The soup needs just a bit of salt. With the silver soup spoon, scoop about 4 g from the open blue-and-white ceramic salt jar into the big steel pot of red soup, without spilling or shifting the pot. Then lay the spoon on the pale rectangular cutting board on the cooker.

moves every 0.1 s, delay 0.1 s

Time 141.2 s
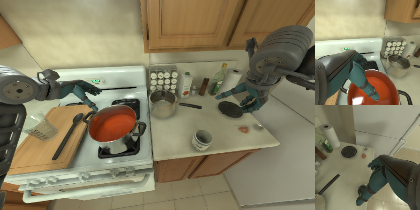C544 R576568328472589536595532496096t515488623i521606624m504606625r487607622e626531247 L438572335550585515527501404096t515512623i521394624m504394625r487393622e388595247

hold
B500497495
B500489482
B500478464
B501468448
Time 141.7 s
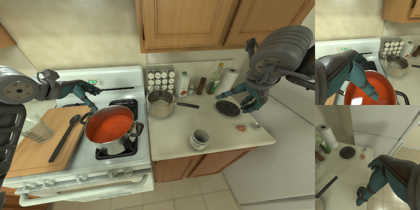C544 R573569331473589537595532494096t515488623i521606624m504606625r487607622e621532251 L436573341551585514525501403096t515512623i521394624m504394625r487393622e382595252

B502460436
B503457431
B506457431
B508462437
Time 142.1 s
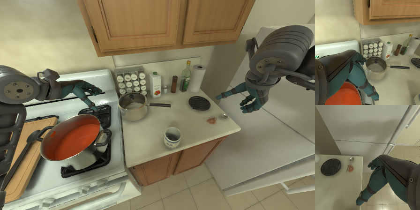C544 R580566324473589537595532492096t515488623i521606624m504606625r487607622e624530244 L443571337551585513523501403096t515512623i521394624m504394625r487393622e385593247

B507469448
B505479464
B503490483
hold
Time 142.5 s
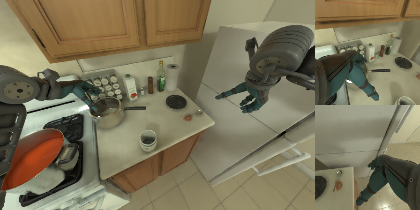C544 R576568325472589536595532496096t515488623i521606624m504606625r487607622e626532245 L439573333550585515527501404096t515512623i521394624m504394625r487393622e387595244

hold
hold
hold
hold
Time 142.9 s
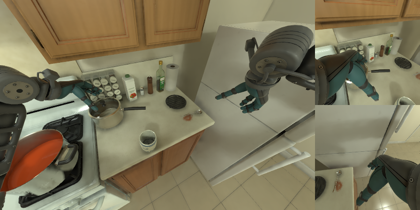C544 R575568326472589536595532496096t515488623i521606624m504606625r487607622e626532246 L437573332550585516528501404096t515512623i521394624m504394625r487393622e388595244

hold
hold
R498502501500500502500
R493506503499500505500
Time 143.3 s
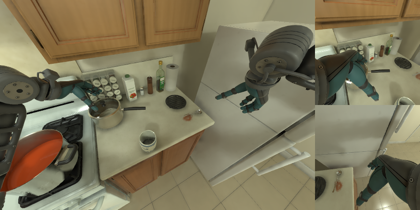C544 R572568326472589536595532495096t515488623i521606624m504606625r487607622e622531245 L435572335551585515526501404096t515512623i521394624m504394625r487393622e383595247

R487511506498501509500
R481515508497502514500
R475519510496503519500e498507509
R470521512495505523500e497508511
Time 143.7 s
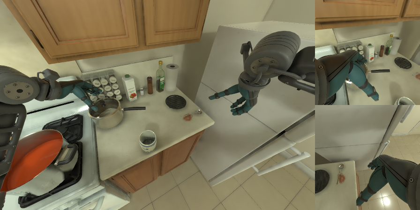C544 R565573329459585534589546492096t515488623i521606624m504606625r487607622e622533248 L435572335551585515526501404096t515512623i521394624m504394625r487393622e384595247

R465522514494507527500e497510513
R460522516493510531500e497514516
R458521520491514534500e497517517
R458518524490518537500e497520517
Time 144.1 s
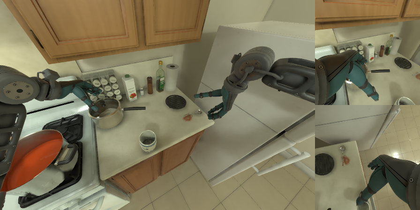C544 R549581335433566534563575477096t515488623i521606624m504606625r487607622e620537253 L435572335551585515526501404096t515512623i521394624m504394625r487393622e384595247

R459513528488522540500e498522516
R461505530487525542500e499524515
R465497533485528543500e499523513
R472491536482531544500
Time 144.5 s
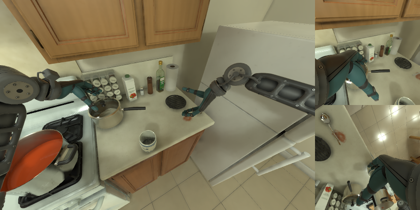C544 R532584348419530551503588452096t515488623i521606624m504606625r487607622e619546260 L435572335550585515526501404096t515512623i521394624m504394625r487393622e384595247

R482490541479534544500
R495492546476536544500
R508496548473538544500e502527506
R519502546471538543500e502523504
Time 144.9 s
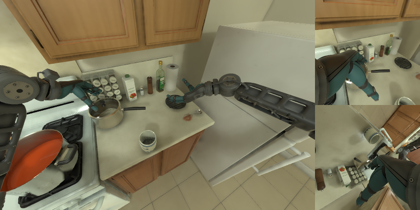C544 R527580366442506581432550447096t515488623i521606624m504606625r487607622e618556265 L435572335550585515526501404096t515512623i521394624m504394625r487393622e384595247

R527508541469537542500
R533517537467536540500
R538526532466534538500
R540535525466533536500
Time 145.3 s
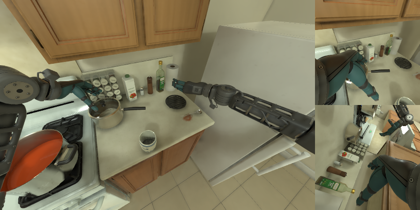C544 R540585383482525595403482486096t515488623i521606624m504606625r487607622e619565266 L435572335550585515526501404096t515512623i521394624m504394625r487393622e384595247

R540542518467532533500
R537547511468530530500e504519498
R534549504469528527500e502519498
R530549498471525524500
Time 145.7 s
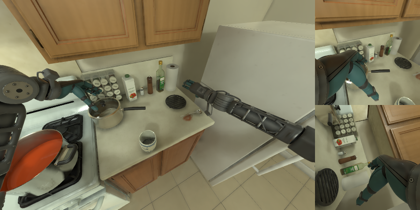C544 R556604389500563577427448543096t515488623i521606624m504606625r487607622e620573266 L435572335551585515526501404096t515512623i521394624m504394625r487393622e384595247

R525545493474523521500
R520543490476520518500
R515536488479517515500e502511497
R512530489483514512500
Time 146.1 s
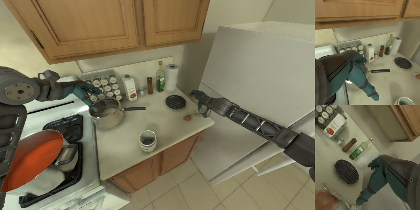C544 R566624385498587549461454580096t515488623i521606624m504606625r487607622e621579265 L435573335551585515526501404096t515512623i521394624m504394625r487393622e383595247

R508523490487510509500
R506515492491507506500
R503509495495504503500
R501504498498502501500
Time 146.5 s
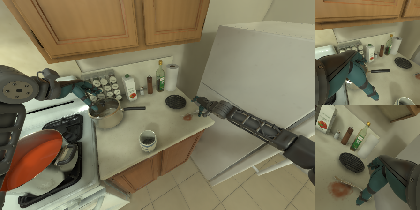C544 R569632381493594534478465591096t515488623i521606624m504606625r487607622e621581264 L435572335551585515526501404096t515512623i521394624m504394625r487393622e384595247

hold
hold
hold
hold
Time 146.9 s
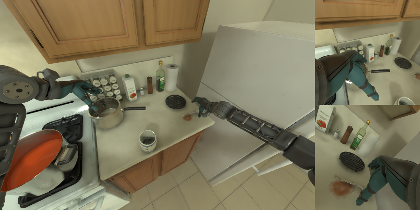C544 R569633381493594534479466592096t515488623i521606624m504606625r487607622e621581264 L435572335551585515526501404096t515512623i521394624m504394625r487393622e384595247

R500500501499500500500t500511501i500489501m500488500r500488500
R499502502498500500500
R499504503496500499500t500514501i500487500m500488500r500489500
R498507504494499499500t500512500i500489500m500488500r500488500
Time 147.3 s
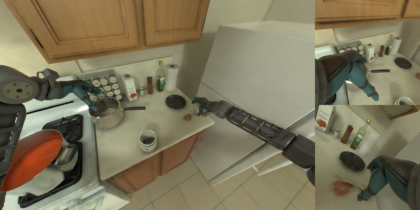C544 R569634381493595532479468592082t515498624i521595625m504596625r488596622e621581265 L435572335551585515526501404096t515512623i521394624m504394625r487393622e384595247

R497508506492499498500t500512500i500488500m500488500r500488500
R498510507491499498500t500512500i500488500m500488500r500488500
R497510508491499498500t500511500i500488500m500488500r500488500
R497512508490500498500t500510500i500488500m500488500r500488500
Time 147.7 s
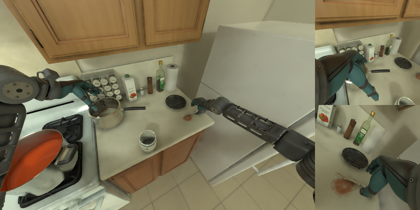C544 R568637383495598521477479595053t515513625i521580625m504581625r488582622e616581269 L435572335550585515526501404096t515512623i521394624m504394625r487393622e384595247

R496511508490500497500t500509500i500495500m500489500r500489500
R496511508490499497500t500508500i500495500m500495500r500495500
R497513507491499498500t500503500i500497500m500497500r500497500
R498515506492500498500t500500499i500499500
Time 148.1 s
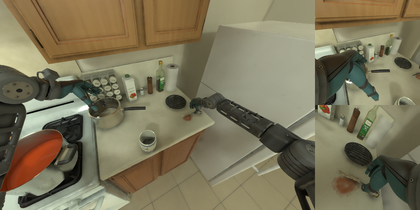C544 R567642386498600506476493597031t515524625i521571625m504570625r488570622e607581275 L435572335550585515526501404096t515512623i521394624m504394625r487393622e384595247

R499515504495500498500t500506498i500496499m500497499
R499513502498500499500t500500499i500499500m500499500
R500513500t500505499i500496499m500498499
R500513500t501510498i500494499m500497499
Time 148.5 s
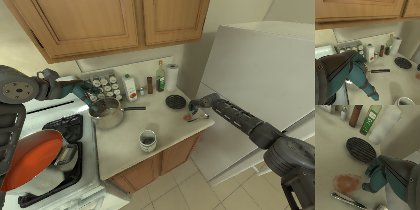C544 R567648387500600500476500597027t515526623i521568625m504568625r488569622e600584279 L435572335550585515526501404096t515512623i521394624m504394625r487393622e384595247

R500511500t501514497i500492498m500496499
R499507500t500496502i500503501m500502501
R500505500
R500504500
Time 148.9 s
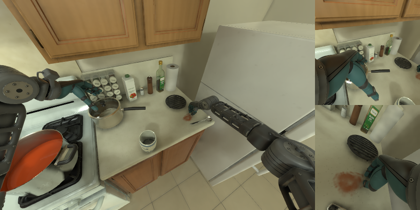C544 R567652387500600500476500597017t516532623i521564624m504566625r488569622e599586279 L435572335551585515526501404096t515512623i521394624m504394625r487393622e384595247

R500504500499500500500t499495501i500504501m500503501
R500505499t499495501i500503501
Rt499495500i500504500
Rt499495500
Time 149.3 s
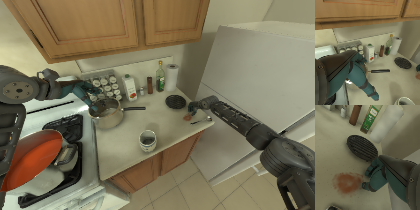C544 R566652388499600500476500597024t515528624i521566625m504567625r488569622e599586280 L435572335551585515526501404096t515512623i521394624m504394625r487393622e384595247

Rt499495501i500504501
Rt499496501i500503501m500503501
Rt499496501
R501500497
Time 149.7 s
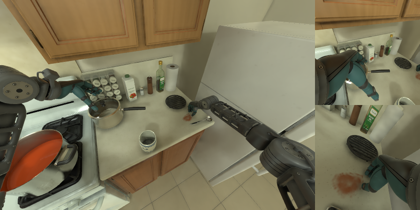C544 R566652388499600500476500597027t515526624i521568625m504568625r488569622e599586279 L435572335551585515526501404096t515512623i521394624m504394625r487393622e383595247

R501494497
R501483498t500499500
R502474498t500502500i500499500m500499500
R509477490500499500500i500498500e519486492
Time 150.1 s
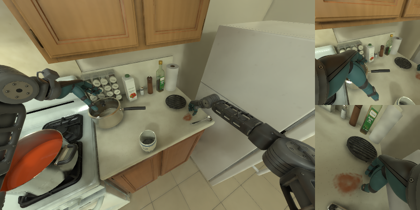C544 R567647387500600500476500597033t514522625i521571626m504570626r488569622e600585279 L435572335551585515526501404096t515512623i521394624m504394625r487393622e384595247

R517488480t500502500e529488484
R522496473500498500500
R522500471
R522503471500498500500
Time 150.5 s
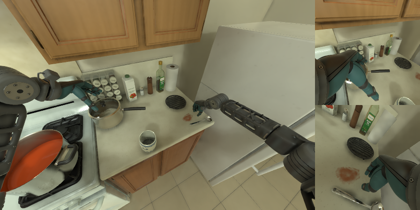C544 R573643378500600500474500597029t515524625i521569626m504569626r488569622e610581273 L435573335551585515526501404096t515512623i521394624m504394625r487393622e383595247

R521505473
R516512481
R508518489
R502519496
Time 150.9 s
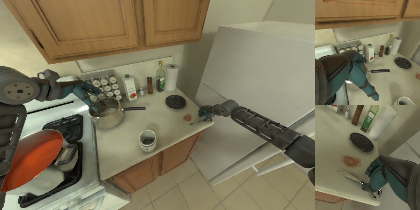C544 R581646369500600500473500596029t515525625i521569626m504569626r488569622e621581264 L435573335551585515526501404096t515512623i521394624m504394625r487393622e383595247

R500516499
R500510501
R500506500
R500503500
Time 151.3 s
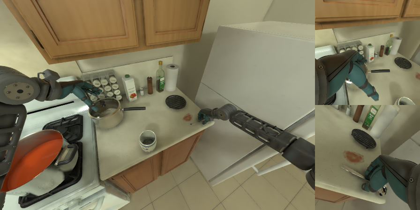C544 R581652368500600500473500596029t515525625i521568626m504569626r488569622e621584264 L435573335551585515526501404096t515512623i521394624m504394625r487393622e383595247

hold
Rt500501499m500500499
hold
Rt500506500i500494500m500495500r500495500
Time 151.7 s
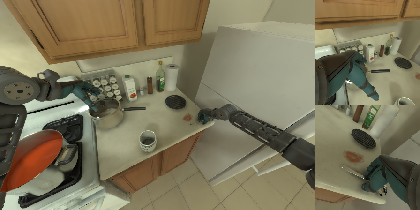C544 R581652368500600500473500596028t515525624i521568626m504568625r488569622e621584264 L435573335551585515526501404096t515512623i521394624m504394625r487393622e383595247

R500500499t500504500m500496500
R500499499t500504500i500493499m500496500r500494500
R501499499t500504500i500493499m500495500r500494500
Rt500504500i500494500r500494500
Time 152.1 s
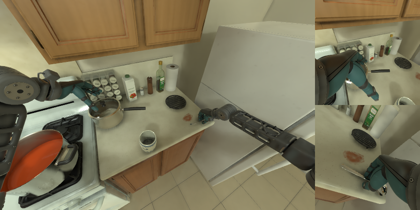C544 R581652368500600500473500596018t515530624i521562625m504564625r488563622e621584264 L435573335551585515526501404096t515512623i521394624m504394625r487393622e383595247

Rt500504500m500495500r500494500
Rt500504500i500495500m500495500r500494500
Rt500504500i500494500m500495500r500494500
Rt500504500i500494500m500495500r500495500
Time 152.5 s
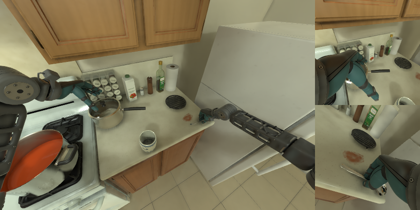C544 R581652368500600500473500596007t515535624i521555626m504558625r487555622e621584264 L435573335551585515526501404096t515512623i521394624m504394625r487393622e383595247

Rt500505500m500495500
R499499500500499500500t500501500m500497500r500497499
R498499499500497500500t501509497i500494498m500499499r500496499
R495499499500494500500t502517494i499489496m500498498
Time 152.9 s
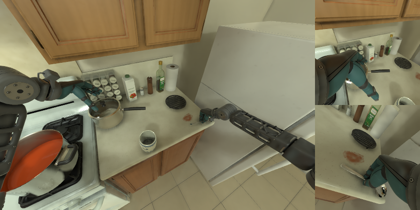C544 R581652368500600500472500596002t515535625i521553626m504552625r487552622e621584264 L435573335551585515526501404096t515512623i521394624m504394625r487393622e383595247

R492499497500489500500t502523491i499486494m500497498r501497499
R488499497500485500500t502521491m500497498r501497498e498498502
R487498496500483501500t502518492i498487494m500497498r501496498
R487497496500482501500t502517493m500497499r500498499
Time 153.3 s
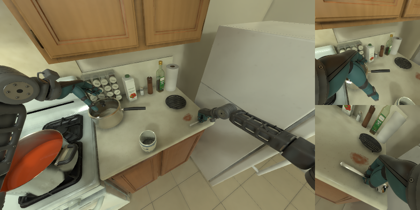C544 R577651367500600500457500590000t515543623i523550625m504550623r488549621e621583264 L435573335551585515526501404096t515512623i521394624m504394625r487393622e383595247

R487498495500482500500r500499500
R486499495500482500500i500486494
R487499495500482500500
R487499495500482500500
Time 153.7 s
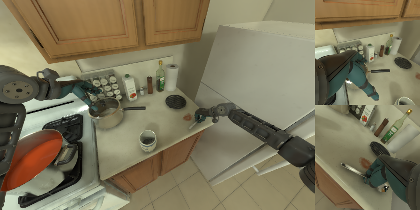C544 R572650365500600500435500576000t515543623i524549625m504549623r488549621e619585266 L435572335551585515526501404096t515512623i521394624m504394625r487393622e384595247

R487500494500483500500i495490496
R487499494500483501500t503517493
R488499494500483501500t504518492i494489495m501497499
R488500494500482500500
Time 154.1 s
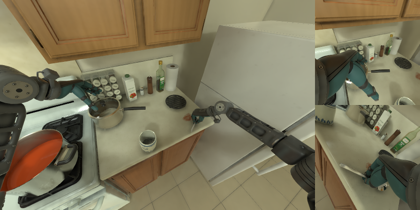C544 R567650363499600500419500558000t514543623i523549625m504549623r488549621e616587268 L435572335551585515526501404096t515512623i521394624m504394625r487393622e384595247

R488499494500482500500
R488500494500482500500t505518493i502486494
R489500493500483500500m500496498r500498499e489499509
R489501493500483500500
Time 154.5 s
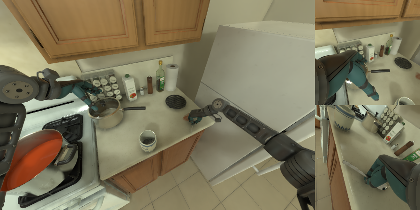C544 R562650360500600500406500535000t512543623i517550625m505550624r488548621e612589271 L435572335551585515526501404096t515512623i521394624m504394625r487393622e384595247

R490500493500482500500
R490500493500482500500
R490500493500483500500
R490500493500483500500
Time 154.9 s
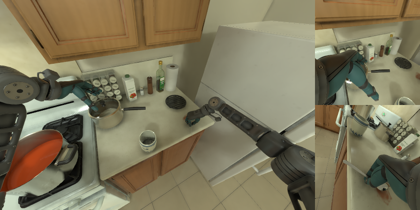C544 R557650357500600500401500511000t512543623i517550625m504550624r488547621e607590274 L435573335551585515526501404096t515512623i521394624m504394625r487393622e384595247

R490501493500482500500i502485494
R491501493500482500500r500500501
R491501493500483500500
R491500493500483500500i499488494r500499500
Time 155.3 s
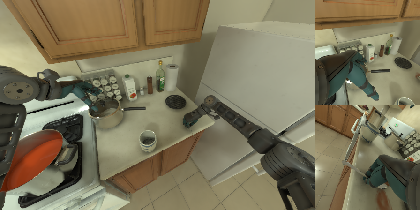C544 R553651354500600500401500486000t513543623i521548625m504550624r488548621e601590277 L435572335550585515526501404096t515512623i521394624m504394625r487393622e383595247

R491500493500483500500r500497499
R492500493500484500500
R494501495500488500500t503516494i497493497m500497499
R496501497500493499500t503513495i497495498m500498499
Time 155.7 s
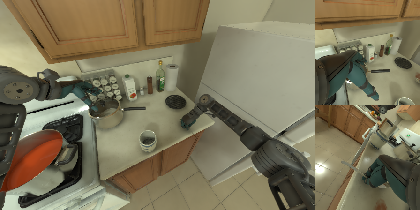C544 R550651352500600500407500463000t514542623i524546624m504549624r487547621e595591280 L435572335550585515526501404096t515512623i521394624m504394625r487393622e384595247

R498500499500497499500
Ri497493497
hold
hold
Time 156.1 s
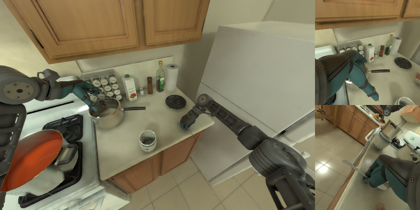C544 R549651351501600500409501459000t513542623i521548625m504550624r487546621e593591281 L435572335551585515526501404096t515512623i521394624m504394625r487393622e384595247

R499500500501501497500i499491496
R499500500503502493500e506493499
R499500500504504489500
R500500500505505486500t504514495m500497499
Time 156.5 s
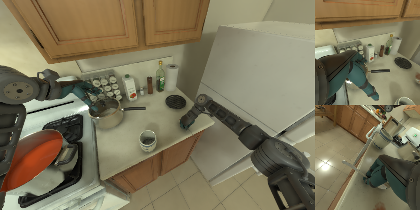C544 R549651351507600502408507461000t512542623i520547625m504550624r487546621e594590281 L435572335551585515526501404096t515512623i521394624m504394625r487393622e384595247

R499501500506505485500
R498501500506505484500
R499501501506505484500
R498500501506505485500
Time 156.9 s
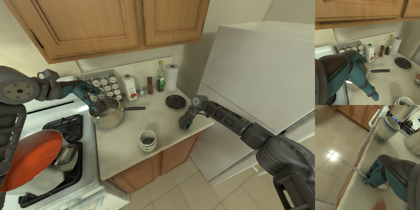C544 R549651352529595509410530469000t512542623i520547624m504549624r487546621e596586281 L435573335551585515526501404096t515512623i521394624m504394625r487393622e383595247

R499500501505504488500i500492497e496489504
R499500500503503490500
R500500500502502494500
hold
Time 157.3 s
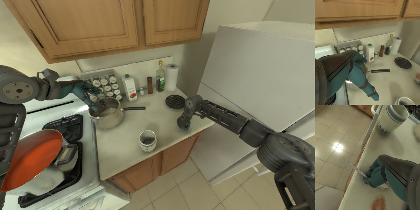C544 R550651352545588512415547476000t513542623i521547625m504549624r487546621e595582282 L435572335551585515526501404096t515512623i521394624m504394625r487393622e384595247

Rt504514495
hold
hold
hold
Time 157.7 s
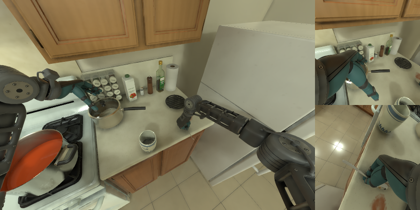C544 R550651352546588512415547477000t513543623i521548625m504549624r487546621e595582282 L435572335551585515526501404096t515512623i521394624m504394625r487393622e384595247

hold
R499500500
Rr501498499
hold
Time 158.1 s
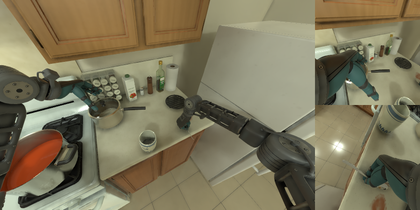C544 R550651352546588512415547477000t513543623i521548625m504549624r487546621e595582282 L435572335551585515526501404096t515512623i521394624m504394625r487393622e384595247

hold
R499499499t503510496i499494497m500498499r500499499
Rt501504499i500498499m500499500r500499500
R499498499t500499500i500501500m500501500r500501500
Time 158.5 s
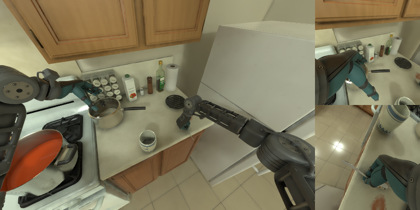C544 R549651352546588512415547477000t513542623i522548625m504549624r488546621e594582282 L435572335551585515526501404096t515512623i521394624m504394625r487393622e384595247

R499498499t500497500i500504501m500503500r500504500
R498498499t500496500i500506502m500506500r500504500
R498498499t502484500i501524500m500515500r499524501
R498498500t502482501i501526500m500518501r499525500
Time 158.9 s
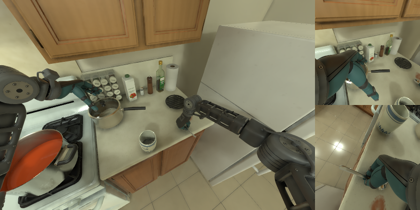C544 R549650351546588512415547477000t512538624i521551626m504554625r488550621e595581282 L435572335551585515526501404096t515512623i521394624m504394625r487393622e384595247

R498498500t502486500i499518499m500515500r500517500
R498498499t501494500m500509500r501508499
R498498498t501498500i499503500r501502500
R499494499499499502500i500503500
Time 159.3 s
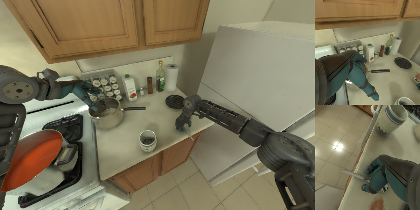C544 R548649351546588512415547477035t514522624i521572625m504572625r487573621e594581282 L435572335551585515526501404096t515512623i521394624m504394625r487393622e384595247

R500488500498499504500i500501500
R500479500497498507500
R500474499497497509500i500499500
R500477499497497508500
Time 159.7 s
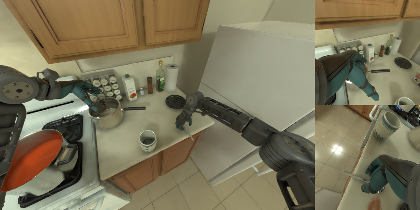C544 R547643351539592511412540474037t515521624i521573625m504573625r488573621e596580282 L435572335551585515526501404096t515512623i521394624m504394625r487393622e384595247

R500485500498498505500
R499492500
R500497500500500501500
R500500500
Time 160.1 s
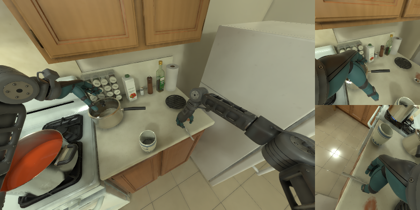C544 R547638350533594510411534471037t515521624i521573625m504573625r488573621e597579281 L435572335551585515526501404096t515512623i521394624m504394625r487393622e384595247

hold
hold
hold
Rt500499500i500501500m500499500
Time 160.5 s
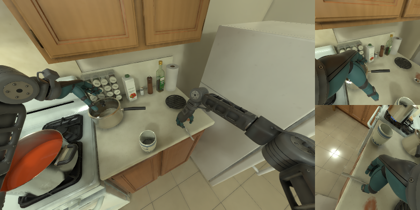C544 R547638351532594510410534471037t515521624i521573625m504573625r488573621e597579281 L435572335551585515526501404096t515512623i521394624m504394625r487393622e384595247

Rt500492502i499510502m500491496r500494498
Rt500480502i497519502m501479480r501479487
Rt500473500i495527499m502473461r502468466
Rt500476497i495522497m502482457r502476456
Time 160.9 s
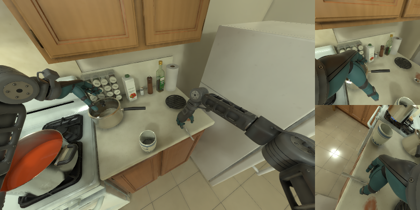C544 R547638351532594510410534471050t515507627i519588628m504556611r488558613e597579281 L435572335551585515526501404096t515512623i521394624m504394625r487393622e384595247

Rm501493472r501489464
Ri499505498r501499479
Rm500500497
Rr500500496
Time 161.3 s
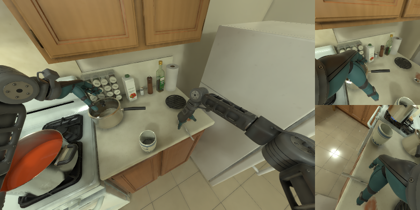C544 R547638351532594510410534471070t515489623i515605624m506543575r490540569e597579281 L435572335551585515526501404096t515512623i521394624m504394625r487393622e384595247

hold
hold
hold
hold
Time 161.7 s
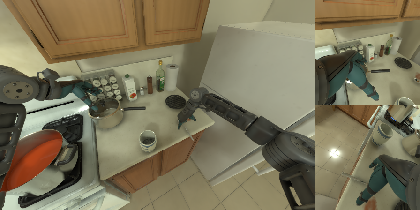C544 R547638351532594510410534471071t515488623i515605623m506544575r490540567e597579281 L435572335551585515526501404096t515512623i521394624m504394625r487393622e384595247

hold
hold
hold
hold
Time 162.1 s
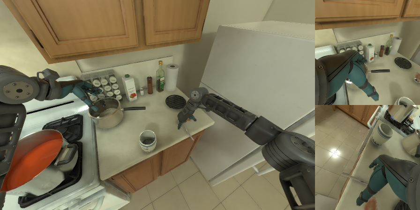C544 R547638351532594510410534471071t515488623i515605623m506544575r490540567e597579281 L435572335551585515526501404096t515512623i521394624m504394625r487393622e384595247

hold
hold
hold
hold
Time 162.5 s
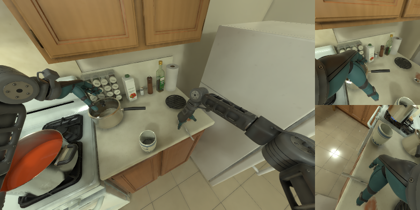C544 R547638351532594510410534471071t515488623i515605623m506544575r490540566e597579281 L435572335551585515526501404096t515512623i521394624m504394625r487393622e384595247

hold
hold
hold
hold
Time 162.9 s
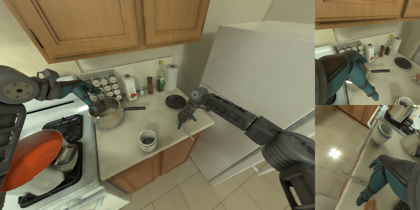C544 R547638351532594510410534471071t515488623i515605623m506544575r490540567e597579281 L435572335551585515526501404096t515512623i521394624m504394625r487393622e384595247

hold
hold
hold
hold
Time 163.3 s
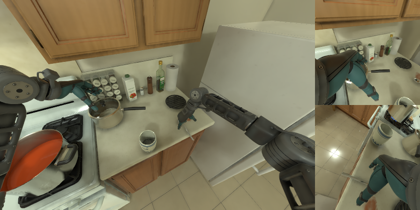C544 R547638351532594510410534471071t515488623i515605623m506544575r490540567e597579281 L435572335551585515526501404096t515512623i521394624m504394625r487393622e384595247

hold
hold
hold
hold
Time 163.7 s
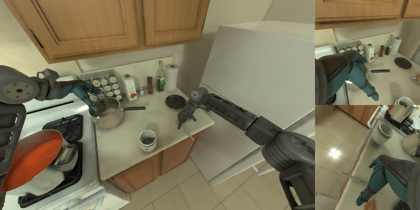C544 R547638351532594510410534471071t515488623i515605623m506544575r490540566e597579281 L435572335551585515526501404096t515512623i521394624m504394625r487393622e384595247

hold
hold
hold
hold
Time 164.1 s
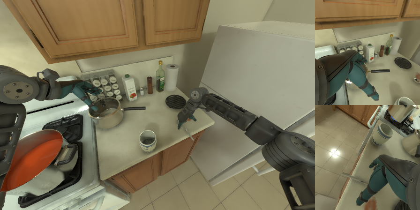C544 R547638351532594510410534471071t515488623i515605623m506544575r490540567e597579281 L435572335551585515526501404096t515512623i521394624m504394625r487393622e384595247

hold
hold
hold
hold
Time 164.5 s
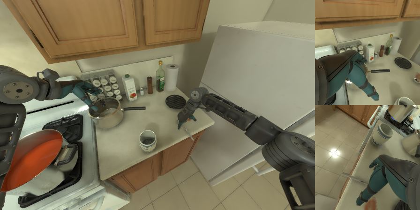C544 R547638351532594510410534471071t515488623i515605623m506544575r490540567e597579281 L435572335551585515526501404096t515512623i521394624m504394625r487393622e384595247

hold
hold
hold
hold
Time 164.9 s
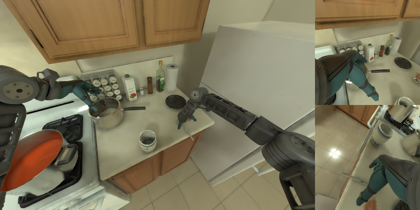C544 R547638351532594510410534471071t515488623i515605623m506544575r490540566e597579281 L435572335551585515526501404096t515512623i521394624m504394625r487393622e384595247

hold
R501500498502498499500t501516501i500482502
R502501495504495498500
R504502491508491496500t500513500i500485501
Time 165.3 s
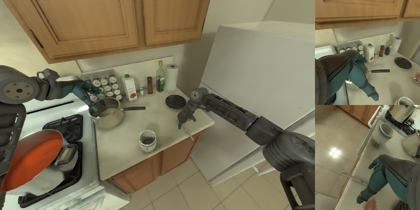C544 R547638350533594512411535470057t515497625i515595625m506544575r490540566e598579281 L435572335551585515526501404096t515512623i521394624m504394625r487393622e384595247

R506503488511488495500t500511500i500489500
R506503486513487495500t500505500i500497500
R506503485513486495500t501514499i501488499m500500498r500500498e524493486
R506502486513486495500t500505500i500497500m500500499r500500499
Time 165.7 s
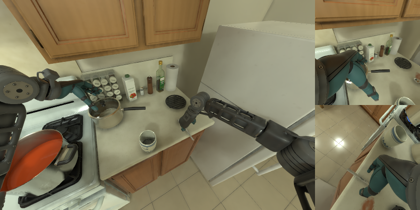C544 R549639346536588532420546462039t515509624i515583626m506544575r490540566e606578277 L435572335551585515526501404096t515512623i521394624m504394625r487393622e384595247

R507503486513486494500t499500500i500499500
R507503486513486494500t499499500i499502500m500500501r500500501
R507504486512486495500
R508504487512486495500
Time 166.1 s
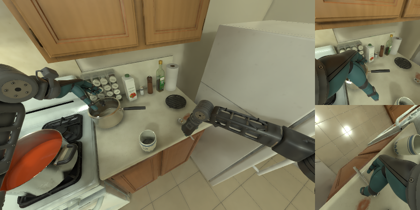C544 R555641340534577555433560457033t515513624i515579625m506544574r490540566e617577270 L438573335551585514526501403096t515512623i521394624m504394625r487393622e386596248

R508504487513486494500
R507504486513486494500
R507504486513486495500
R508504487513486495500
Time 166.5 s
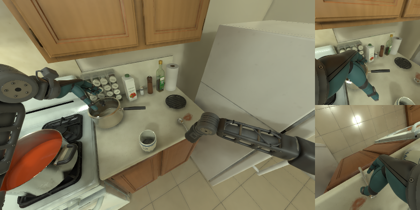C544 R557641335527562574447573457032t515514624i515579625m506544574r490540566e625578263 L438573335551585514526501403096t515512623i521394624m504394625r487393622e386596248

R508504487513486494500
R508504487513486494500
R508504487513486495500
R508504488513486495500
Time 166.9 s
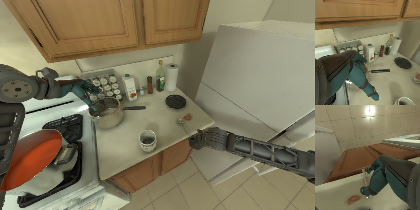C544 R560642330515545588461584463032t515514624i515579625m506544574r490540566e632579254 L438573335551585514526501403096t515512623i521394624m504394625r487393622e386596248

R508504488513486494500
R508505489513486494500
R508506489513486495500
R507508491513486495500
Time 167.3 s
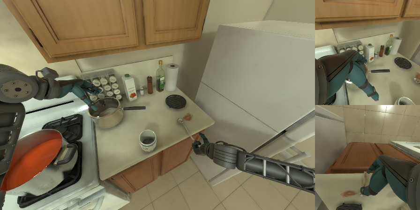C544 R563644326499528596475593473032t515514624i515579625m506544574r490540566e638581244 L438573335551585514526501403096t515512623i521394624m504394625r487393622e386596248

R506510492513486494500
R505513495513486494500
R505515497514486495500
R504518500514486495500
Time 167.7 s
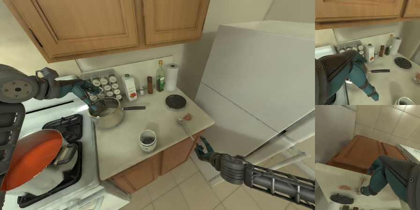C544 R564647323481510598488598487032t515514624i515579625m506544574r490540566e642582236 L438573335551585514526501403096t515512623i521394624m504394625r487393622e386596248

R502521502513486495500e500504498
R499521506512487495500
R497518509510489496500
R496512510506494497500
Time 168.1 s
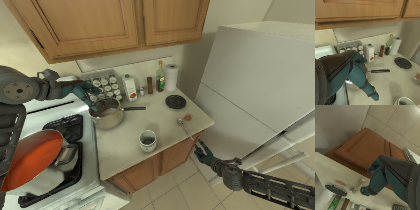C544 R561654325462495593496600503032t515514624i515579625m506544574r490540566e639584236 L435573335551585515526501404096t515512623i521394624m504394625r487393622e384595247

R497505509
R498501506
R499500502
hold
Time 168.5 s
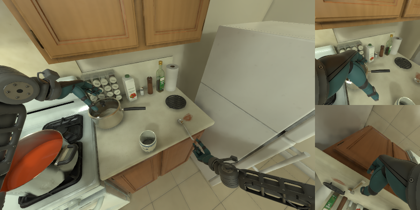C544 R560657328459493591497600506032t515514624i515579625m506544574r490540566e638586239 L435572335550585515526501404096t515512623i521394624m504394625r487393622e383595247

hold
R498500505500499500500t500505500i500495500
R495500511500498500500
R492499517t500505500i500495500
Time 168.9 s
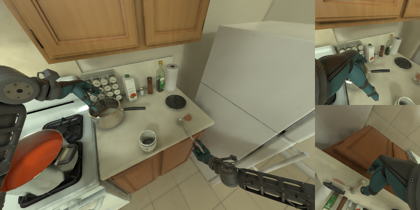C544 R559657329458493591497600506029t515517624i515577625m506544574r490540566e638586239 L435573335551585515526501404096t515512623i521394624m504394625r487393622e384595247

R491499518t500504500i500495500
R492499516t500503500i500495500
R494500511t500503500i500495500
R497500506t500503500i500495500
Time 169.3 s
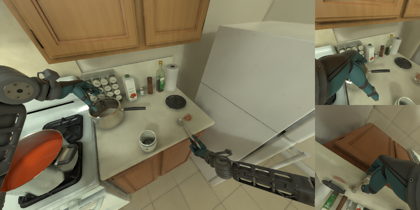C544 R556656336457493590497600507021t515521624i515572625m506544574r490540566e635587244 L435572335550585515526501404096t515512623i521394624m504394625r487393622e384595247

Rt500503500i500495500
Rt500503500i500495500
Rt500503500i500495500
Rt500504500i500495500
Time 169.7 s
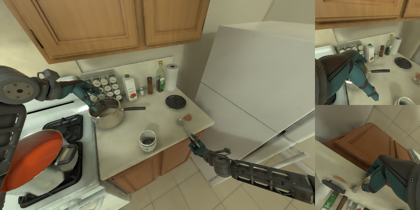C544 R555656337458493590497600506015t515525624i515566625m506544574r490540566e634587246 L435572335551585515526501404096t515512623i521394624m504394625r487393622e384595247

Ri500495500
Rt500498500i501495500
Ri501495500
Ri501495500
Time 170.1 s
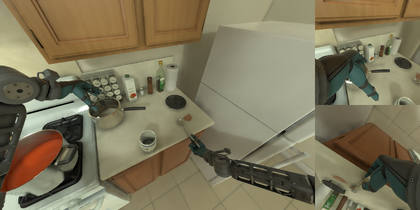C544 R555656337458493590497600506010t515526624i516560626m506544574r490540566e634587246 L435572335551585515526501404096t515512623i521394624m504394625r487393622e383595247

Ri500495500
Ri500495500
Ri500495499
Rt500508499i501493498m500500499r500500499
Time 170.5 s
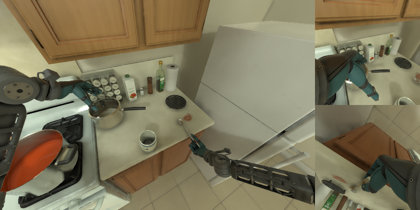C544 R556656337458493590497600506009t515524624i516554626m506544574r490540566e634587246 L435572335551585515526501404096t515512623i521394624m504394625r487393622e383595247

Rt500506500i500497499m501500500r500501500
Ri500499500r500501500
Rt500504501i500501501r500500501
Rt500504501m499500500
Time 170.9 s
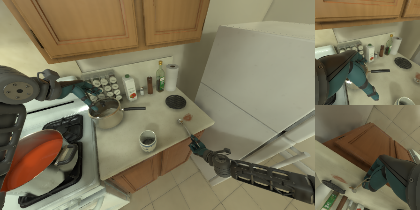C544 R556656337458493590497600506002t515530624i517551625m507544574r490541566e634587246 L435572335551585515526501404096t515512623i521394624m504394625r487393622e383595247

Rt500505500m499500500
R500497501t500507500
R499493503t500507500
R496486506t500506500
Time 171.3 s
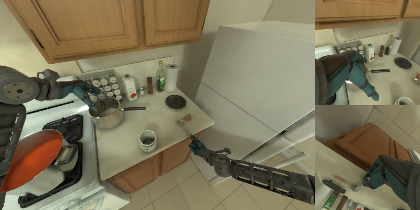C544 R555655337458493590497600506000t515536625i517551626m506544574r490540567e634587246 L435572335551585515526501404096t515512623i521394624m504394625r487393622e383595247

R493477508499500499500t501509497i502489496m500500499r500500498
R488466508496502498500t502518492i504477490m500500497r500500497
R483456504491503496500t504526487i506469484r500500497
R477452499488504495500i505472485m500500497r500500497e493469517
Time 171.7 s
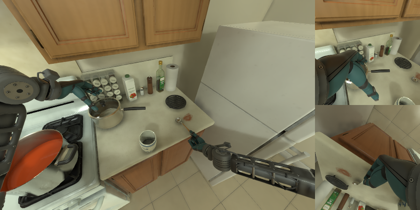C544 R552645340459497591499600503000t515538624i517549625m506544572r490540564e634583247 L435572335551585515526501404096t515512623i521394624m504394625r487393622e383595247

R473451495486504495500t505530487i506473485m500500497r500500497
R470453490486505495500m500500497r500500497
R467454485485506495500t505530486m500500497r500500497
R464457481485508495500
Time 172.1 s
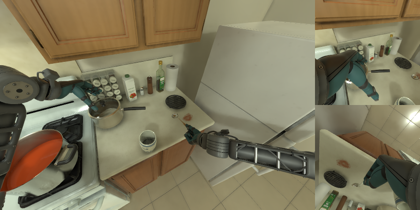C544 R541626337465517592505598484000t514538624i517548625m506544569r490540561e630571255 L435572335551585515526501404096t515512623i521394624m504394625r487393622e384595247

R462458479485508495500i506473485m501500497r500501497
R461460477485509496500
R461460476485509496500t506529487m500500497r500501498
R461462477485509496500e455468525
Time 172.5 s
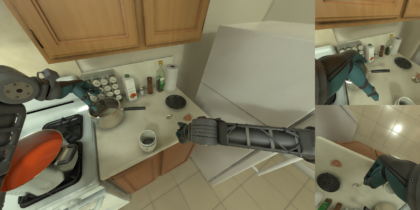C544 R526610328478539589508592462000t513538624i517548625m507544565r490541557e617559267 L435572335551585515526501404096t515512623i521394624m504394625r487393622e384595247

R460464478484509497500t507529487m500501498r500501499e452470522
R460468479483509497500e452476519
R462474480482508498500e453483516
R464479482481508499500e456488513
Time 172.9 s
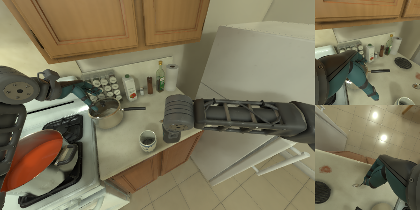C544 R511597319490560580507580441000t514538624i517548625m507545563r490542556e598548276 L435573335550585515526501404096t515512623i521394624m504394625r487393622e383595247

R465483484481508499500e458492511
R466487485482507499500e459497510
R467490486482507500500e459500509
R468491487482507500500e462502507
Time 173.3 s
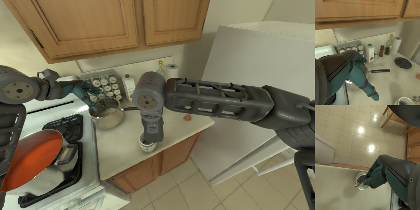C544 R497591311499579562500562421000t514538624i517548625m507545563r490542556e580544281 L435572335550585515526501404096t515512623i521394624m504394625r487393622e384595247

R470492488483507500500e464503505
R475494490486506500500
R483495493490504500500
R491497496495502500500
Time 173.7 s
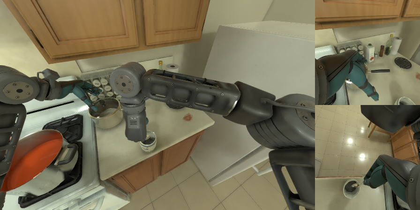C544 R486588306504591542492542410000t514538624i517548625m507545563r490542556e566545283 L435572335550585515526501404096t515512623i521394624m504394625r487393622e384595247

Rt508530486r500501499
hold
hold
hold
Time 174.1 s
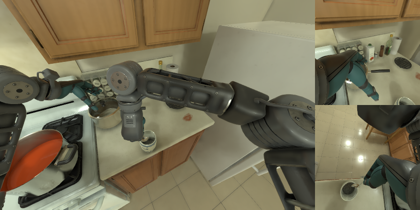C544 R484588305504592539491540409000t514538624i517548625m507545563r490543555e563546284 L435572335551585515526501404096t515512623i521394624m504394625r487393622e384595247

R500505501500501500500i506474486
R500512502500502500500
R500523503501503500500
R501530504502505500500e506509503
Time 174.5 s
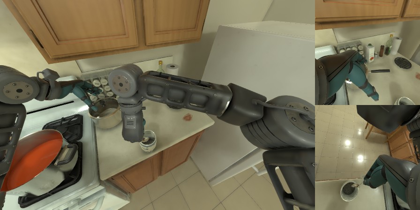C544 R484591306505592539489540409000t514538624i517549625m507545563r490543555e563547284 L435572335551585515526501404096t515512623i521394624m504394625r487393622e384595247

R501535504502506500500e505510503
R501535504502506500500e504513504
R500534504502505500500e503514504
R500530503501504501500e503511503
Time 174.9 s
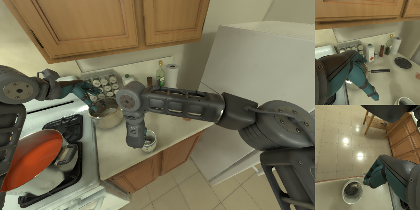C544 R485605308509591541482542411000t514538624i517549625m507545563r490543555e565552285 L435572335551585515526501404096t515512623i521394624m504394625r487393622e384595247

R500524502
R500518501501501500500
R500514500503500500500
R500513499506500500500
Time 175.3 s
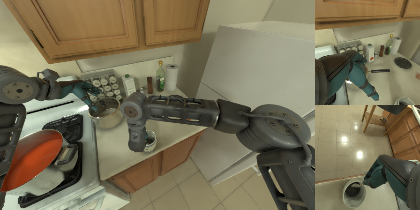C544 R485614308510590543480544412000t514538624i517549625m507545563r490543555e566556286 L435572335551585515526501404096t515512623i521394624m504394625r487393622e383595247

R500513498510500499500
R500511498514500498500
R500511498516500498500
R500511499517500499500e498488497
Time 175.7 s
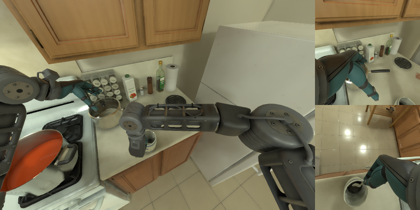C544 R485619308511582556481557420000t514538624i517549625m507545563r490543555e566555286 L435572335551585515526501404096t515512623i521394624m504394625r487393622e384595247

R500510499516500499500t509530486
R500507498516500498500
R499503495515500498500
R499498492514500499500
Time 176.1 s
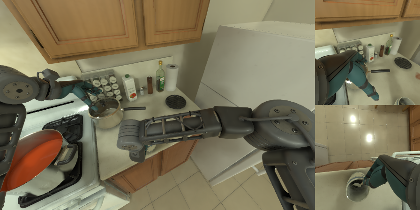C544 R485622308513567573482574435000t515538624i517549625m507545563r490543555e565551285 L435572335551585515526501404096t515512623i521394624m504394625r487393622e384595247

R499497488514500499500
R499498485515500499500
R498499483516500498500
R499499484517500498500e479484492
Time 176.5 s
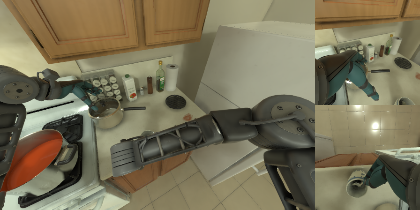C544 R484621303514551585483586452000t515538624i517549625m507545563r490543555e561546284 L435572335551585515526501404096t515512623i521394624m504394625r487393622e384595247

R499500485517500498500
R499500486517500499500
R499498487516501498500
R499494488516501498500e478498495
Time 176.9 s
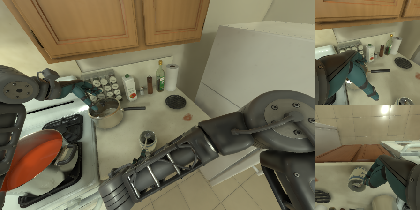C544 R484620297515528595486595474000t515538624i517549625m507545563r490543555e552540280 L435572335551585515526501404096t515512623i521394624m504394625r487393622e384595247

R499482490516500498500e487505500
R499471492515500499500e494500499
R500461497513500499500
R500456500512500499500
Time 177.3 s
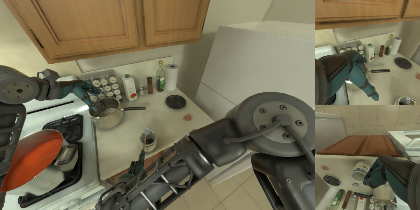C544 R483611294516507598488599495000t515538624i517549625m507545563r490543555e546540279 L435572335551585515526501404096t515512623i521394624m504394625r487393622e384595247

R500455502511500498500
R500459502510500498500
R500469501508500499500
R500480501506500500500i505475487
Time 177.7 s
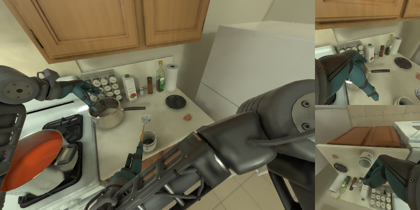C544 R483592294516493598490599509000t515538624i517549625m507545563r490543555e547532275 L435572335551585515526501404096t515512623i521394624m504394625r487393622e384595247

R500490501
hold
hold
hold
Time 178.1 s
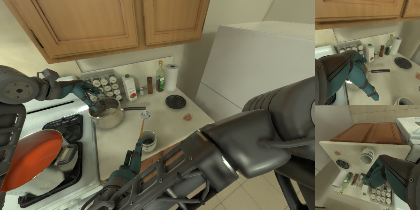C544 R483588295516489598490599513000t515538624i517549625m507545563r490543555e548529273 L435572335551585515526501404096t515512623i521394624m504394625r487393622e384595247

hold
hold
hold
hold
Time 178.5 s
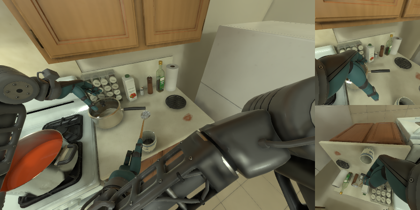C544 R483589295516489598490599513000t515538624i517549625m507545563r490543555e548529273 L435572335551585515526501404096t515512623i521394624m504394625r487393622e384595247

R501505499499499500500
R502511499497498501500
R504520498493496502500
R506529498490494503500
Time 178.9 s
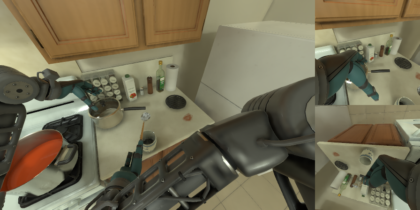C544 R484592294514492599488599510000t515538624i517549625m507545563r490543555e548530274 L435572335551585515526501404096t515512623i521394624m504394625r487393622e384595247

R508537497488492503500
R509540497486491504500
R511537498486490503500t509531485e528516511
R512531500487489502500
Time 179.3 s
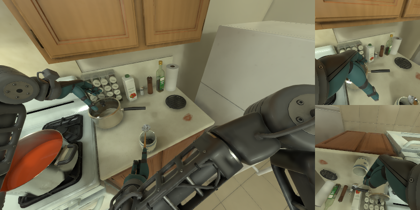C544 R486607293503511599484598490000t515538624i517549625m507545563r490543555e556537279 L435572335551585515526501404096t515512623i521394624m504394625r487393622e384595247

R514521504490487500500
R517513507491486499500
R519507509492485499500
R518505510493484498500
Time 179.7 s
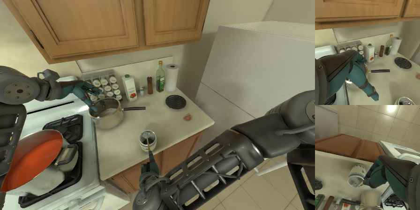C544 R492616295484525596487596473000t515538624i517549625m507545563r490543555e572541281 L435573335551585515526501404096t515512623i521394624m504394625r487393622e383595247

R517504511493484498500
R516503511493484497500
R515503513494485497500
R513503514494485496500
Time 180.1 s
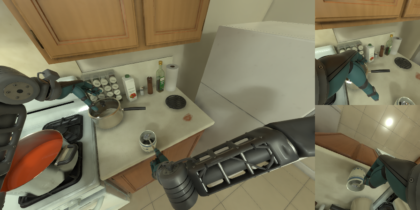C544 R498618299464535587498593462000t515538624i517549625m507545563r490543555e591543277 L435573335551585515526501404096t515512623i521394624m504394625r487393622e383595247

R510503516493486495500
R507501516492487494500
R501500515490492493500e497494498
R494497513488497491500
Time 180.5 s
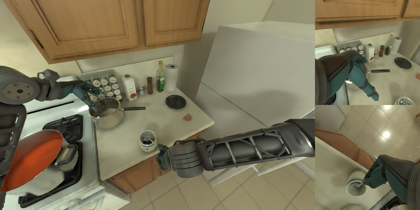C544 R502620305452546575512588454000t515538624i517549625m507545563r490543555e601544273 L435573335551585515526501404096t515512623i521394624m504394625r487393622e383595247

R490493511487499489500
R489490511486500489500
R490488511486500489500
R490487511487500489500
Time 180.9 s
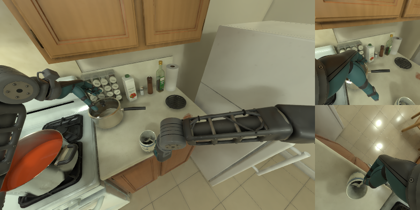C544 R498617309459566563524575438000t515538624i517549625m507545563r490543555e593541276 L435572335550585515526501404096t515512623i521394624m504394625r487393622e384595247

R492487509487500489500
R494487506487500489500e472498507
R496487504487500489500e473497505
R497486503488500490500e474498504
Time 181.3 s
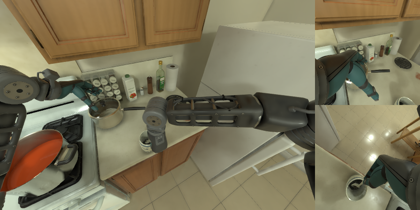C544 R496613312471582549535557426000t516538624i517549625m507545563r490543555e581541280 L435572335550585515526501404096t515512623i521394624m504394625r487393622e384595247

R498490502491500492500e480500503
R498493501494500495500
R499497500497500498500
hold
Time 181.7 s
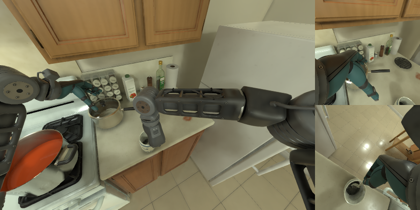C544 R495609312479590538540544419000t516538624i517549625m507545563r490543555e573540281 L435572335550585515526501404096t515512623i521394624m504394625r487393622e384595247

R501500500500500500500
hold
hold
hold
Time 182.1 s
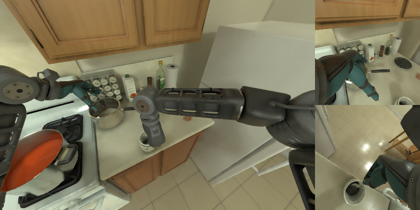C544 R495609312479590538540543419000t516538624i517549625m507545563r490543555e572541281 L435572335551585515526501404096t515512623i521394624m504394625r487393622e384595247

hold
hold
R500500501
hold
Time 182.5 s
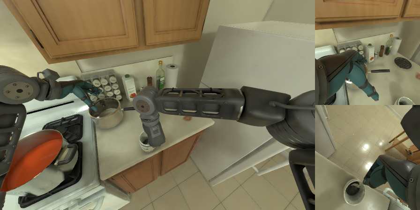C544 R495609312479590538540543419000t516538624i517549625m507545563r490543555e572541281 L435572335551585515526501404096t515512623i521394624m504394625r487393622e384595247

hold
hold
R501502500
R501504500
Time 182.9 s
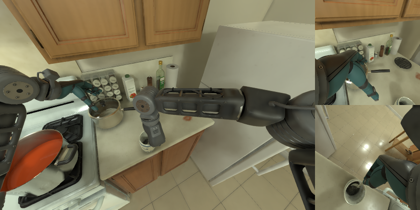C544 R496609312479590538540543419000t516538624i517549625m507545563r490543555e572541281 L435572335551585515526501404096t515512623i521394624m504394625r487393622e384595247

R501508500
R501511500
R501514500
R501514499
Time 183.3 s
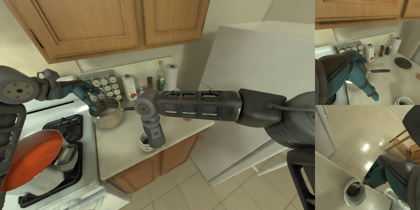C544 R496613312479590538540543419000t516538624i517549625m507545563r490543555e573542282 L435572335551585515526501404096t515512623i521394624m504394625r487393622e384595247

R501513499503499503500e506501500
R501512499507499506500
R502512499510500508500
R502512499512501509500
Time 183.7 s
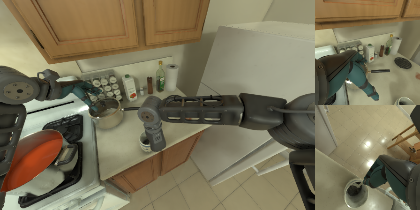C544 R496618312474586543538550423000t516538624i517549625m507545563r490543555e575543282 L435573335551585515526501404096t515512623i521394624m504394625r487393622e383595247

R501511499512500510500
R500511499512500510500
R501507498511500509500e517497494
R503502497510500508500e517494492
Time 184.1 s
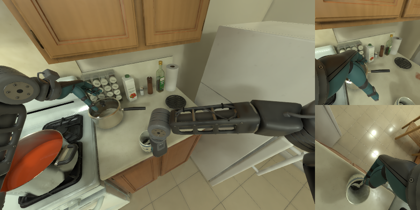C544 R496622312464573557530567433000t516538624i517549625m507545563r490543555e583544280 L435573335551585515526501404096t515512623i521394624m504394625r487393622e383595247

R506498494510500508500
R508498492510500509500
R510498489511500509500
R511499488512500509500
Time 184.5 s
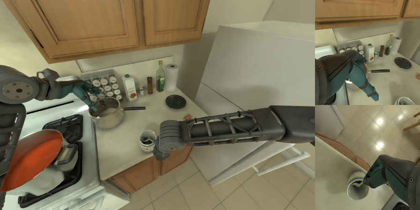C544 R498621310456560567521580443000t516538624i517549625m507545563r490543555e591541277 L435572335551585515526501404096t515512623i521394624m504394625r487393622e384595247

R510499487512501510500
R508499486511502510500
R501499486510506507500
R494498486508511505500
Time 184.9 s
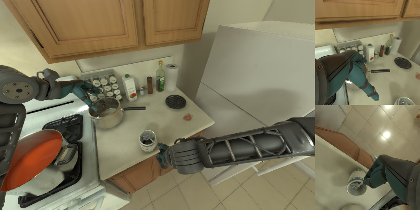C544 R502620305451542576509590457000t516538624i517549625m507545563r490543555e600542272 L435572335551585515526501404096t515512623i521394624m504394625r487393622e383595247

R489497486506514504500
R488497486506515503500
R487497487506515503500
R485496489506515503500
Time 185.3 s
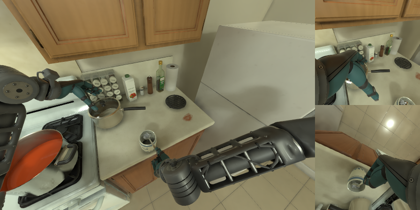C544 R498619299465532588497594465000t516538624i517549625m507545563r490543555e593541276 L435572335551585515526501404096t515512623i521394624m504394625r487393622e384595247

R484496491506515502500e458495510
R483495491506515502500e456494508
R483494492506515502500
R484492492506514502500
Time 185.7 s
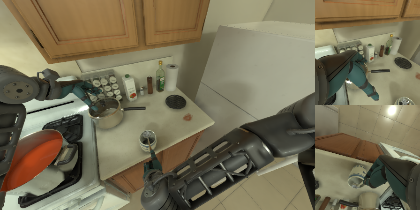C544 R492617295484524596487596474000t516538624i517549625m507545563r490543555e576539280 L435572335550585515526501404096t515512623i521394624m504394625r487393622e384595247

R485485493507514501500
R486476495509513501500
R488466497510512501500
R490460499510510500500
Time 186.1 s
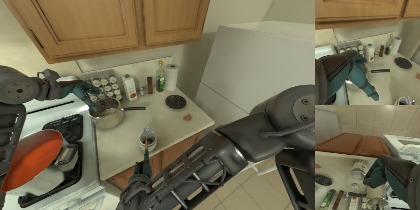C544 R487609293502513599482598488000t516538624i517549625m507545563r490543555e560537280 L435572335550585515526501404096t515512623i521394624m504394625r487393622e384595247

R492458500510509500500
R492461500510509500500
R494471500507507500500e487485488
R496482499505504500500
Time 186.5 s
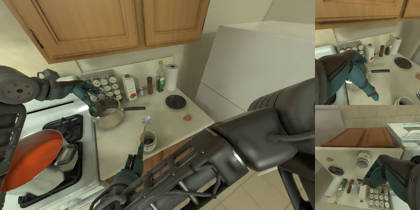C544 R484592293516500599481598503000t516538624i517549625m507545563r490543555e553531275 L435572335551585515526501404096t515512623i521394624m504394625r487393622e383595247

R498491500503502500500
hold
hold
hold
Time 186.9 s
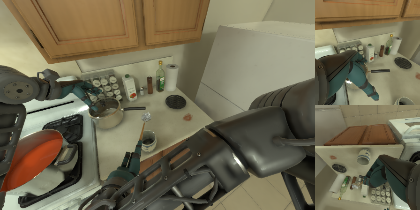C544 R483588293518497598481598506000t516538624i517549625m507545563r490543555e550528273 L435572335551585515526501404096t515512623i521394624m504394625r487393622e384595247

hold
hold
hold
hold
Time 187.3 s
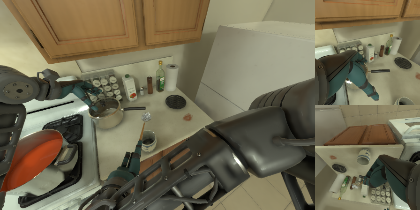C544 R483589293518497598481598507000t516538624i517549625m507545563r490543555e550528273 L435572335551585515526501404096t515512623i521394624m504394625r487393622e384595247

B499504502
B497511505
B493520509
B489529512
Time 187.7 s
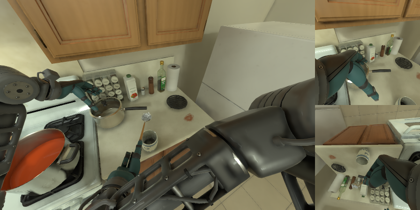C544 R481586292517497599481598506000t516538624i517549625m507545563r490543555e550525273 L433570334550585515528501404096t515512623i521394624m504394625r487393622e383592246

B486539516
B485547520
B483553523
B482559525
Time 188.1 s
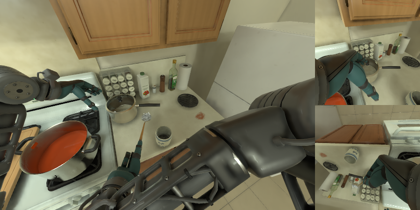C544 R482588297517497598481598506000t516538624i517549625m507545563r490543555e553527278 L434572338550585515527501404096t515512623i521394624m504394625r487393622e386594252

B481564527
B482568528
Rt507531485i505475487 B483570529
B484571529
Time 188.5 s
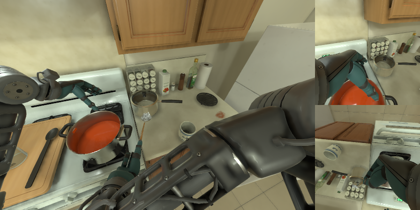C544 R478589292517497599481598506000t516538624i517549625m507545563r490543555e550528273 L430573333550585515527501404096t515512623i521394624m504394625r487393622e384596247

B485571529
B488569529
B490566527
B491561525
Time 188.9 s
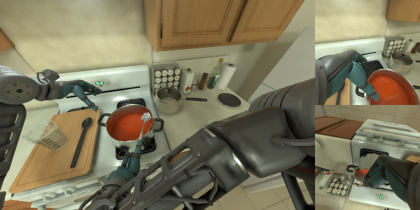C544 R480586294518497598481598506000t515538624i517549625m507545563r490543555e552526274 L432570335551585515527501404096t515512623i521394624m504394625r487393622e385593250

B493554522
B495547520
B497539516
B498530512
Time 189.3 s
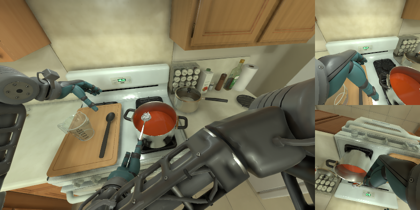C544 R481589294518497598481598507000t515538624i517549625m507545563r490543555e551528274 L433573336551585515526501403096t515512623i521394624m504394625r487393622e384596249

B499521508
B499511505
hold
hold
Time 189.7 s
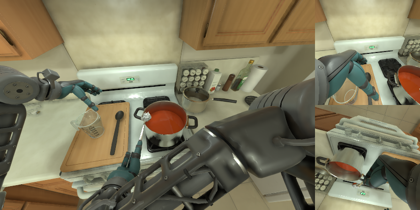C544 R485588293517497598481598506000t515538624i517549625m507545563r490543555e553527273 L436572334550585515527501404096t515512623i521394624m504394625r487393622e386595246

hold
hold
hold
hold
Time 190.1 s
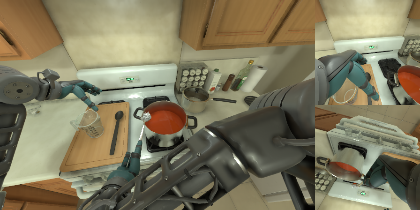C544 R484590293518497598481598506000t515538624i517549625m507545563r490543555e551529273 L436574334550585515527501404096t515512623i521394624m504394625r487393622e385596247

R500500501
R502500504500502500500
R505501509500504500500
R511502517500507500500
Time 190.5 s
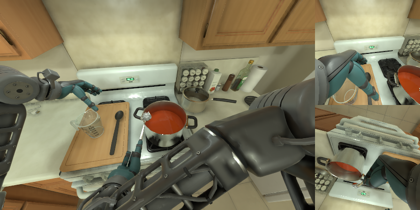C544 R485590294519497598481598507000t515538624i517549625m507545563r490543555e551529273 L436574334550585515527501404096t515512623i521394624m504394625r487393622e385596247

R515503525500510501500
R519501530498512504500
R521499532496512507500
R519495527493509511500
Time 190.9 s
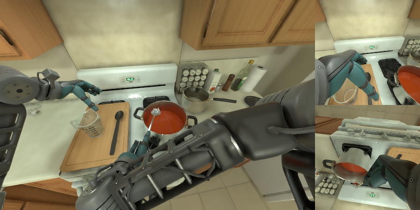C544 R492591304533500594479597507000t515538624i517549625m507545563r490543555e556531275 L436574334550585515527501404096t515512623i521394624m504394625r487393622e385596247

R516493520491505514500
R514491514491502516500
R512491511491500517500
R511489509490499517500e541507498
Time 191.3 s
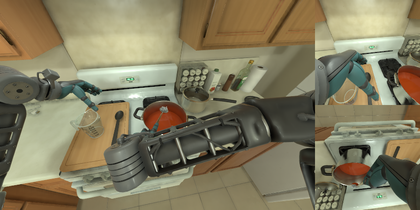C544 R498589312538519591460591498000t515538624i517549625m507545563r490543555e571534278 L436574334550585515527501404096t515512623i521394624m504394625r487393622e385596247

R510489507490499517500e540508496
R510489506490499517500
R510490506490498517500
R510490507491498517500
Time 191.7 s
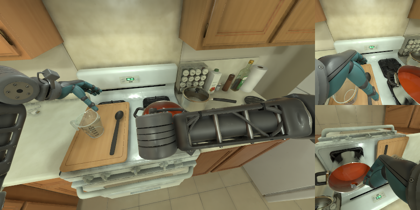C544 R502585315529540587439578484000t515538624i517549625m507545563r490543555e587538276 L436574334550585515527501404096t515512623i521394624m504394625r487393622e385596247

R511491507491498518500
R512492507491498518500
R513494506491498518500
R513496506492498518500
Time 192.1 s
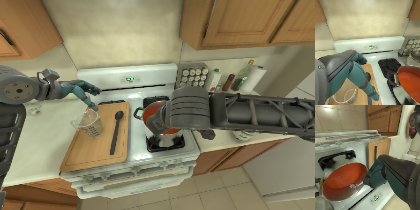C544 R507582317514557581422557474000t515538624i517549625m507545563r490543555e602546274 L436574334551585515527501404096t515512623i521394624m504394625r487393622e385596247

R513498506493499518500e531520486
R514499506493499518500e530519484
R515500505493498518500e530521482
R515500505493498519500
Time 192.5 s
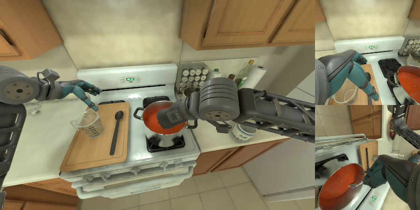C544 R511582319496567575411532467000t515538624i517549625m507545563r490543555e615554268 L436574334550585515527501404096t515512623i521394624m504394625r487393622e385596247

R515501505493498519500
R515501506493498519500
R515501506493499519500
R515502506493499519500
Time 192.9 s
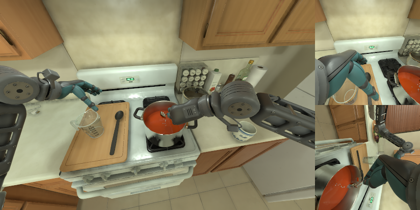C544 R517582321476570567407504463000t515538624i517549625m507545563r490543555e626564261 L436574334550585515527501404096t515512623i521394624m504394625r487393622e385596247

R515503505493499519500
R515505505493499519500
R515505505493499519500
R515505506494499518500
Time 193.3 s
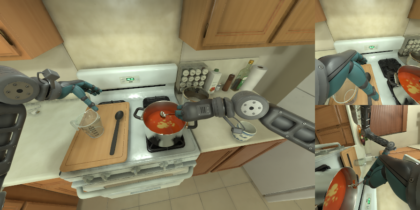C544 R523583323456567560410475463000t515539624i517549625m507545563r490543555e633572253 L436574334550585515527501404096t515512623i521394624m504394625r487393622e385596247

R514504505494500517500
R510503504495500513500
R507502503497500509500e504504493
hold
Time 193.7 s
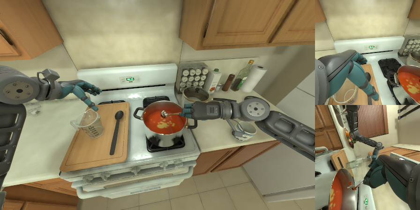C544 R527585325443561555418454466000t515539624i517550625m507545563r490543555e636578247 L436574334550585515527501404096t515512623i521394624m504394625r487393622e385596247

hold
hold
hold
hold
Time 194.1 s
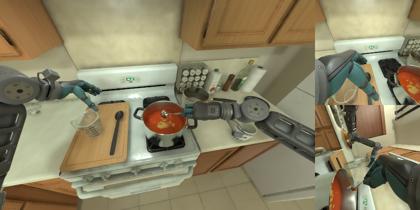C544 R528585325442560555419452466000t515539624i517550625m507545563r490543555e637578246 L436574334550585515527501404096t515512623i521394624m504394625r487393622e385596247

hold
hold
R500500500
hold
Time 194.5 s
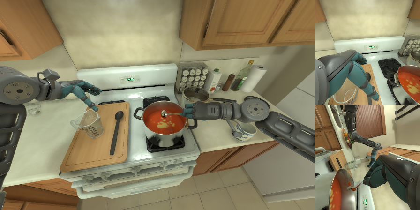C544 R528585325442560555419452466000t515539624i517550625m507545563r490543555e636578246 L436574334550585515527501404096t515512623i521394624m504394625r487393622e385596247

R499499499501499500500
R497498497503498499500
R493495493507496497500
R489493489511493495500
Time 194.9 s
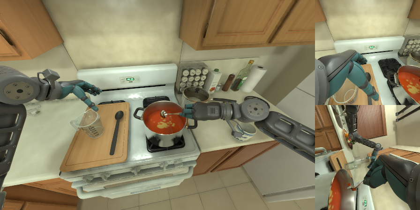C544 R527585324441559555419454463000t515539624i517550625m507545563r490543555e636579247 L436574334550585515527501404096t515512623i521394624m504394625r487393622e385596247

R486491486514491493500
R484492486515490493500
R481493486515490493500
R478495486515490493500
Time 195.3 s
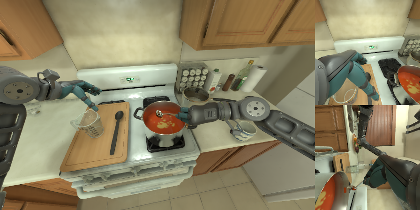C544 R521581319439553559421471445000t515539624i517550625m507545563r490543555e635578249 L436574334550585515527501404096t515512623i521394624m504394625r487393622e385596247

R475497487515490493500
R472499488514491493500e487493519
R468501488514491493500
R466503488515491492500
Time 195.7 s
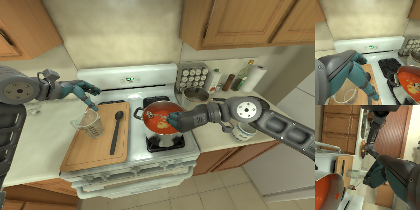C544 R510580314436548561428492431000t515539624i517550625m507545563r490543555e631576256 L436574334550585515527501404096t515512623i521394624m504394625r487393622e385596247

R464504489515490492500
R463504490515490493500
R462505490514490493500e475489524
R462506489514491493500e473487523
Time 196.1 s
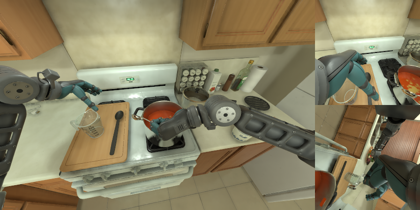C544 R495581309433541561439515422000t515539624i517550625m507545563r490543555e622574266 L436574334550585515527501404096t515512623i521394624m504394625r487393622e385596247

R463505489515491493500
R463505489515491493500
R462504490515490493500
R462505490514490493500e464486519
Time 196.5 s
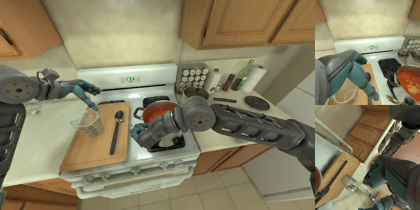C544 R479583305429536560452537421000t516539624i517550625m507545563r490543555e610569275 L436573334550585515527501404096t515512623i521394624m504394625r487393622e385596247

R462505490515490493500
R463505490515491493500
R463506490515491493500
R462506490514491493500t506530485e461484510
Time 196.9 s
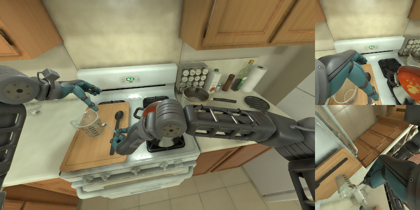C544 R463585301424532557468558425000t516539624i517550625m507545563r490543555e594564282 L436574334550585515527501404096t515512623i521394624m504394625r487393622e385596247

R462508491514490493500
R463511493515490493500
R464515496515491493500
R464518497515491493500
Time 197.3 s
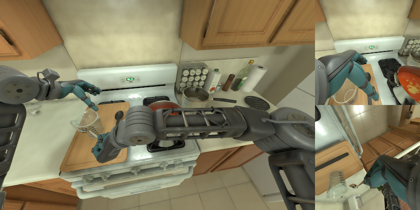C544 R447589297419528552485575436000t515539624i517550625m507545563r490543555e578559286 L436574334550585515527501404096t515512623i521394624m504394625r487393622e385596247

R465523500515491493500
R465527502514490493500e460501500
R467531505513491493500e462502498
R470533507513492494500
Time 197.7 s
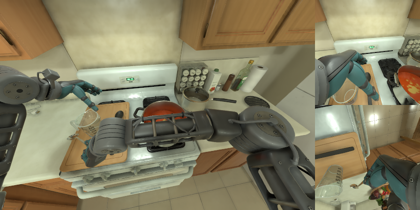C544 R432599297416527546501587451000t515539624i517550625m507545563r490543555e560559287 L436574334550585515527501404096t515512623i521394624m504394625r487393622e385596247

R473534508512492495500
R474532508511493495500e469520497
R479526506509494496500e477525498
R486517504507496497500e483520498
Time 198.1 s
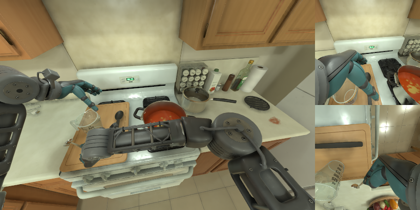C544 R420612301413526542513594467000t515539624i517550625m507545563r490543555e546563286 L436574334550585515527501404096t515512623i521394624m504394625r487393622e385596247

R493509503e493513499
hold
R499500500500500500500
hold
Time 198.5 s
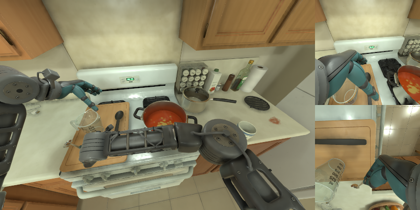C544 R418616301413526541515595472000t515539624i517550625m507545563r490543555e542570285 L436574334550585515527501404096t515512623i521394624m504394625r487393622e385596247

hold
hold
hold
R501500500
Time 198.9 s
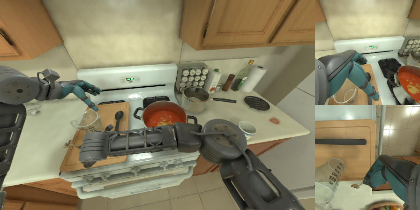C544 R418616301413527541516595472000t515539624i517550625m507545563r490543555e542570285 L436574334550585515527501404096t515512623i521394624m504394625r487393622e385596247

hold
hold
hold
hold
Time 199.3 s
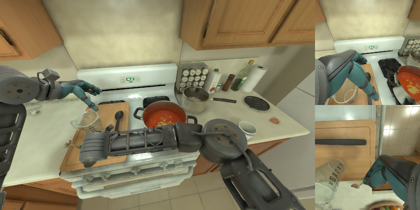C544 R418616301413527541516595472000t515539624i517550625m507545563r490543555e542570285 L436574334550585515527501404096t515512623i521394624m504394625r487393622e385596247

hold
hold
R501503501
R501507501500501500500e502511501
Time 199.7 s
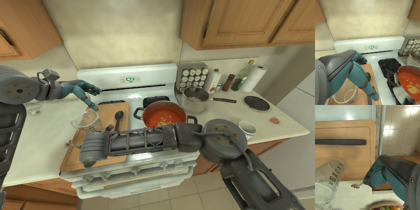C544 R418616301413526541516595472000t515539624i517550625m507545563r490543555e542570285 L436574334550585515527501404096t515512623i521394624m504394625r487393622e385596247

R502513502501503500500e500518501
R501518502501504500500e500524500 Le500501500
R502521502501503500500e502526500
R502520502501503500500e502526499
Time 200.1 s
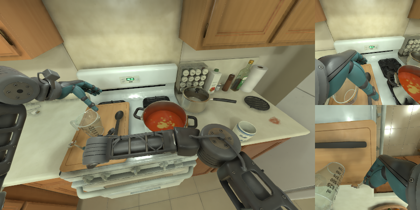C544 R419622302414526544515595472000t515539624i517550625m507545563r490543555e542576285 L436574334550585515527501404096t515512623i521394624m504394625r487393622e385597247

R503519502503501498500e501524498
R502516501504498497500e500515498
R503517500505495496500e499508499
R504515499506494495500e499507499
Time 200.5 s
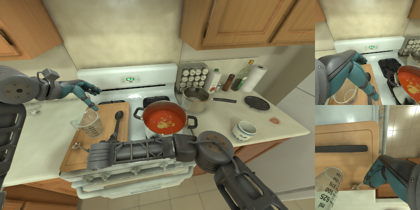C544 R420629303415527545518595476000t515539624i517550625m507545563r490543555e542585285 L436574334550585515527501404096t515512623i521394624m504394625r487393622e385596247

R503514499506495494500e500510498
R502513499505495495500e499510498
R502510500504496496500t507528486e498508498
R502506500e499504499
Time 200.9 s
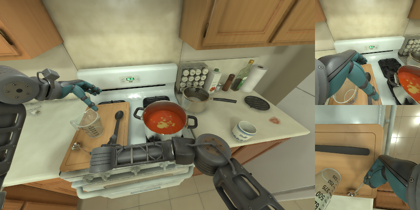C544 R421635302413530540526595485000t515540624i517551625m507545563r490543555e542588284 L436574334550585515527501404096t515512623i521394624m504394625r487393622e385596247

R501503500501499499500e499500500
hold
hold
hold
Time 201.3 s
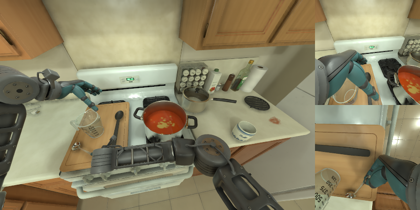C544 R421636302413530539528595487000t515540624i517551625m507545563r490543555e542589284 L436574334550585515527501404096t515512623i521394624m504394625r487393622e385596247

R500499500t503515494i502486494
R500497500t500499500i500499500
R500496500t500498500i500502500
R500495500t501496500i500503500
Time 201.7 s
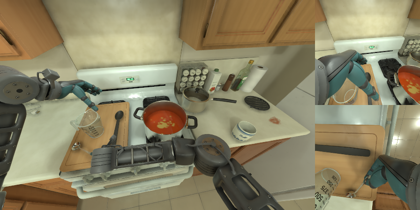C544 R421636302413530540528595487000t514539624i516553626m507545563r490543555e542589284 L436574334550585515527501404096t515512623i521394624m504394625r487393622e385596247

R502497499t501492500i499511500m500499503r500499503
R505498498t501492500i498513499m500500506r500499505
R510500495t500495500m500500506r500499505
R514500493t500500501i500503499m500499507r500499505
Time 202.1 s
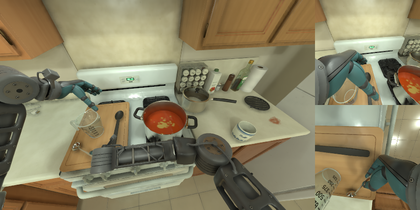C544 R423635302413531540528595487007t515530624i515561625m507544567r490542559e543588284 L436574334550585515527501404096t515512623i521394624m504394625r487393622e385596247

R517500492t500502500m500499504r500499505
R518497493500500499500t500502500i500498501m499499503r500499504
R518488492498500495500m499500502r500499503
R517478492496500491500
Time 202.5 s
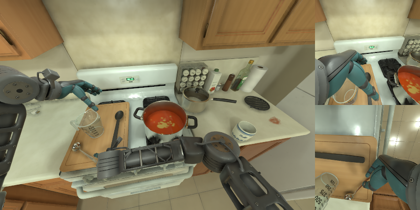C544 R430634299414532539529595487006t515531624i516563626m506543573r490541565e549588286 L436574334551585515527501404096t515512623i521394624m504394625r487393622e385596247

R514468494494500487500
R511464495493500485500
R509463495493500485500
R508467495494500487500e487469497
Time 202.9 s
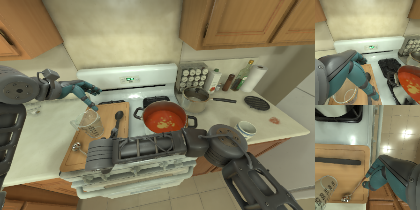C544 R436622296421550536545587479006t515532624i515562626m506543574r490540566e549579287 L436574334550585515527501404096t515512623i521394624m504394625r487393622e385596247

R506476496495500490500e491472497
R504485498497500493500e494478497
R501493499e496488498
hold
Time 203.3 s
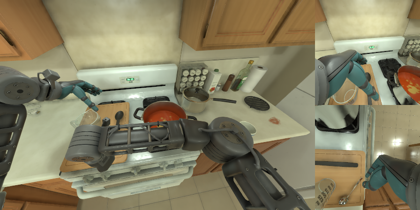C544 R438613294428561533556579474006t515532624i515562626m506543574r490540566e545568286 L436574334550585515527501404096t515512623i521394624m504394625r487393622e385597247

hold
hold
hold
hold
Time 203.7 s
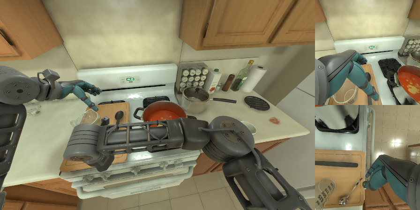C544 R438613294428562533556579474006t515532624i515562626m506543574r490540566e544567286 L436574334550585515527501404096t515512623i521394624m504394625r487393622e385596247

hold
hold
hold
hold
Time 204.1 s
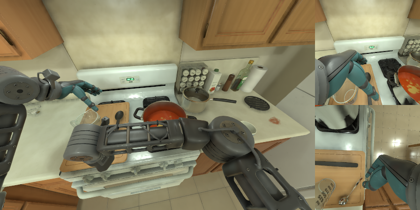C544 R438613294428562533556579474006t515532624i515562626m506543574r490540566e544567286 L436574334550585515527501404096t515512623i521394624m504394625r487393622e385597247

hold
hold
hold
hold
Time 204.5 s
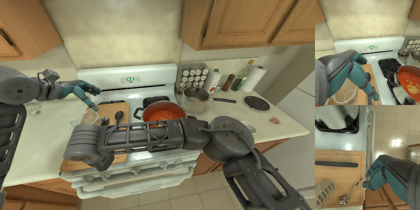C544 R438613294428562533556579474006t515532624i515562626m506543574r490540566e544567286 L436574334550585515527501404096t515512623i521394624m504394625r487393622e385597247

hold
hold
hold
hold
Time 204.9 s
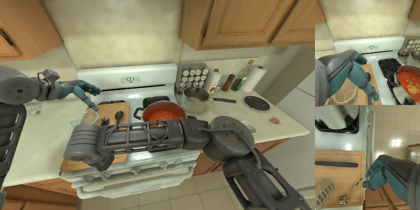C544 R438613294428562533556579474006t515532624i515562626m506543574r490540566e544567286 L436574334550585515527501404096t515512623i521394624m504394625r487393622e385597247

hold
hold
hold
hold
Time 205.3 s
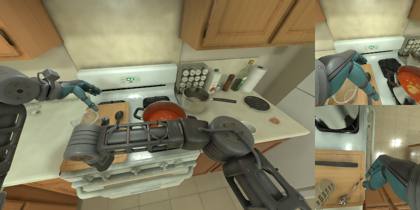C544 R438613294428562533556579474006t515532624i515562626m506543574r490540566e544567286 L436574334550585515527501404096t515512623i521394624m504394625r487393622e385597247

done
